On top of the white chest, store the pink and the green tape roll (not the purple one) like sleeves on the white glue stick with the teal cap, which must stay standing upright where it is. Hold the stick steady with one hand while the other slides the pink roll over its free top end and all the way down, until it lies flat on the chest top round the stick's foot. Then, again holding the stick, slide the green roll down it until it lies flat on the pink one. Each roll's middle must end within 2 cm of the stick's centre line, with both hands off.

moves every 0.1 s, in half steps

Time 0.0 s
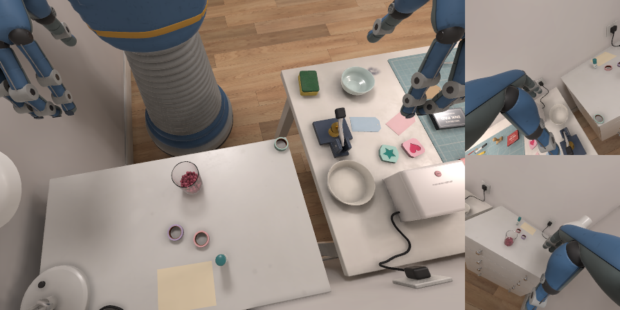C568 R409600338500600500518500402154t526483696i537667699m507668700r478668694e352442407 L577597333500600500482500598153t527517696i537333698m507332700r478331694e598523472

R497498503 L497496503
Li499500500m500503500
Li497500500m500531498r500517502
Li493500499m501570477r500566490
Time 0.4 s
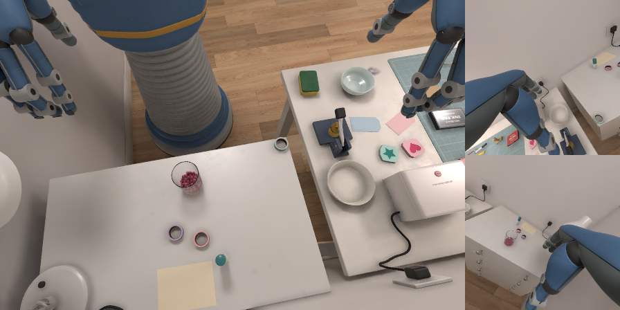C568 R409600338500600500518500402154t526483696i537667699m507668700r478668694e352442407 L577597333500600500482500598149t527517696i535333698m507351699r478342695e598523472

Li491500499m503586440r502594454
Lm503563432r504581417
Lm503527451r504538425
hold
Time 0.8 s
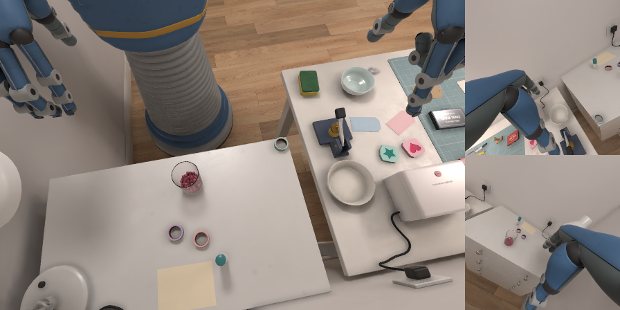C568 R409600338500600500518500402154t526483696i537667699m507668700r478668694e352442407 L577597333500600500482500598111t527518696i527333697m510428631r481436619e598523472

Lm500502490
Lm500501493
Lr500500499
Lm500500498
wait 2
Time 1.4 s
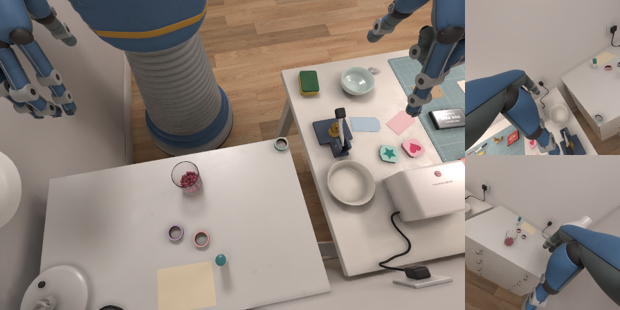C568 R409600338500600500518500402154t526483696i537667699m507668700r478668694e352442407 L577597333500600500482500598110t527518696i527333697m510430620r482435607e598523472

hold
Ri498500500m500492500r500499500
Ri495500500m500455493r500472501
Ri492500499m502416461r501425483
Ri492500499m503418433r503401437
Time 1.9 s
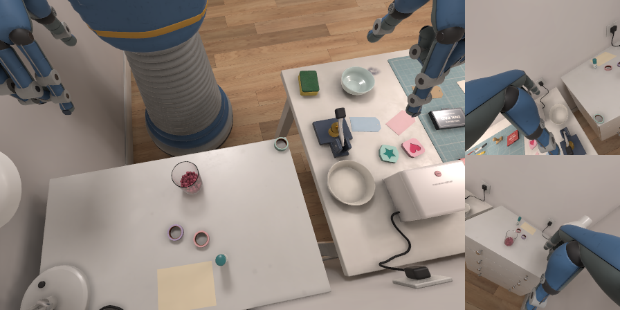C568 R409600338500600500518500402124t526483696i531664699m509600678r478614687e352442407 L577597333500600500482500598110t527518696i527333697m510430620r482435607e598523472

Rm503451431r503431420
Rm501484458r503472438
Rm501497485r501498472
Rm500499496r501499489
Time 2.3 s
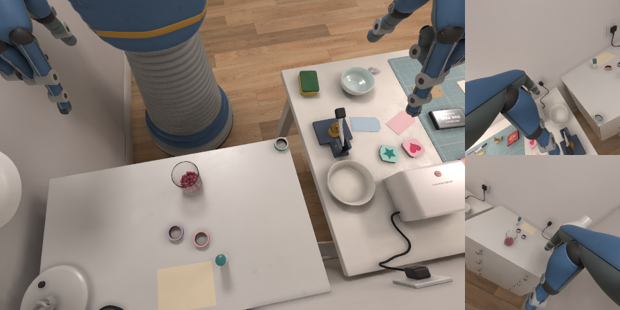C568 R409600338500600500518500402109t526482696i527663699m510570621r481565613e352442407 L577597333500600500482500598110t527518696i527333697m510430620r482435607e598523472

Rr500500494
hold
Rm500500499
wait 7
R508496486499502496500t500502501i499496501 L483494486499500504500t500498501i499509502
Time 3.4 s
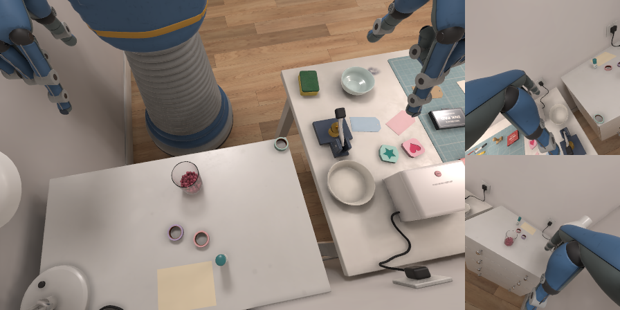C568 R409600338500600500518500402109t526482696i527663699m510570620r482565607e352442407 L577597333500600500482500598110t527518696i527333697m510430620r482435607e598523472

R522492466500504492500t500510502i499488501 L467492465497500511500t500490502i500518502
R540490436501506484500t500513502i499488501 L445490439497502520500t500489502i500518502
R553488414503508480500t500513501i500492499 L430490418498502525500t500489501i500513500
R564486403501508476500i500492499 L419488405496502530500t500489500i500512500
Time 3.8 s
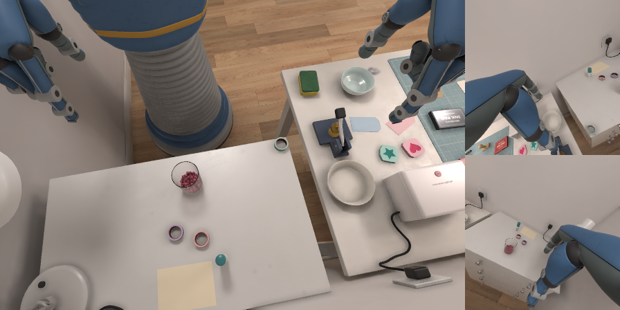C568 R417599327508600502515500401087t527497700i526649700m510570620r482565607e353444401 L568596322488599500483498599087t527505698i527354700m510430620r482435607e596516463

R568482399500510475500i500490500e493540421 L415488401493502533500t500490500i500512500
R569480400497510475500t500505498i500488500 L414486402491502533500t500490500i500512500
R569480400497510475500t500510500i500488500 L414486402489502534500t500490500i500512500e477504406
R569480400495510473500t500512500i500489500 L414486402489500534500t500490500i500512500e479516404
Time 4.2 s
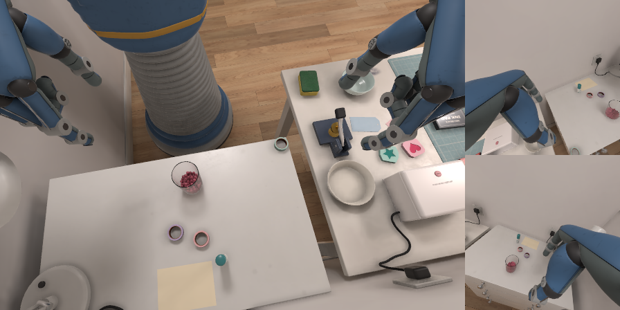C568 R430596310521598502509500400072t527505698i526634700m510570620r482565607e353449391 L553594304470595499486497599066t527492698i527370700m510430620r482435607e591510446

R571482399497510472500t500512500i500488500 L414488399491500533500t500490500i500512500e477526403
R571482399497510472500t500511500i500488500 L414490399491500533500t500490500i500512500
R569484397498512473500t500511500i500490500 L411492399491500533500t499490500i500512500
R571484399498512473500t500511500i500495500 L412492401489500534500t500490500i501512500
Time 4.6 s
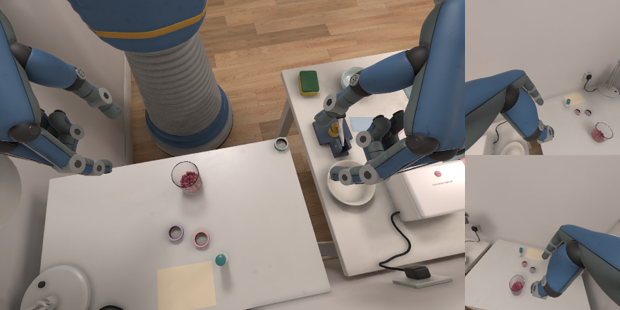C568 R443594292535594501503500400051t527519698i527621700m510570619r482565607e354457379 L538593287453588497488497599046t526480698i527384700m511430620r482435607e587514430

R571482399498512473500t500510500i500497500 L412492401491500535500t500490500i500505500
R572482400497510472500t500510500i500498500 L412492401491498535500t500489500i500505500
R571482399495510473500t500502500i501493499m500500499r500500499 L411492399492498534500t500488500i500503500
R569484400495512473500t500501500i500499500m500500501r500500499e509584419 L411492399492498534500t500487500i500504500
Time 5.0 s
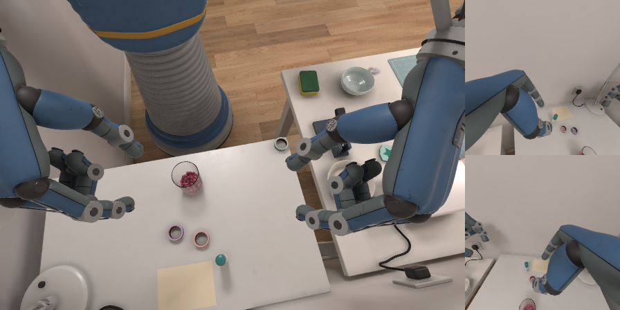C568 R457592275547588499498500400040t527528698i527617699m511570619r482565606e358465370 L524591269437577496490497599030t527466698i528390700m511430620r482435607e581522414

R567484403497512475500t500503500i500496500m501500500e516584426 L410492401492498534500t500495499i500505499m500500499
R557486419497510477500i499502500m500500501r500500501e515576436 L411494402492498534500t500490498i501511498m500500496r500500496
R544486440497508480500r500500501e515562450 L414496405491498533500t500498500i500502500m500499500r499500500
R525488466e508546463 L427496420492498528500t500492499i500505499m500500498r500500498
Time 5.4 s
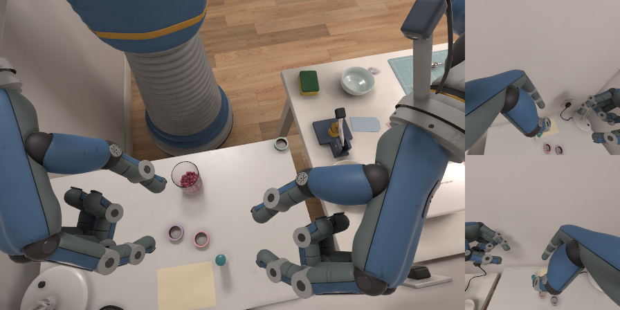C568 R467590261557582497493501400038t527531698i527618700m511570620r482565607e362475362 L509590252423564495492498600019t527458698i528397699m511430618r481436605e572534399

L443496441493498521500t500501501i499494501m500500503r500500502
L464494468495496514500m500500502
L481494488
Lt500501500r500500501
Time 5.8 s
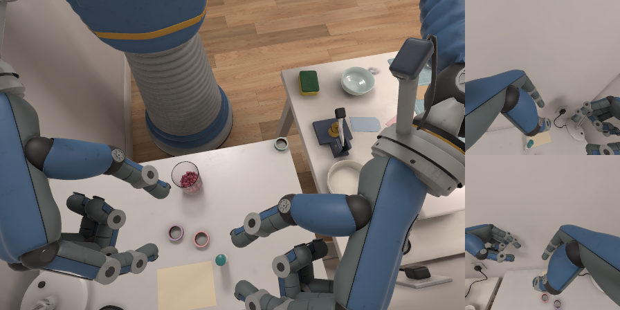C568 R468589260558581495492500400038t527531698i527619699m511570620r482565607e360477360 L503590245419558493491500600021t527458698i528393700m511430620r482435606e566541392

R499500504
hold
L496496501
hold
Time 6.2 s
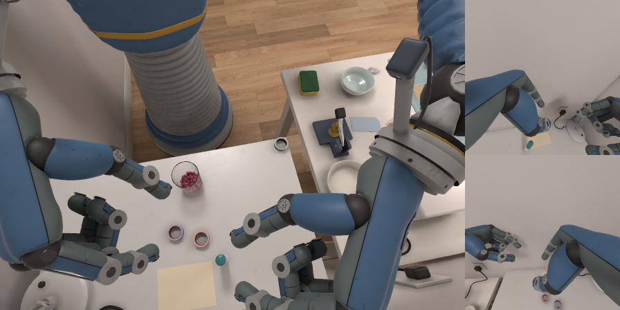C568 R468589260559581495492500400038t527531698i527619699m511570620r482565607e360477359 L503590245418557492490500600021t527458698i528392700m511430620r482435607e567541392

Lm499500500
L496492504
L494490506
R494500506 Li501500500
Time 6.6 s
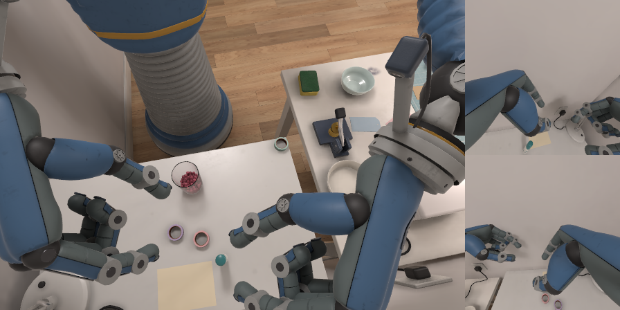C568 R468589260559581495492500400038t527531698i527619699m511570620r482565607e359477359 L503589245418557492490500600021t527458698i528392700m510430620r482435607e567541392

hold
hold
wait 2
R496504504 L497498503
R496510504e523520494 L497504503e480528480
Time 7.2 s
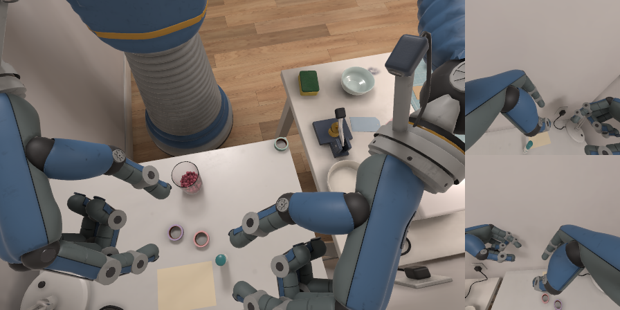C568 R468589260559581495492500400038t527531698i527619699m511570620r482565607e359477359 L503589245419557492490500600021t527458698i529393700m510430620r482435607e567540392

R494520506e523530494 L497514503e481538482
R494530506e523542497 L496526504e481550482
R497540506e521552495 L496536504e481556482
R496548504e518562493 L496544504e481564482
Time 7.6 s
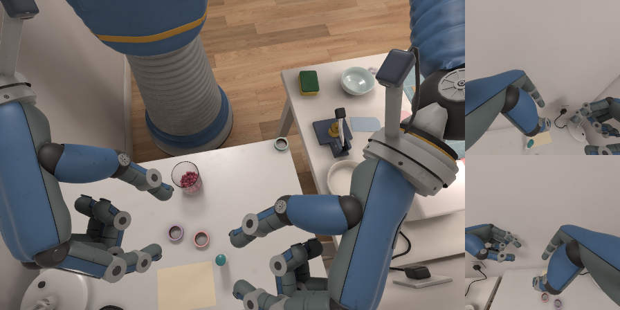C568 R468593260559581495492500400038t527531698i527619699m511570620r482565607e360482359 L503593245419558492490500600021t527458698i529393700m510430620r482435607e567546392

R496558504e517568488 L497554503e481570482
R496564504e513574484 L497560503e480572480
R496560504e513572487 L497556503m499500500e480570480
R496558504e515570490 L496554501e481570482
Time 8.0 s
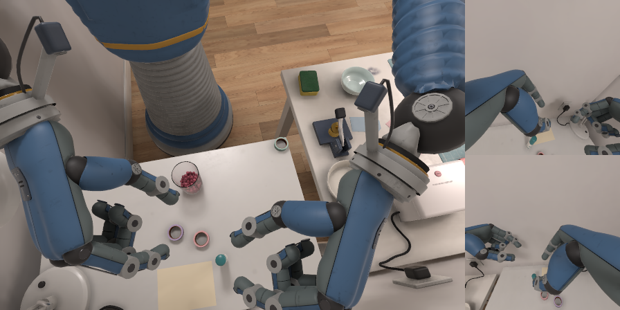C568 R468604260559581495492500400038t527531698i527619699m511570620r482565607e359492358 L503604245419557492490500600021t527458698i529393700m510430620r482435607e567555392

R494554506e517566494 L496550504e481568482
R494554506e520564494 L496550504e481568482
R496550504e521562495 L496548504m499500500e483566483
R496548504e523560497 L497546503e481564482
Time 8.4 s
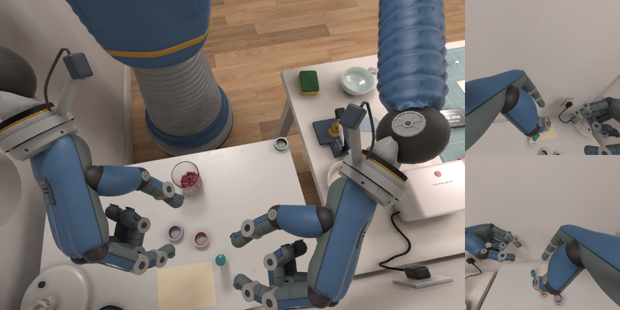C568 R468613260559581495492500400038t527531698i527619699m511570620r482565607e359501358 L503613245419557492490500600021t527458698i529393700m509430620r482435607e567564392

R496550504e521562495 L497548503i501499500e481564482
R496552504e521562495 L497548503e481564482
R496550504e521562495 L497546503e483564483
R496552504e520564494 L497548503i501499500m499500500e483566483
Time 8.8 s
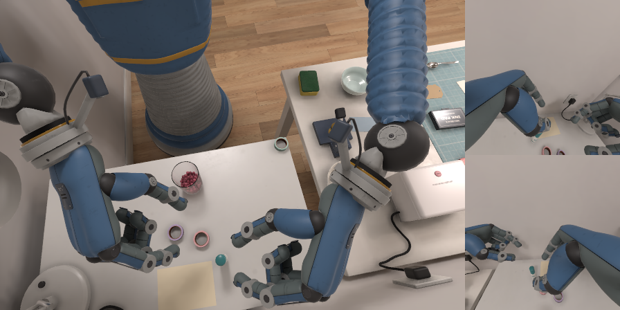C568 R468622260559581495492500400038t527531698i527619699m511570620r482565607e359510358 L503622245418557492490500600021t527458698i531392700m508430620r482435607e566573392

R496552504e518564496 L497548503e483566483
R496556504e520566494 L497552503i501500500e483568483
R496554504e520564494 L497550503e483566483
R496550504e520562494 L497548503e483564483
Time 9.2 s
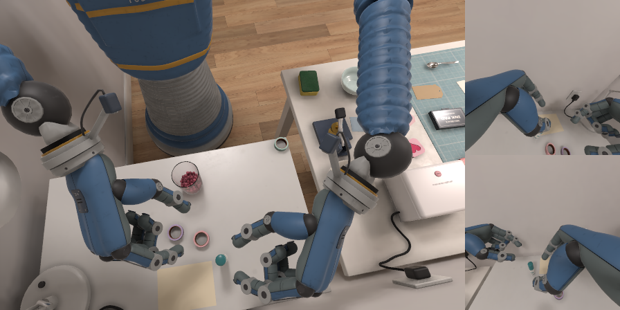C568 R468631260559581495492500400038t527531698i527619699m511570620r482565607e359519358 L503631245419557492490500600021t527458698i532392700m508430620r482435607e566582392

R496548504e518560496 L497544503m499500500e484562485
R496546504e520560497 L496544504e484562485
R496550504e520562497 L496546504e484564485
R496552504e520564497 L497548503e484566485
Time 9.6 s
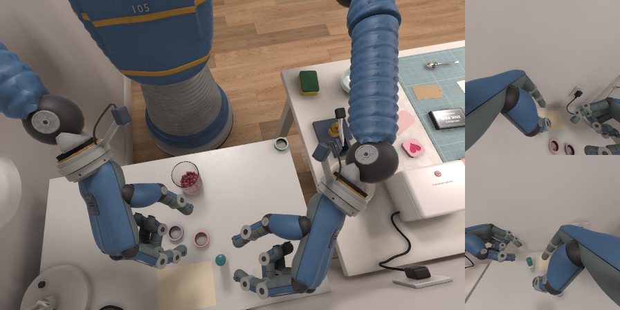C568 R468638260559581495492500400038t527531698i527619699m511570620r482565607e359527358 L503638245418557492490500600021t527458698i532392700m507430620r482435607e566590392

R496556504e520566494 L497552503e484570485
R497554503e520564494 L497550503m499500500e484568485
R497552503e520562494 L497548503e484564485
R497550503e518562496 L497546503i501500500e484562485
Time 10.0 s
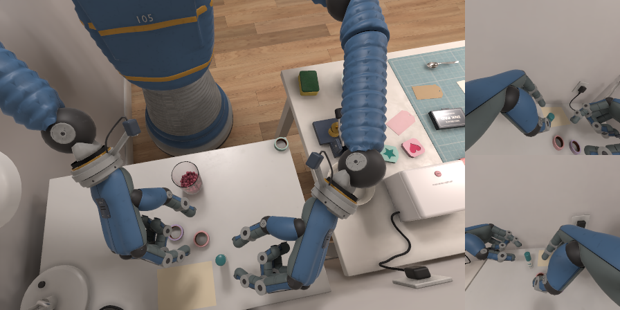C568 R468647260559581495492500400038t527531698i527619699m511570620r482565607e359536358 L503647245419557492490500600021t527458698i532392700m507430620r482435607e566600392

R496550504e518562496 L497548503m499500500e484564485
R496550504e518562496 L497548503m498500500e484566485
R496550504e518560496 L497548503e484564485
R496548504e520558497 L497544503i500499500e484562485
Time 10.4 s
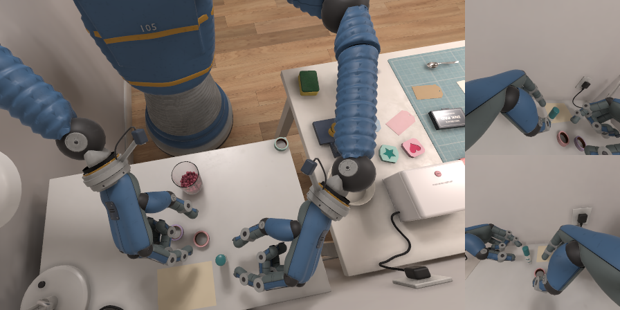C568 R468657260559581495492500400038t527531698i527619699m511570620r482565607e359545358 L503657245419557492490500600021t527458698i534393700m505430620r482435607e566608392

R496542504e521554501 L497540503e486558486
R497534503e524548504 L497530503i501499500m498500500e486552486
R497522503e524536504 L497520503e486542486
R499512504
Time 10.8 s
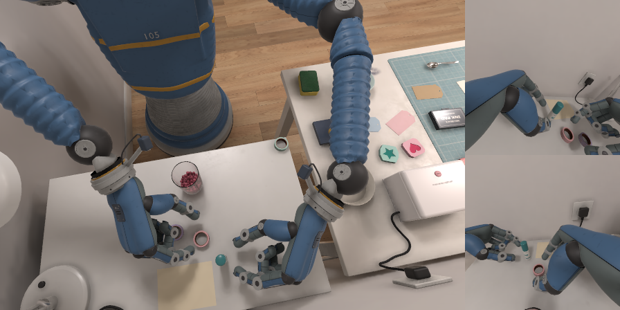C568 R468664260559581495492500400038t527531698i527619699m511570620r482565607e360552359 L503664245418557492490500600021t527458698i536392700m504430620r482435607e566616392

hold
R496502504 L497498503m499500500
R496502504
hold
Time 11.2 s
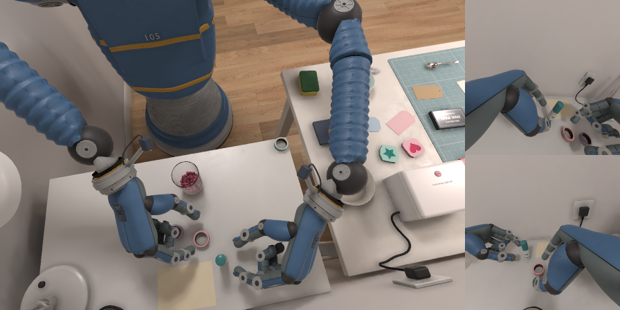C568 R468664260559581495492500400038t527531698i527619699m511570620r482565607e360552359 L503664245418557492490500600021t527458698i536392700m504430620r482435607e566616392

hold
hold
R507506496 L489500503503498500500
R517514486499502501500 L477506500506496500500
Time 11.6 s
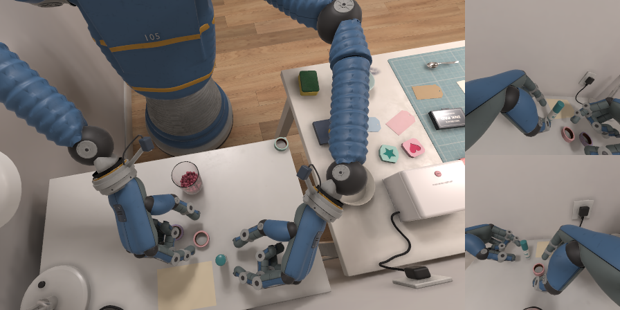C568 R468664260559581495492500400038t527531698i527619699m511570620r482565607e360553359 L502664245418557492490500599021t527458698i536392700m503430620r482435607e566616392

R522522483 L467510499508492500500
R520526483 L465512496508492500500
R510526490 L465510499508492500500
R503526494 L465512499508492500500
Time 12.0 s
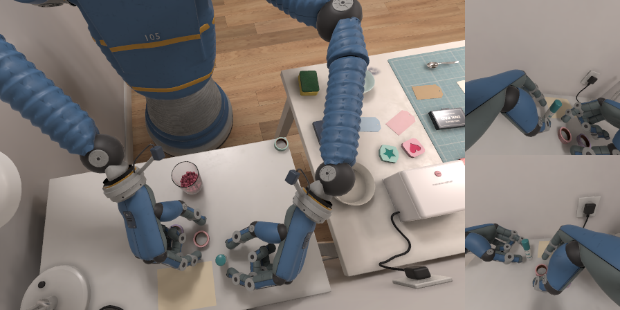C568 R472669257558581495492500400038t527531698i527619699m511570620r482565607e366556357 L497667245418557491486495599021t527458698i536392700m503430620r482435607e565613390

R500524500499502499500 L466510498508492500500
R499518501 L469510498508492500500
R497512503499502499500 L477506500
R496508504t499500500
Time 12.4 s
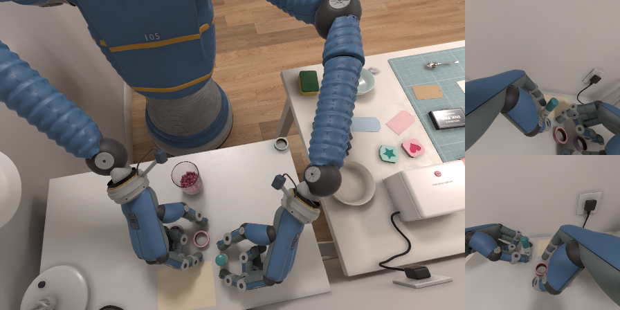C568 R472672256558581494491500400038t528531698i527619699m511570620r482565607e365559355 L492669244418557491482490598021t527458698i536392700m503430620r482435607e563610389

Rt498500500
Rt497500500 L499496501
hold
Rt496500500
Rt497511500i500493501 Lt500492500i500506500
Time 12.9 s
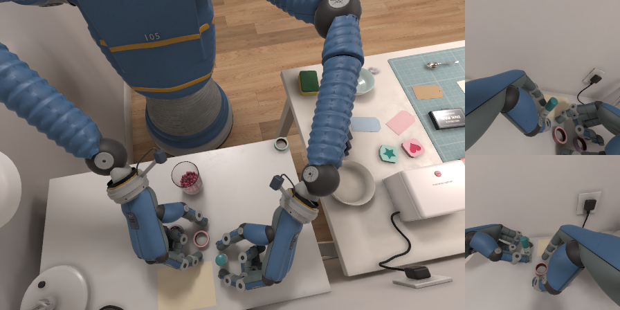C568 R472672256559581494491500400038t528531698i527619699m511570620r482565607e364560354 L492669244419557490481490598021t527458698i536392700m503430620r482435607e562610389

Rt498514500i501489501 Lt500489500i500509500
Ri501488500 Li500509500
Rt498507499 Lt500496500i500509500
Rr500500499 Lt500498500i500504499
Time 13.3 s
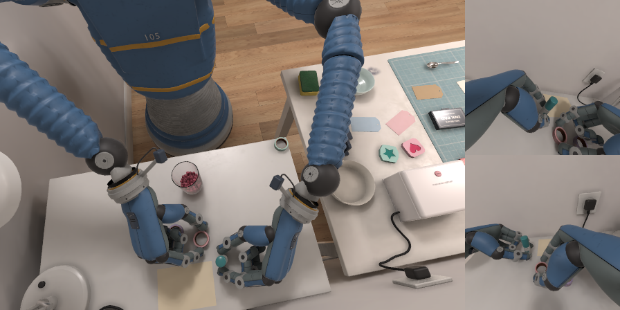C568 R472672256559581494491500400022t529542698i528608700m511570620r482565607e364560354 L492669244419557490481490598007t527448698i538400701m503431619r482435607e562610389

Rt497505499i500495499m500500496r500500496 Li498504499m501499501
Rm500499495r500500495 Lt500498499i496501499m503500500r500500499
Rm500499495r500500495 Lt500497499i496503499m504500496r500500495
R497498503m500500495r500500495 Li496503499m503501495
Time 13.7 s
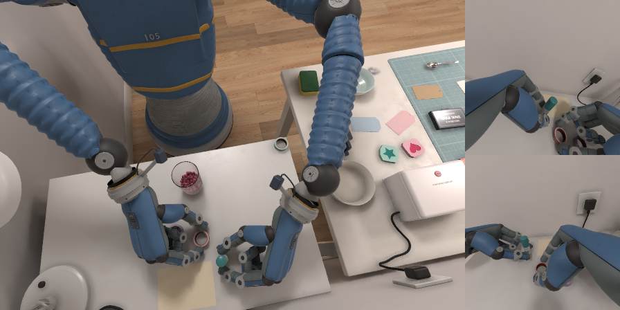C568 R472672256559581495491500400020t529542698i528606700m511569615r482565601e364560354 L492669244419557490481490598006t526448698i534401700m507430617r482435604e562610389

R497482503m500500495r500500495 Lm502501495r500500495
R500460506 Li498503499m502500495r500500495
R502434510497502500500t499505499m500500496r500501497 Lt500497499m502500495
R504414513499506501500e542454546 Lt499497499i498503499m502500496r500499496
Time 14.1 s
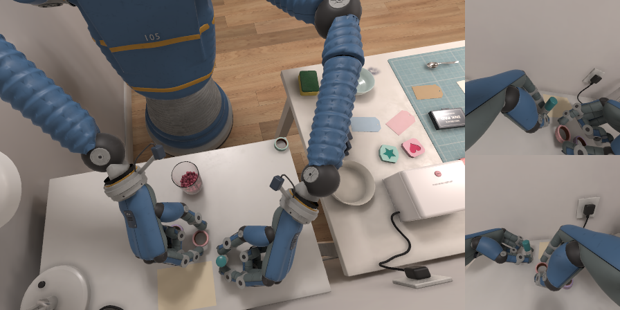C568 R473665257559581494490499400020t526543698i528606700m511569609r482565596e366556358 L492669244419557491481490598006t526448698i532401700m509431611r482435598e562610389

R506402506499508501500t501505499m500501498r500502499e529460539 Lm501499496r500498497
R513404487499510501500t502505499m500501499r500501499 Li500503499m500499497
R514414460500510500500m500501499 Lt499497499i499503499m500499498
R512434445501508501500
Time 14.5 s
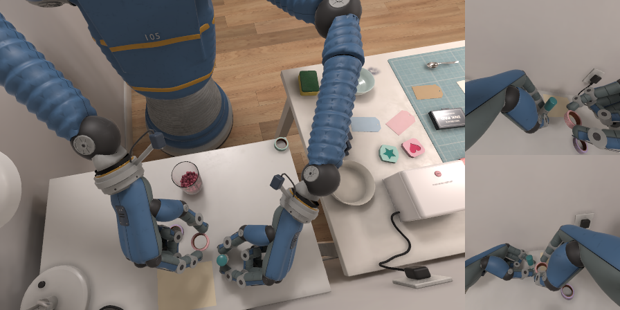C568 R475650253558581490484499401020t528543698i528607700m511571607r482566595e369549364 L492669244419557490481490598006t525448697i530401699m510430607r482433596e562610389

R506456445
R502474460500502497500
R500484480497502497500
R498490493
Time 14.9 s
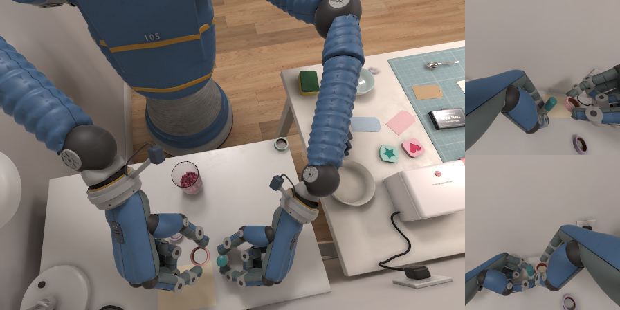C568 R476646246557581490482500402020t528543698i528607700m511571607r482566595e365555358 L492669244419557490481490598006t525448697i529401699m510430607r482433595e562610389

Rt500504499
Rt500503499m500500501r500500501
hold
Rm500500502r500500502
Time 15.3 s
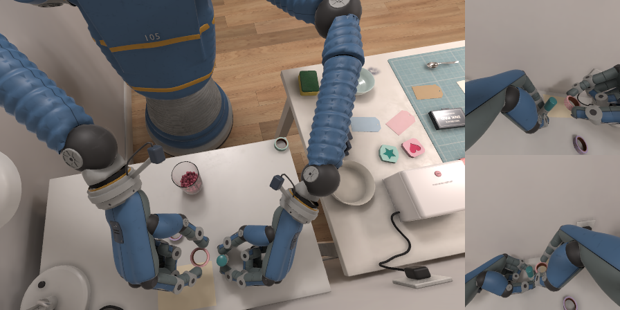C568 R476646246557581489482499402020t528543698i528607700m511571608r482566596e366555358 L492669244419557490481490598006t525448697i529401699m510430607r482433595e562610389

Ri500497500
R497494506
hold
R497492506
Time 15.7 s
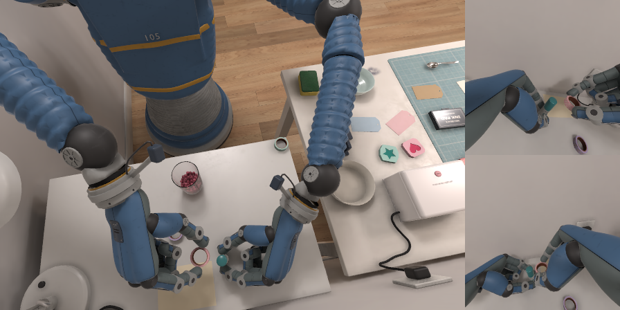C568 R476645246558581489482499402020t528543698i528607700m511571609r481566597e366554359 L492669244419557490481490598006t525448697i529401699m510430607r482433595e562610389

hold
hold
hold
R511496500
R525496497
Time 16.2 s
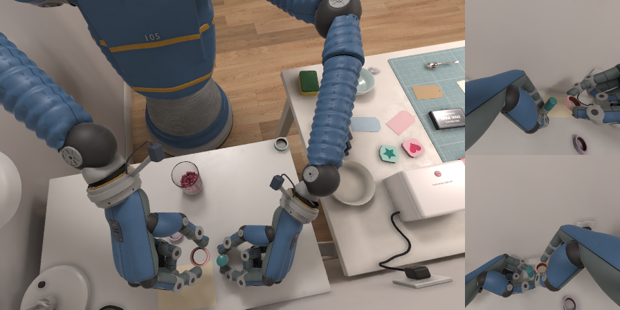C568 R476645246557581488482499402020t528543698i528607700m511571609r481566597e366554359 L492669244419557490481490598006t525448697i529401699m510430607r482433595e562610389

R541496495
R545496494
R547496492
R542496494
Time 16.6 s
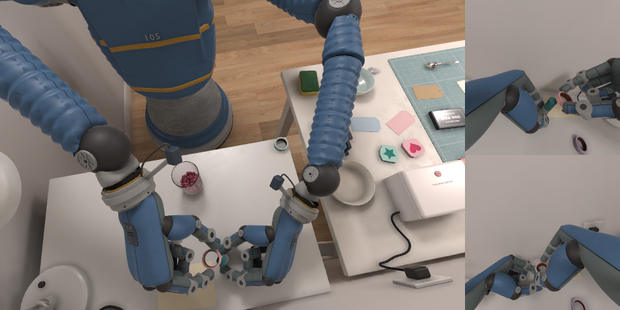C568 R484645245557581489482499402020t528543698i528607700m511571609r481566597e371559356 L492669244419557490481490598006t525448697i529401699m510430607r482433595e562610389

R528502497
R517508500t501504500i501495499
R504512501m500500499r500500499
R499516501t500503500i500496499e515524490
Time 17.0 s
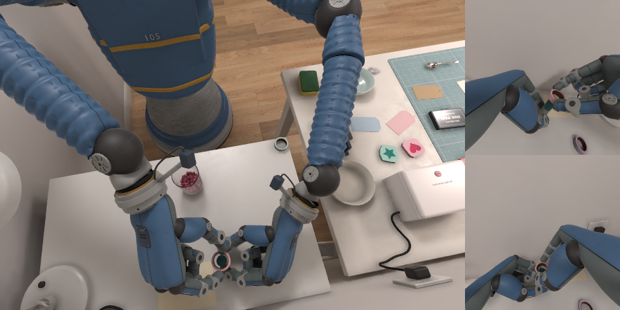C568 R488646244557581489482499402020t528543698i528607700m511571609r481566597e374562355 L492669244419557490481490598006t525448697i529401699m510430607r482433595e562610389

R497518503m499500500e515524490
R499524504t500504499m500500501r500500501e517526488
R497530503e517530486
R497534503e517532486
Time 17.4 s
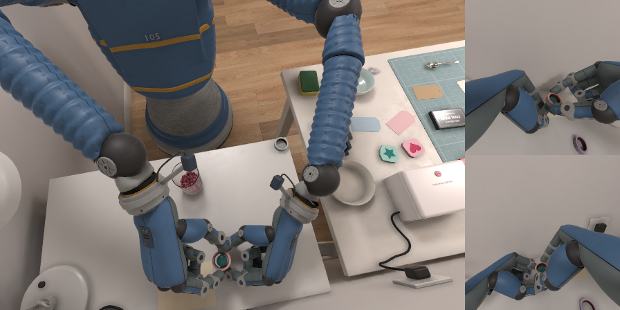C568 R488651244557581489482499402020t528543698i528607700m511570609r481566597e376563356 L492669244419557490481490598006t525448697i529401699m510430607r482433595e562610389

R497532503e517532486
R497530503e517530486
R499518504e513528487
R499508504e508526486
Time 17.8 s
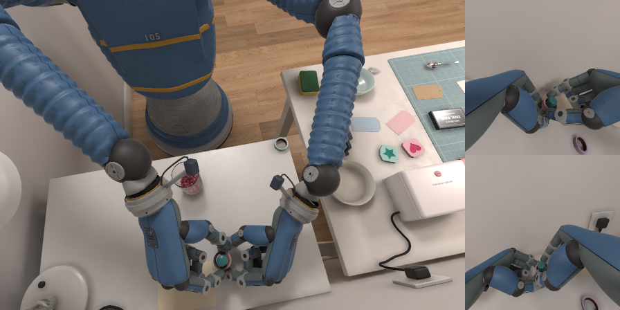C568 R488656244558581489482499402020t528543698i528607700m511570609r481567597e378564355 L492669244419557490481490598006t525448697i529401699m510430607r482433595e562610389

Ri500495499e504524487
Ri500496499
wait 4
R496498504
hold
hold
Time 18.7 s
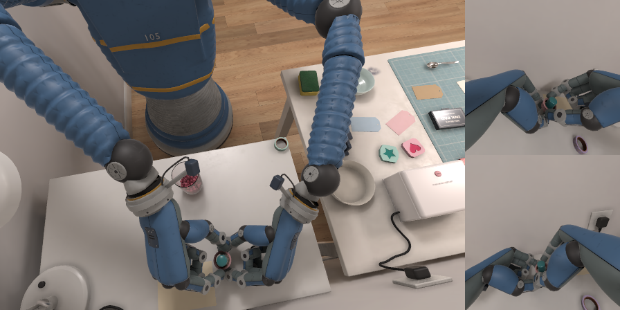C568 R488657244558581489482499402020t528543698i528607700m511571609r481567597e378564355 L492669244419557490481490598006t525448697i529401699m510430607r482433595e562610389

R497498503
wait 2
Lt500498500i500501500
Lt501500500i500500501
Lt500502500i500498500
Lt500503500i500497500
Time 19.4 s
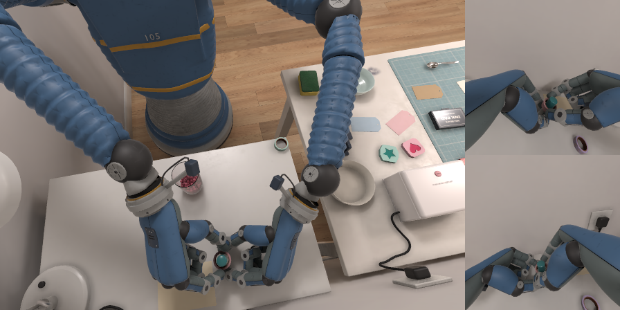C568 R488657244557581489482499402020t528543698i528607700m511571609r481567597e378564355 L492669244419557490481490598008t525449697i530400700m510430607r482433595e563610389

Lt499504500i499496499
Lt500506500i499495500m500500503r500501503
Lt501505500m501502506r500502506
Lt502504500i499497500m501503506r500502508
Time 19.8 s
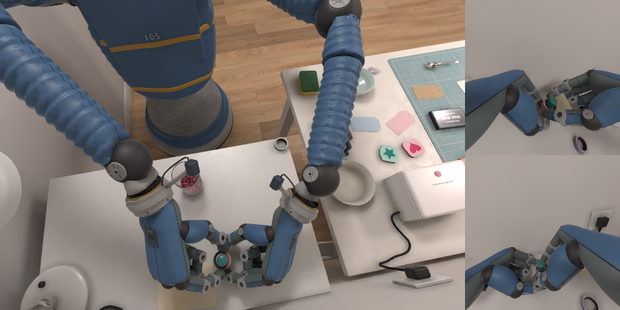C568 R488657244557581489482499402020t528543698i528607700m511571609r481567597e378564355 L492669244419557490481490598016t525455697i529395699m510431610r482435598e562610389

Li499498500m501502506r500501507
Lm500500504r500500505
L507494504m500499503
L524492504m500499503
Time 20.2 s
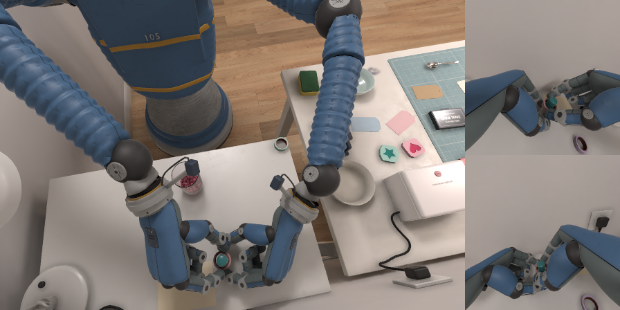C568 R488657244557581489482499402020t528543698i528607700m511571609r481567597e378564355 L493669244419557491481490598018t526456697i528393699m511432616r482435606e563610389

L542490505m500499503
L557486505
R497504503 L555474506m499498502
R497518503 L542452505
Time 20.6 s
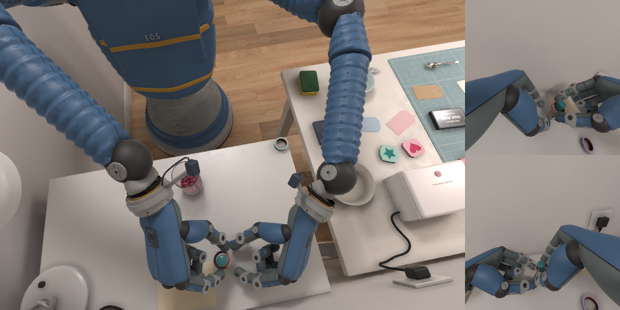C568 R488657244557581489482499402020t528543698i528607700m511571609r481567597e378564355 L501668244419557490481490598018t526456697i528393699m511431619r482435606e565611391

R497532503 L523434505
R497540506 L503426503
R497542506e524536487 L487436502
R499542504e525536488 L472456500
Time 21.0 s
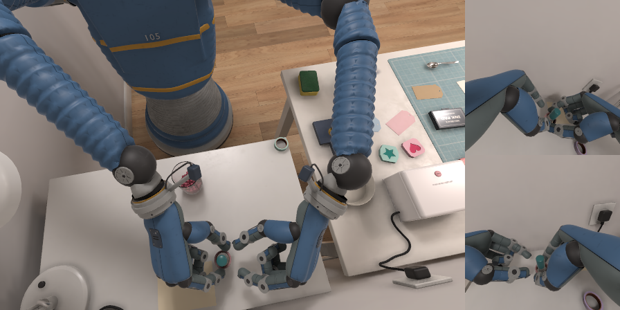C568 R488664244557581489482499402020t528543698i528607700m511571609r481567597e380566355 L503656245418557490481490598019t526456697i528393699m510430619r482435606e565605392

R497532503e520534488 L462476499
R497518503e513530487 L456490499
Re507526487 L453496499
Ri500495499r500500499 L455498501
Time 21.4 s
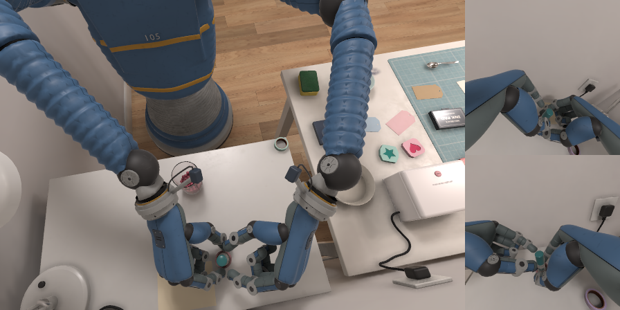C568 R488668244558581489482499402020t528543698i528607700m511571609r481567597e382567355 L497655244419557491481490598019t526456697i528393699m510430619r482435606e563602391

Ri500496499 L465496502
L479496502
Rr500500501
hold
L497496503
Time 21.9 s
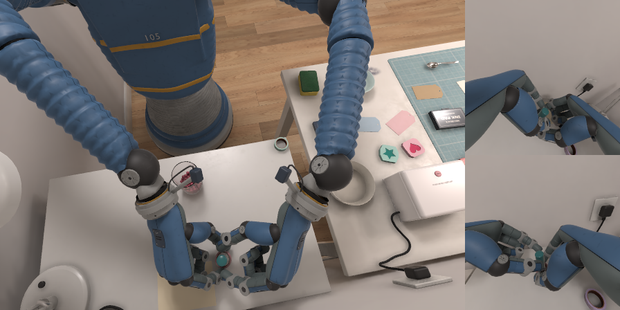C568 R488668244557581489482499402020t528543698i528607700m511571609r481567598e383567355 L493655244419557490481490598019t526456697i528393699m510430619r482435606e562601390

hold
Lt501497501i501502501
R499496504 Lt500490501i502510501
hold
Lt500496499i500505499m499500499r500500499
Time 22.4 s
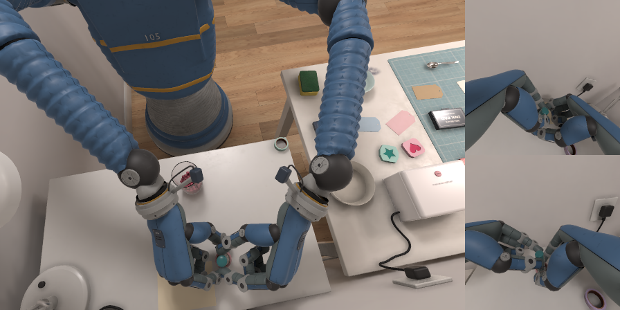C568 R488668244557581489482499402020t528543698i528607700m511571609r481567598e383567355 L493655244419557491481490598007t526449699i530401701m510430619r482435606e562602390

Lt500499499i500502499m499500500r500500501
Lt500496499i500505499m500500499r500500499
R497498503 Lt501495499i500506499m501500495r500500496
R497508503 Lm501501495
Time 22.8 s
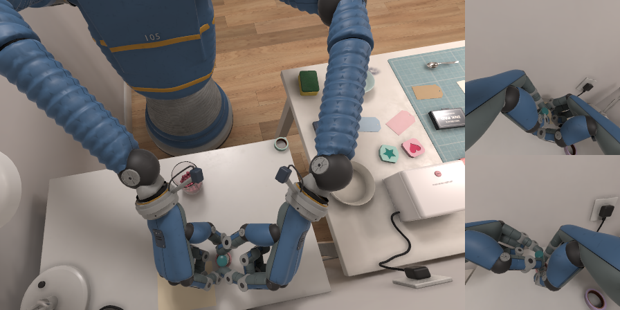C568 R488668244557581489482499402020t528543698i528607700m511571609r481567598e383567355 L493655244419557490481490598006t526448698i529402700m510430616r482435603e562602390

R496516504 Lm501500495r500500495
R497520506 Lm500500495r500500495
R497518506 Lm500500495
Lm500500495r500499496
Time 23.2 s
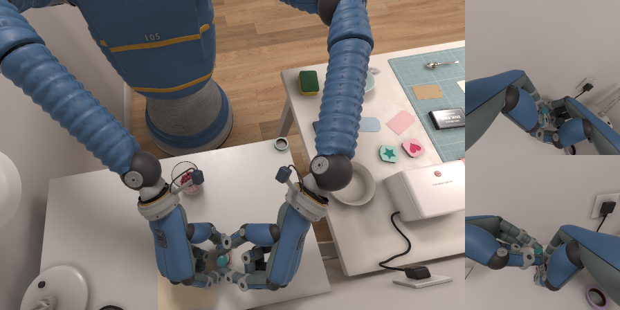C568 R488671244558581489482499402020t528543698i528607700m511571609r481567598e384568355 L493655244419557490481490598006t526448698i529402700m511430610r482435598e562601390

hold
Lt500496499m500499497r500498498
hold
hold
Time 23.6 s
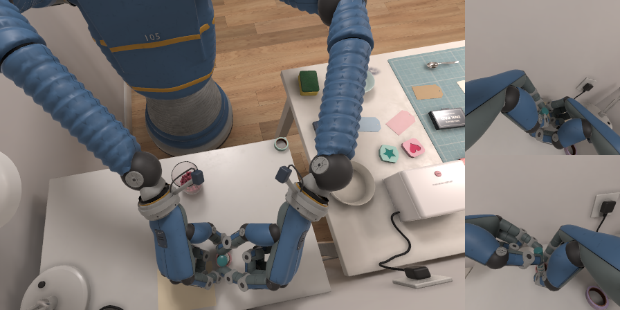C568 R488672244558581489482499402020t528543698i528607700m511571609r481567598e384569355 L493655244419557490481490598007t526449698i529402700m511429607r482433595e562601390

hold
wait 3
Rt500502500i500498500 Lt500498500i500502500
Rt499500500i500499500 Lt499500500i500501500
Rt500498500i500501500 Lt500502500i500499500
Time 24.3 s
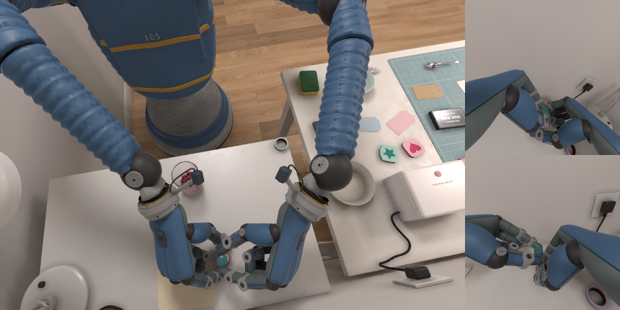C568 R488672244557581489482499402021t529543698i528608700m511571609r481567598e384569355 L493655244419557490481490598008t526449698i529402701m511429607r482433595e562602390

Rt500497500i500502500 Lt500503500i500497500
Rt500495500i500504500 Lt500504500i499496500
Rt499491500i499508499m500500503r500499502 Lt501507500i499491500m500500503r500501503
Rt498487500i499512499m500499505r500499505 Lm500501508r500502507
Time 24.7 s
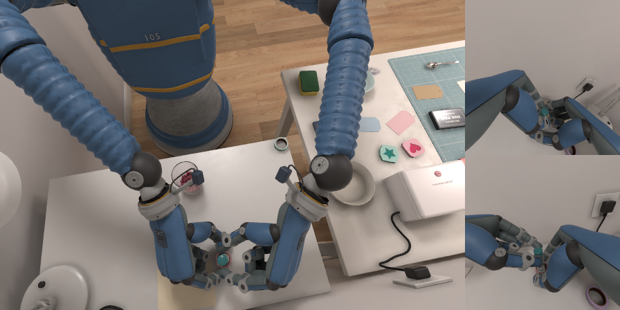C568 R488672244557581489482499402029t529537698i527614700m511570611r482566599e384569355 L493655244419557490481490598017t526455698i528396700m511429608r482434597e562602390

Rt497487500i499509500m500499508r500499507 Lm500501508r500502508
Rt496489500i499503500m499500507r500499506 Lt500502500m500501508r500501507
Ri500499500 Lm500500504r500500504
Ri500498500 Lm500500504
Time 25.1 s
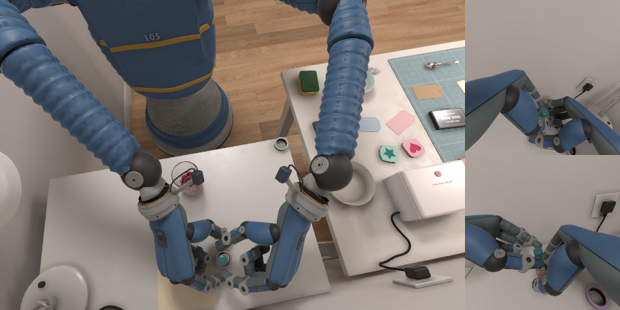C568 R488671244558581489482499402043t527527698i527620700m510570618r482565606e384569355 L493655244419557490481490598021t526458698i528392700m511430618r482435605e562602390

Rt497498500m500500501r500500501 Lr500500501
Rt497499500m500500501 Lr500500501
Rt497500500
R489496506t497501500
R472494509t497501500
R454486513t497502500e480486500 L497504503
R444476521500498500500e475474506 L497514503e491530486
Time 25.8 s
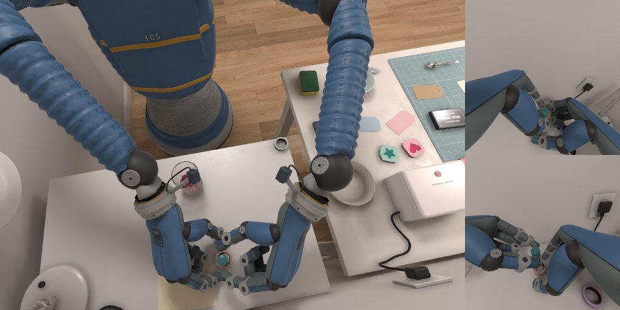C568 R485671245558581489482499402041t525528698i527620700m511570619r482565606e383566356 L493655244419557491481490598021t526458698i528392700m511430619r482435606e562602390

R451456533t500502500e472460515 L497528503e493538485
R465436553t502502500e471446527 L499536504e493542485
R483416572e471436539 L500540503e491542486
R493404585t502501500e468432544 L499542504e491542486
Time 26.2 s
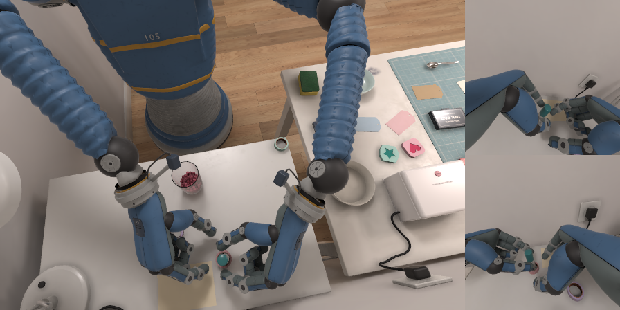C568 R478664249558580489482500402039t525530698i527620700m511570619r482565606e380554364 L493660244419558491482490598021t526458698i528392700m511430619r482435606e562606390

R501398593e461434546 L497538503e490540485
R503396595e454438542 L497536503e490538485
R506398598e448444539 L499526501
R510400599e447450537 L499516501
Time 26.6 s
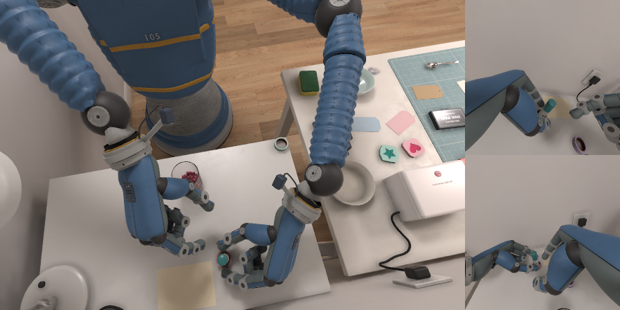C568 R478645265558581487481498402039t526531698i527620700m511570619r482565606e377539377 L493668244418557491482490598021t526458698i528392700m511430619r482435606e562610389

R520408606e455456537
R528422611e469462540
R541444613501496499500e489470540
R552470610503492497500e510480535
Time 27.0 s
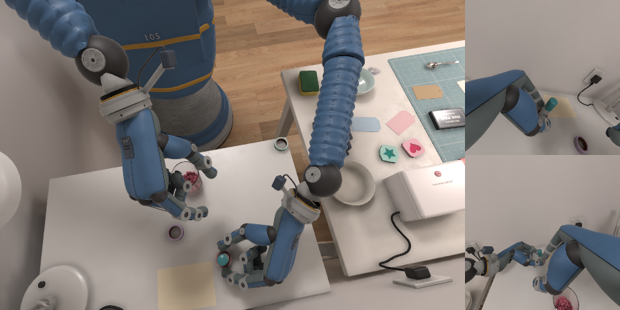C568 R482632283558581487481498402039t526531698i527620700m511570619r482565606e373529389 L493669244418557491482490598021t526458698i528392700m511430619r482435606e562611389

R559496602501490496500e527492527
R565518594503488494500e527506504
R568538585503488494500e519522474
R568550577501490496500e516534455
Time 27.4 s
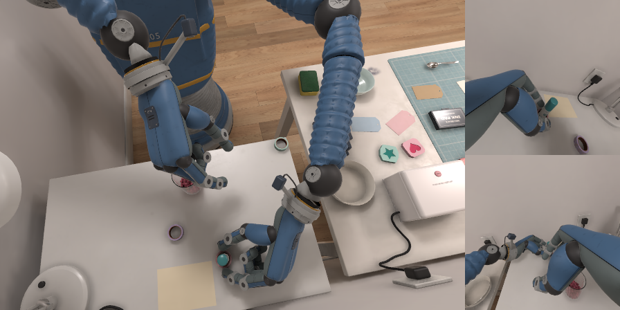C568 R492633299560579490486499401039t526531698i527620700m511570619r482565606e378527395 L493669244418557491481490598021t526458698i528392700m511430619r482435606e562611389

R569558570500490494500e526538450
R569560567501490493500
R569562567501490493500 L497494503
R570562566501490493500
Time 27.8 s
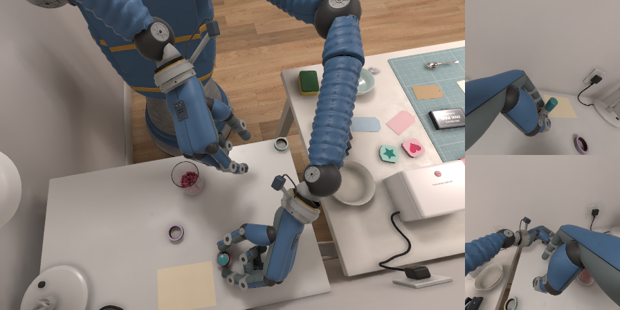C568 R504644310563578493491499400039t526531698i527620700m511570619r482565606e383532390 L493669244419557490481490598021t526458698i528392700m511430619r482435606e562610389

R567564566500492494500
R569566564500492494500
R569564564500492494500e533572432
R567564563501492493500e530580423
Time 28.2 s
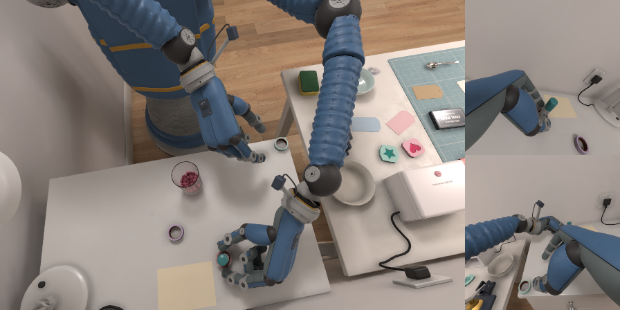C568 R516655321565576496495499400039t526531698i527620700m511570619r482565606e390539384 L493669244419557490481490598021t526458698i528392700m511430619r482435606e562610389

R560558559501492493500e519586415
R550546549e519576432
R536530535501494496500
R519514521
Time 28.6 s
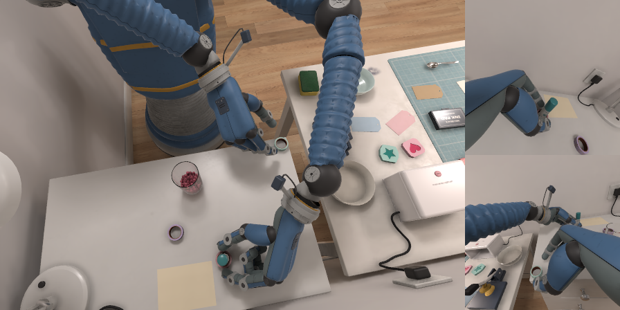C568 R526664330566575498498499400039t526531698i527620700m511570619r482565606e394550374 L493669244419557490481490598021t526458698i528392700m511430619r482435606e562610389

R506504508
hold
hold
hold
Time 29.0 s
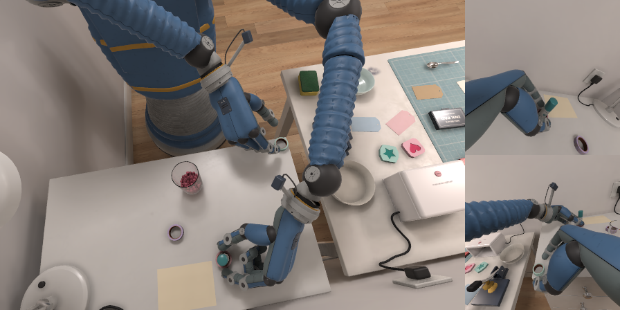C568 R527665330567574499499499400039t526531698i527620700m511570619r482565606e394552373 L493669244419557490481490598021t526458698i528392700m511430619r482435606e562610389

hold
hold
R497496500
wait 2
R511500494e507530476 L497494503496502499500
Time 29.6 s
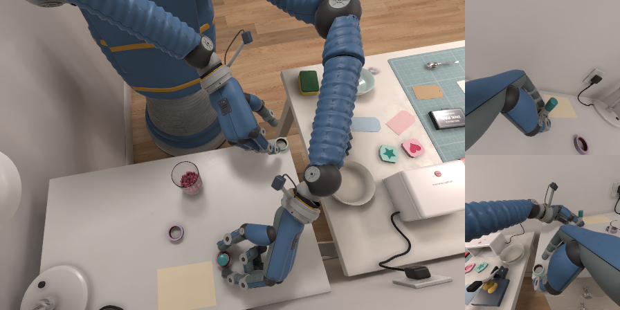C568 R527665330567574500500500400039t526531698i527620700m511570619r482565606e394552372 L493669244419557490481490598021t526458698i528392700m511430619r482435606e562610389

R524506487e509548465 L496492501493504499500
R531514483e516556463 L496492501490506499500
R527520481 L497492500490506499500
R517522488 L496492501487508499500
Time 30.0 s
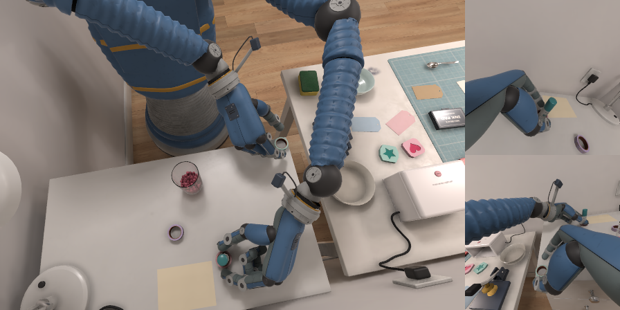C568 R532668327566575500500500400039t526531698i527620700m511570619r482565606e395558368 L493669243419558490484495599021t526458698i528392700m511430619r482435606e563613389

R507524496 L496490501490506499500
R501522501e510536479 L494492503492504500500
R497518503e505538474
R497510503e503532477
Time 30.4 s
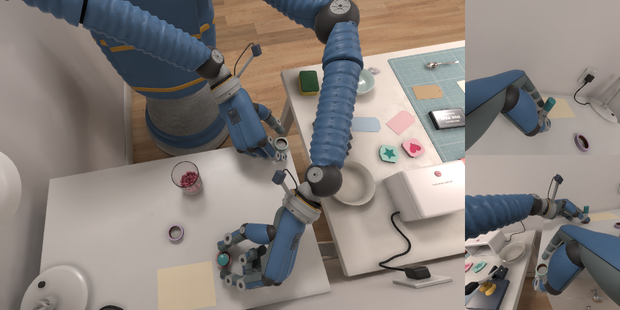C568 R533672327567574500500500400039t526531698i527620700m511570619r482565606e396562366 L492668243419558489487500599021t526458698i528392700m511430619r482435606e564615389

hold
hold
hold
Rt500511500i500492500 Lt500491500i500510500
Rt500515500i501488500 Lt500498499i500504499
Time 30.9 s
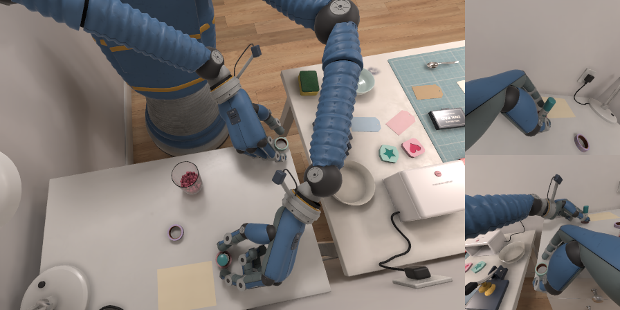C568 R532672327567574499500499400038t526531698i527620700m511570619r482565606e396563364 L492668243419557489487500599021t526458698i528392700m511430619r482435606e564616389

Ri501488500 Lt500495499i500506499m500500496r500500496
Rt500505500i500494500 Lt500496500i501506500m500500501r500500501
Rt500499500i500499500 Lt500498501i500503501r500500501
Rt500502499i500496499m500500499r500500499 Lt500498500i501504500
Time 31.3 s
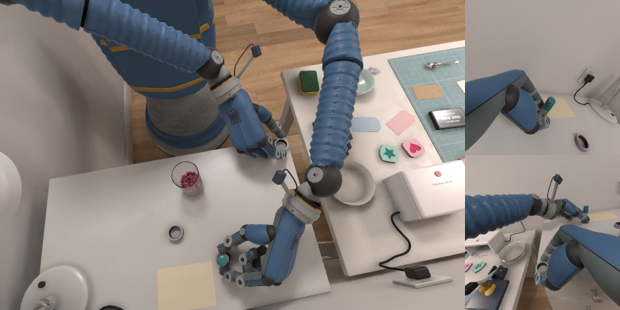C568 R533672327567574499500499400021t526544698i528610700m511570619r482565606e396563364 L492668243419557489487500599010t527451698i529401700m511430618r482435605e564616389

Rt500504499i500495499m500500495r500500495 Lt500496500i500502500
Rm500499495 Lt500497499i500505499m500500499r500500499
Rm500500495r500500495 Lt500496499i500506499m500500495r500500495
Rm500500495r500500495 Li501506498m500501495
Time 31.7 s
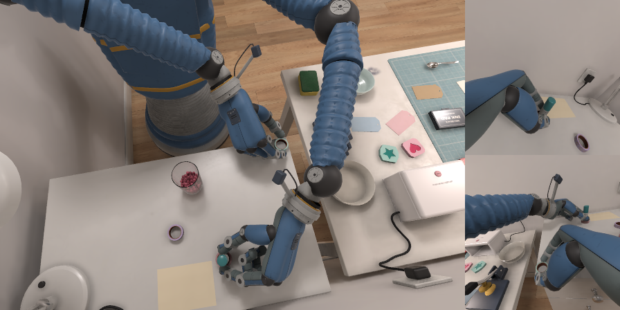C568 R533672327567574499500499400019t526544698i528609700m511569614r482565601e396563364 L492668243419557489487500599007t526450698i529403700m511430618r482435605e564616389

R496488499m500500495 Lt500495499m500501495r500500495
R493470496m500500495r500501496 Li501505499m500500495r500500495
R481452482t500503500i500498500m500501497r500502498 Lm500500495
R466440461500502500500m500501500 Lm500500495r500499496
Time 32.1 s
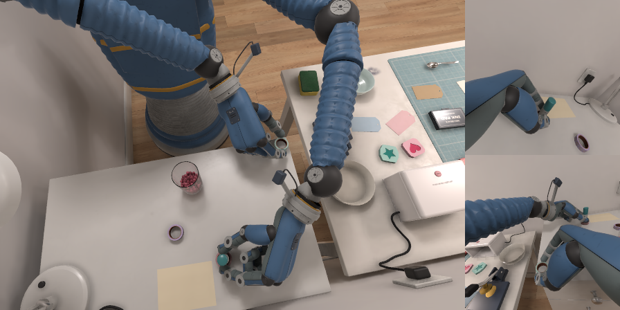C568 R532669326567574499500499400019t526544698i528608700m511570608r482566596e394561365 L492668243419557489487500599007t526450698i529404700m511431611r482435598e564615389

R447438437500504500500r500500501 Lm500499496r500498497
R435440417500504500500t500503499i500496499
R425444408500504500500 L499496501
R424446403500504500500
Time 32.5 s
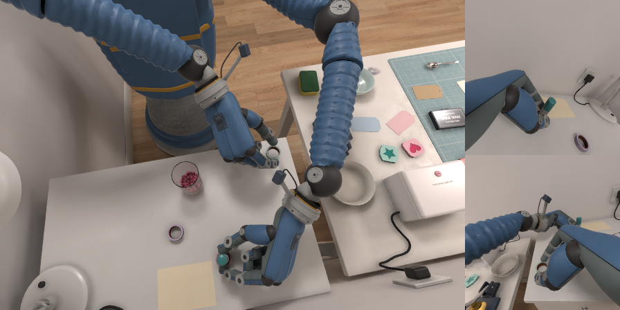C568 R523659313567574498497499400020t526544698i528608700m511570609r482566597e384555364 L492668243419557489487500599007t526450698i529404700m511429608r482433595e564616389

R421446403500504500500
R422446405500504500500
R421446403499506501500
R422448402
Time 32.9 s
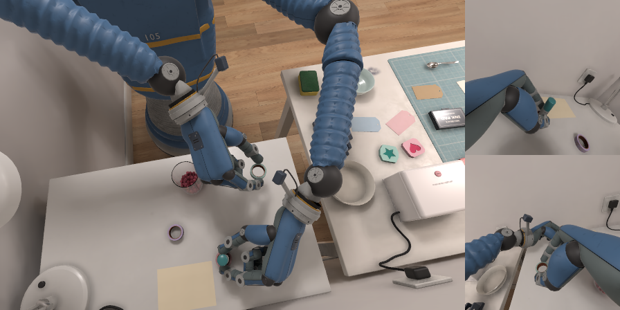C568 R510651297567574497496500400020t526544698i528608700m511570609r482566597e373551363 L492668243419557489487500599007t526450698i529404700m511429608r482433595e564616389

R424452401497506500500e455502486
R422458399497506500500e457510481
R422464396499508499500
R422472396
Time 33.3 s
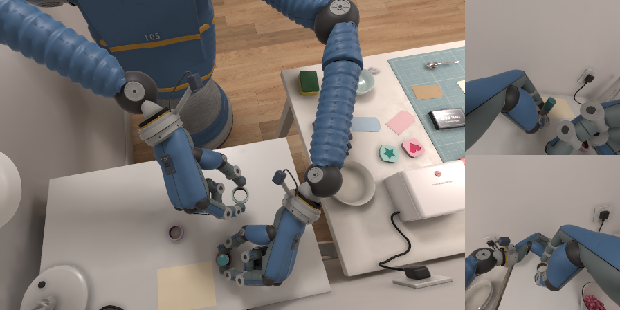C568 R498644279567574495493500400020t526544698i528608700m511570609r482566597e364551361 L492668243419557489487500599007t526450698i529404700m511429608r482433595e564616389

R425482396499508499500
R428490396497510500500
R431500399497512500500 Lt501496499m500500499
R432508398497514500500
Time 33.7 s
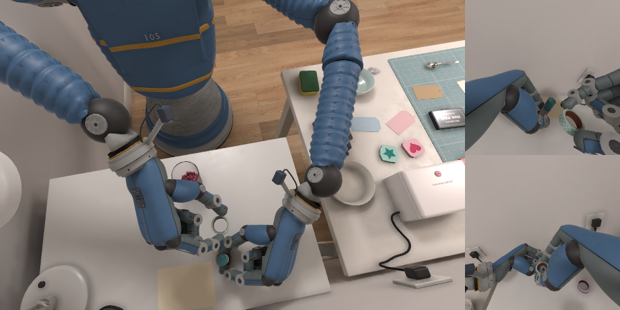C568 R486642261566574492489500401020t526544698i528608700m511570609r482566597e359554358 L492668243419557489487500599007t526450698i529404700m511429608r482433595e564615390

R439512407499512499500t501504499i501496499
R452514426499510499500t501505499i501495499
R465510450497508500500m500500499r500501499
Rr500501498
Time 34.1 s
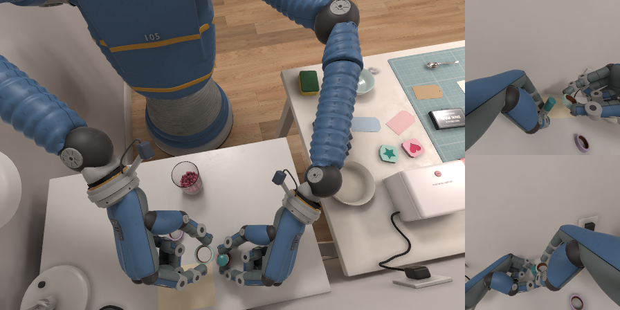C568 R478645247566574489484500401019t527544698i528608700m511570609r482566597e356560353 L492668243419557489487500599007t527450698i529404700m511429607r482433595e564615390

hold
hold
hold
R499498501500502500500
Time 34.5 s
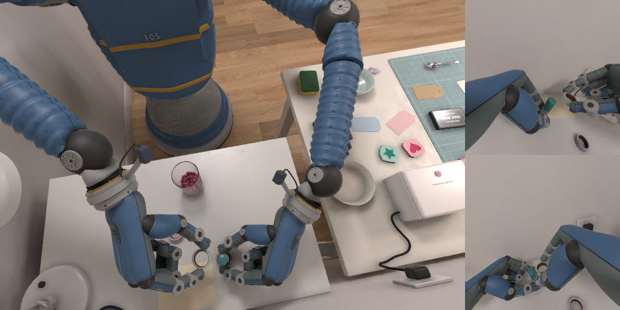C568 R477645245566574488482499402019t527544698i528608700m511570608r482567595e357560353 L492668243419557489487500599008t526450698i529404700m511429607r482433595e564616390

hold
hold
hold
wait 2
R497498506
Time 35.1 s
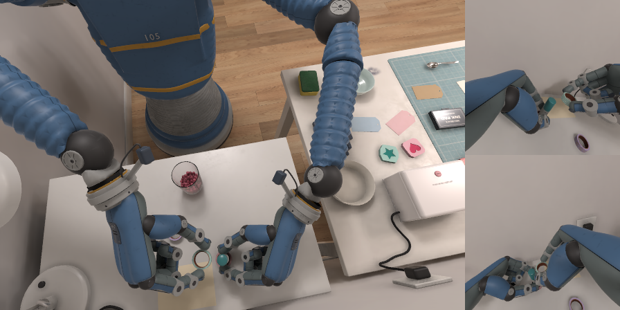C568 R477645245566574487482499402019t527544698i528608700m511570608r482567595e357560353 L492668243419557489487500599008t526450698i529404700m511429607r482433595e564616390

hold
hold
hold
R513496504
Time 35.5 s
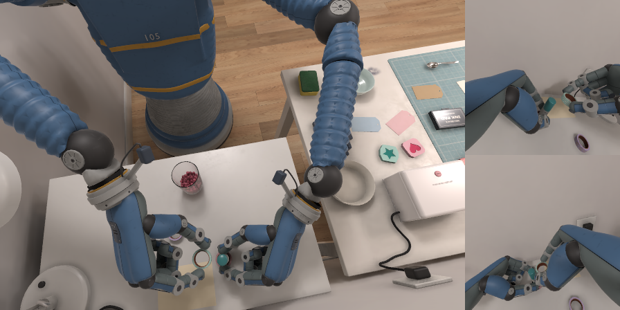C568 R477645245566574487482499402019t527544698i528608700m511570608r482567595e357560353 L492668243419557489487500599008t526450698i529404700m511429607r482433595e564616390

R530494501
R545494499
R551496499
R542500499
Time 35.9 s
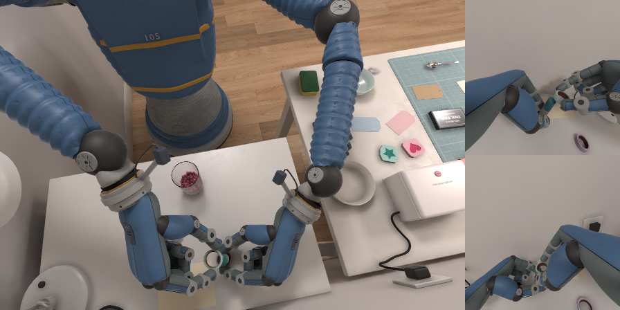C568 R484645245565575488482500402019t527544698i528608700m511570608r482567595e362562352 L492668243419557489487500599008t526450698i529404700m511429607r482433595e564615390

R533502501 Lt502495499
R517508503
R507514501
R500518503
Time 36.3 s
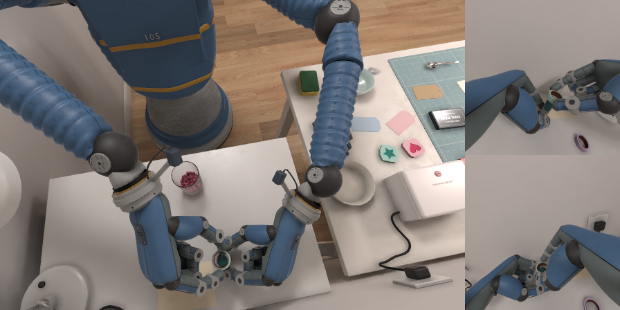C568 R488647245565575488482500402019t527544698i528608700m511570608r482567595e366564352 L492668243419557489487500599008t527450698i529404700m511429607r482433595e564615390

R497522503
R497528503
R497534503
R497536503
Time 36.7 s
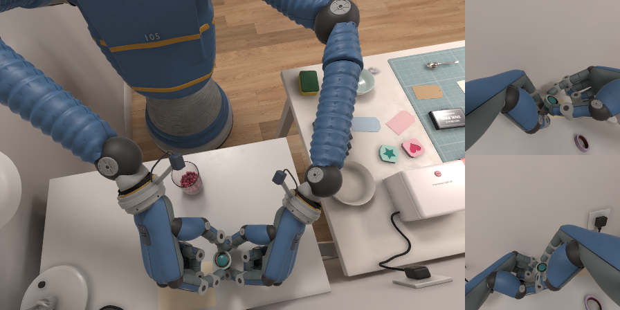C568 R489652245566574488482499402019t527544698i528608700m511570608r482567595e367566351 L492668243419557489487500599008t527450698i529404700m511429607r482433595e564615390

R496534504
R496522504
hold
hold
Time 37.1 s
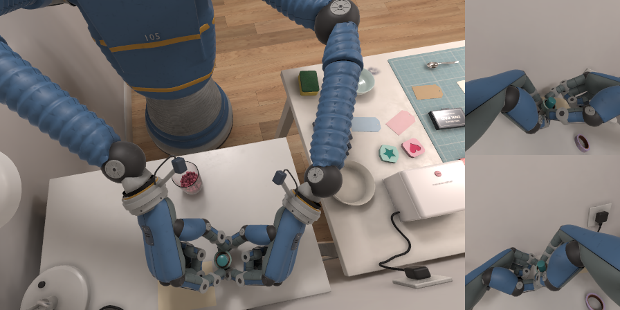C568 R488656245566574487482499402019t527544698i528608700m511570608r482567595e368567350 L492668243419557489487500599008t527450698i529404700m511429607r482433595e564615390

hold
Lt500496499i500503499
Lt500499500i500501500
Lt500501500i500499500
Lt501502500i500498500
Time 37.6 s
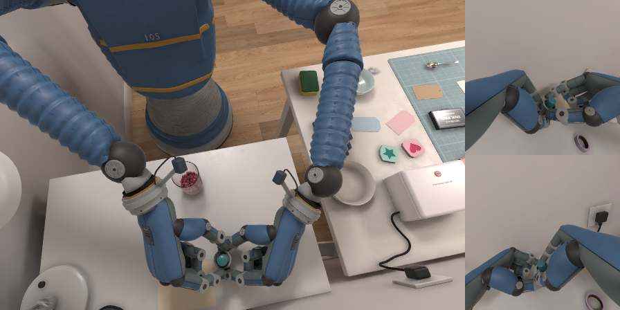C568 R488656245566574487482499402019t527544698i528608700m511570608r482567595e368567350 L492668243419557489487500599009t527451698i529403701m511429607r482433595e564616390

Lt501504500i500497500
Lt501505500i500496500
Lt500509500i499490500m500501505r500501505
Li499492499m500501509r500502508
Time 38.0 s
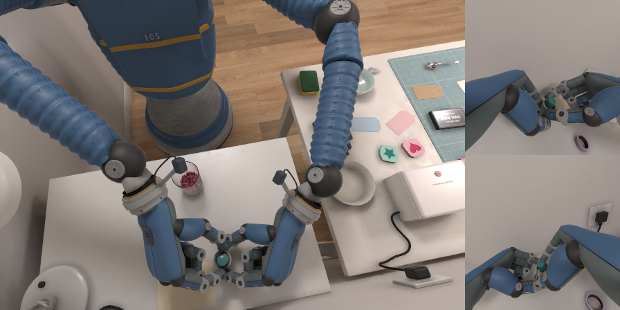C568 R488656245566574487482499402019t527544698i528608700m511570608r482567595e368567350 L492668243419557489487500599019t527458698i529396701m511430610r482434598e564616390

R497498503 Lt499503500r500501508
Lt500497500i499499500m499500507r500501506
L500496503i499500500
L514494505m499499503r500501502
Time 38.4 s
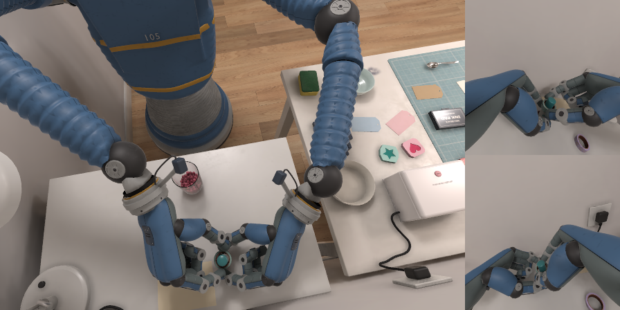C568 R488657244566574487482499402019t527544698i528608700m511570608r482567595e368567350 L492668243419557489487500599020t527458698i528393700m511431618r482435605e564615390

L533492507m500499502r500500501
L551488508r500500501
R497498506 L557480508
R497508506 L547462506
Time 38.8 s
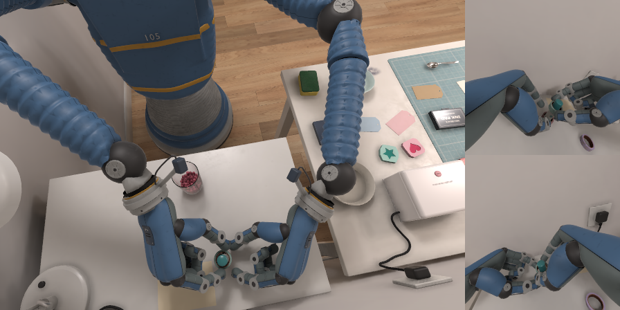C568 R489657245566574487482499402019t527544698i528608700m511570608r482567595e368567350 L501666244419557489487500599020t527457698i528393700m511430619r482435606e566616392

R496522504 L528442505
R496532504 L507428504
R497536503 L492430503
R497536503 L476448502
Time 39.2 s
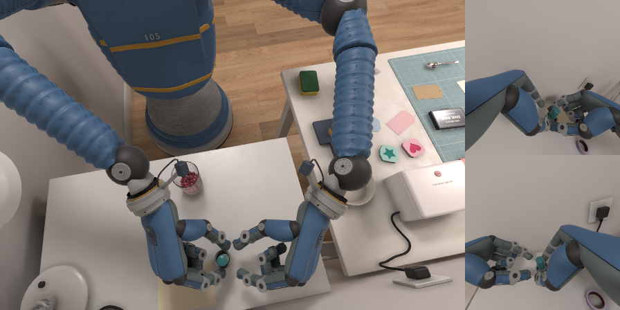C568 R488662245566574488482499402019t527544698i528608700m511570608r482567595e369569349 L503656244419557489487500599020t527457698i528393700m511430619r482435606e567611393

R497534503 L466468500501502499500e476498479
L459486499
R497510503 L455494498
L456498499
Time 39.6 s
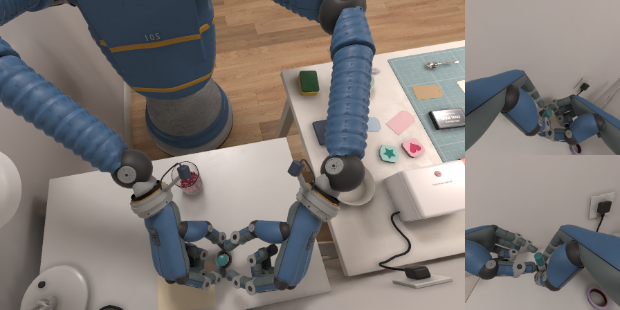C568 R489666244566574487482499402019t527544698i528608700m511570608r482567595e369572348 L496654244419557490488499599020t527457698i528393700m511430619r482435606e565608391

L460498501
L473498502
R497498506
hold
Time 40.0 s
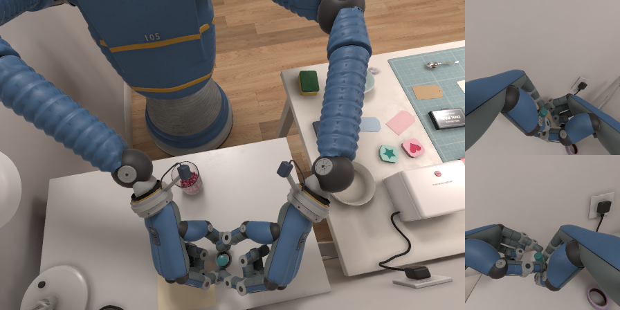C568 R488666244566574487482499402019t527544698i528608700m511570608r482567595e370572348 L492654244419557490488499599020t527457698i528393700m511430619r482435606e564608390

hold
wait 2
Lt500492500i501508500
Lt500498500i501502500m499500500
Lt500496499i501504499m499500496r500500496
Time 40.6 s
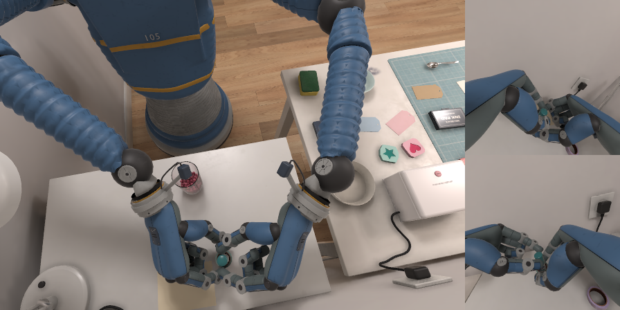C568 R489666245566574487482499402019t527544698i528608700m511570608r482567595e370572348 L492654243419557490488499599013t527453698i529397700m510430619r482435606e564608390

Lt500496500i501505500m499500500r500500501
Lt499496500i500503500m500500501r500500501
Li500503501
Lt499500500i499500500
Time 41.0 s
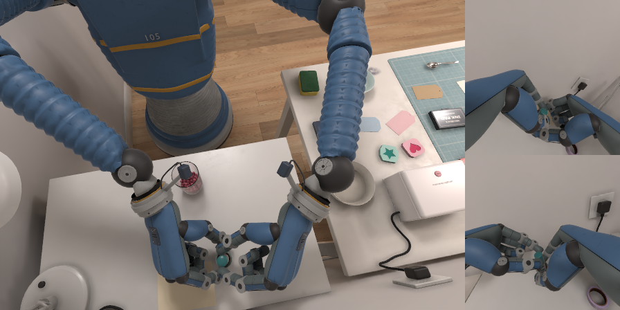C568 R489666245566574487482499402019t527544698i528608700m511570608r482567595e370572348 L492654243419557490488499599009t526450698i529400700m510430619r482435607e564608390

Lt500498499i500503499m500500499r500500498
Lt500496499i500505499m501501495r500500495
Li500504499
R497500503 Lm500501495r500500495
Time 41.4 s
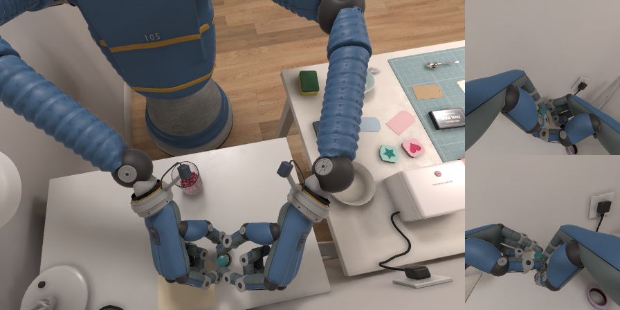C568 R489666245566574487482499402019t527544698i528608700m511570608r482567595e370572348 L492654243419557490488499599007t526449698i529402700m511430616r482435602e564608390

R497504503 Lm500500495r500500495
R497508503 Lm500500495
R496510504t499505499m500500499 Lm500500495r500499496
R496508504
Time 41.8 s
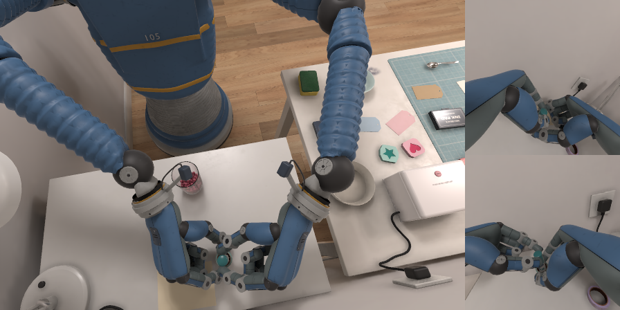C568 R489668245566574487482499402019t526544698i528608700m511570607r482567595e370573348 L492654243419557490488499599007t526449698i529402700m511430609r482435597e564608390

Lm500499497r500498498
Rt500504500i500496500
Rm500500501r500500501
Rm500500502
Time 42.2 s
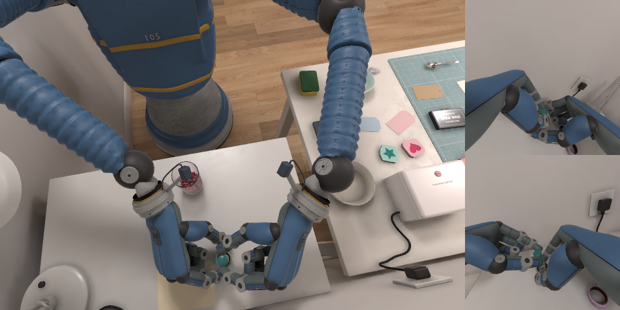C568 R488668245566574487482499402020t526544698i528609700m511570607r482567595e370573348 L492654243419557490488499599007t526449698i529402700m511429607r482433595e564608390

Rr500499502
Rt500503499i500496499
Rt500501500i500499500m500500499r500500499 Lt500499500i500501500
Rt500499500i500501500 L497494503t500501500i500499500
Rt500498500i500502500r500501499 Lt500502500i500498500
Rt500496500i500503500 Lt500504500i500496500
Rt500495500i499504500 Lt500505500i499495500
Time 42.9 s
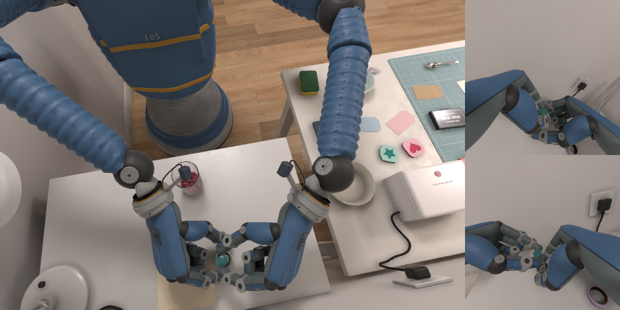C568 R488668245566574487482499402023t526542698i528611700m511570608r482567596e370573348 L492654244419557490488499599010t526451698i529400700m511429607r482433595e564608390

Rt501488500i499510500m500500503r500499505 Lt500506500i499493500m500501505r500501505
Rt501490500i499507499m500498506r500498507 Li499494500m500502506r500502508
Rm500497507r500498508 Lt500503500m500502507r500501508
Rt500498500m500501508r500499506 Lm500501505r500501506
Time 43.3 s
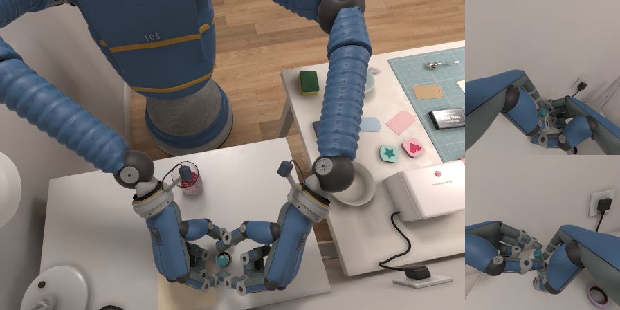C568 R488668245566574487482499402037t526531698i527619700m511568613r482565603e370573348 L492654244419557490488499599019t526457698i528393700m511431613r482435603e564608390

Rm500502506 Lm500500504
Lt501501500m500499503
Rr500500501 Lm499499503r500500501
Ri500499500 Lm499499503
R494496503 L500494503
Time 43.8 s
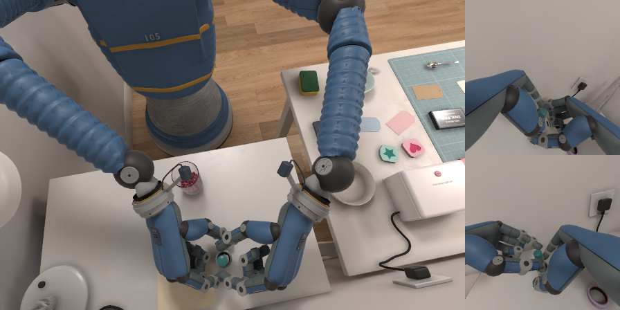C568 R488668245566574487482499402039t526530698i527620700m511570619r482565606e370573348 L492654244419557490488499599020t527458698i528392700m511431618r482435606e564608390

R483492506m500500501 L513490504
R468488510 L530484507m500499501
R454482513 L547476512
R449474520 L557468519
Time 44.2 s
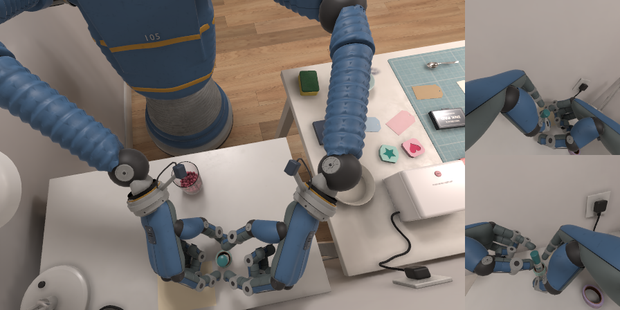C568 R485667245566574487482499402038t526530698i527619700m511570619r482565606e366571348 L497653244419557490487499599021t527458698i528392700m511430620r482435606e565607392

R459458530 L563460533
R471442541 L566452547
R478422551501498501500 L566448559
R474408556 L564446560e536494541
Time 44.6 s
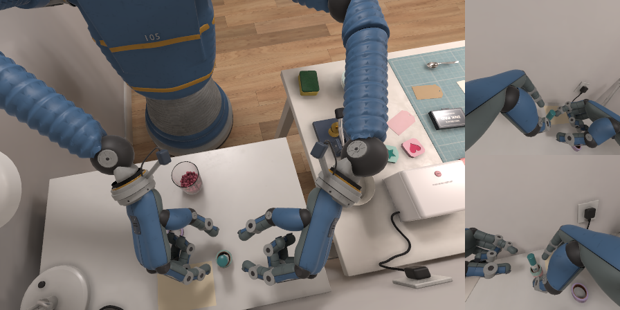C568 R480658250566574486482499402038t526530698i527619700m511570619r482565606e359563351 L508646251419557489487500599021t527458698i528392700m511430620r482435606e572604399

R467402554 L553452552
R458406549 L539462540
R461422537 L522476524
R471440527 L507488513
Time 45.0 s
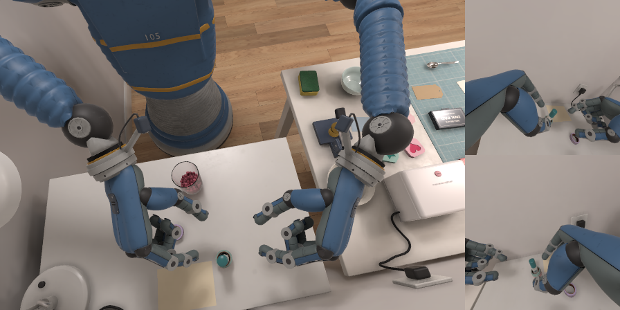C568 R474643258566574486481498402038t526530698i527619700m511570619r482565606e352551360 L516639258419557489487500599021t527458698i528392700m511430620r482435606e577602407

R483464517
hold
hold
L497496503
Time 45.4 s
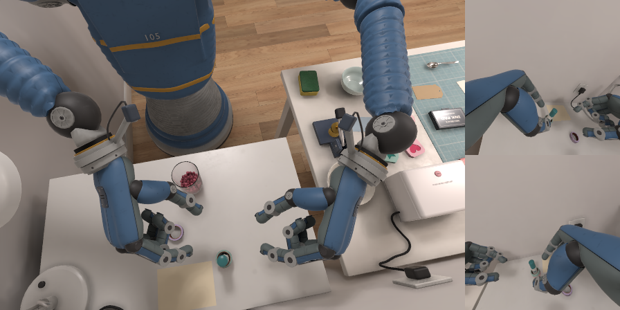C568 R472639260566574487482499402038t526530698i527619700m511570619r482565606e350547362 L516639258419557490487499599021t527458698i528392700m511430620r482435606e577602407

hold
hold
hold
hold
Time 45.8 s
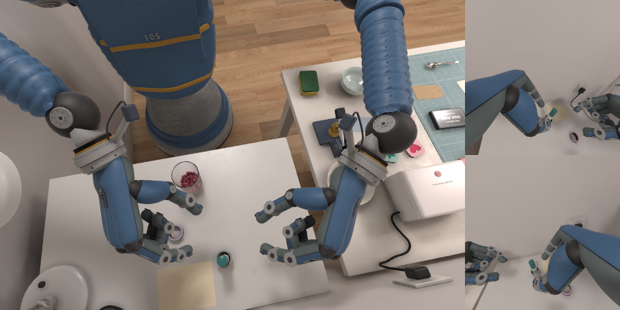C568 R472638260566574488482499402038t526530698i527619700m511570619r482565606e350547362 L516639258419557490488499599021t527458698i528392700m511430620r482435606e577602407

hold
hold
hold
hold
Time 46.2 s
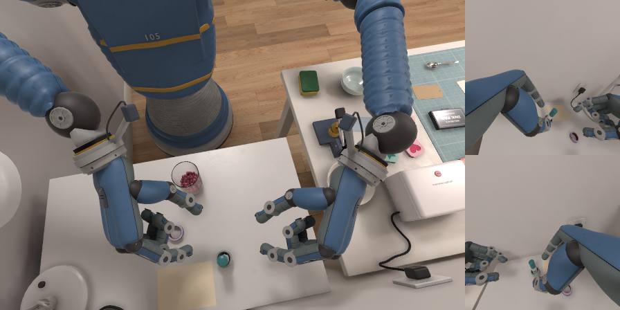C568 R472638260566574488482499402038t526530698i527619700m511570619r482565606e350547362 L516639258419557490488499599021t527458698i528392700m511430620r482435606e577602407

hold
hold
hold
hold
hold
hold
Lm499500500
hold
hold
Li501500500
hold
hold
hold
hold
hold
hold
hold
hold
hold
hold
Lm499500500
hold
hold
Lm499500500
hold
Lm499500500
Li501500500m499500500
hold
Li501500500m498500500
Li502500500
Li500499500
Lm499500500
Li499499500
Lm499500500
Li501500500m498500500
hold
hold
Lm498500500
Li500499500
Lm498500500
Li501500500m498500500
hold
Lm498500500
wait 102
done
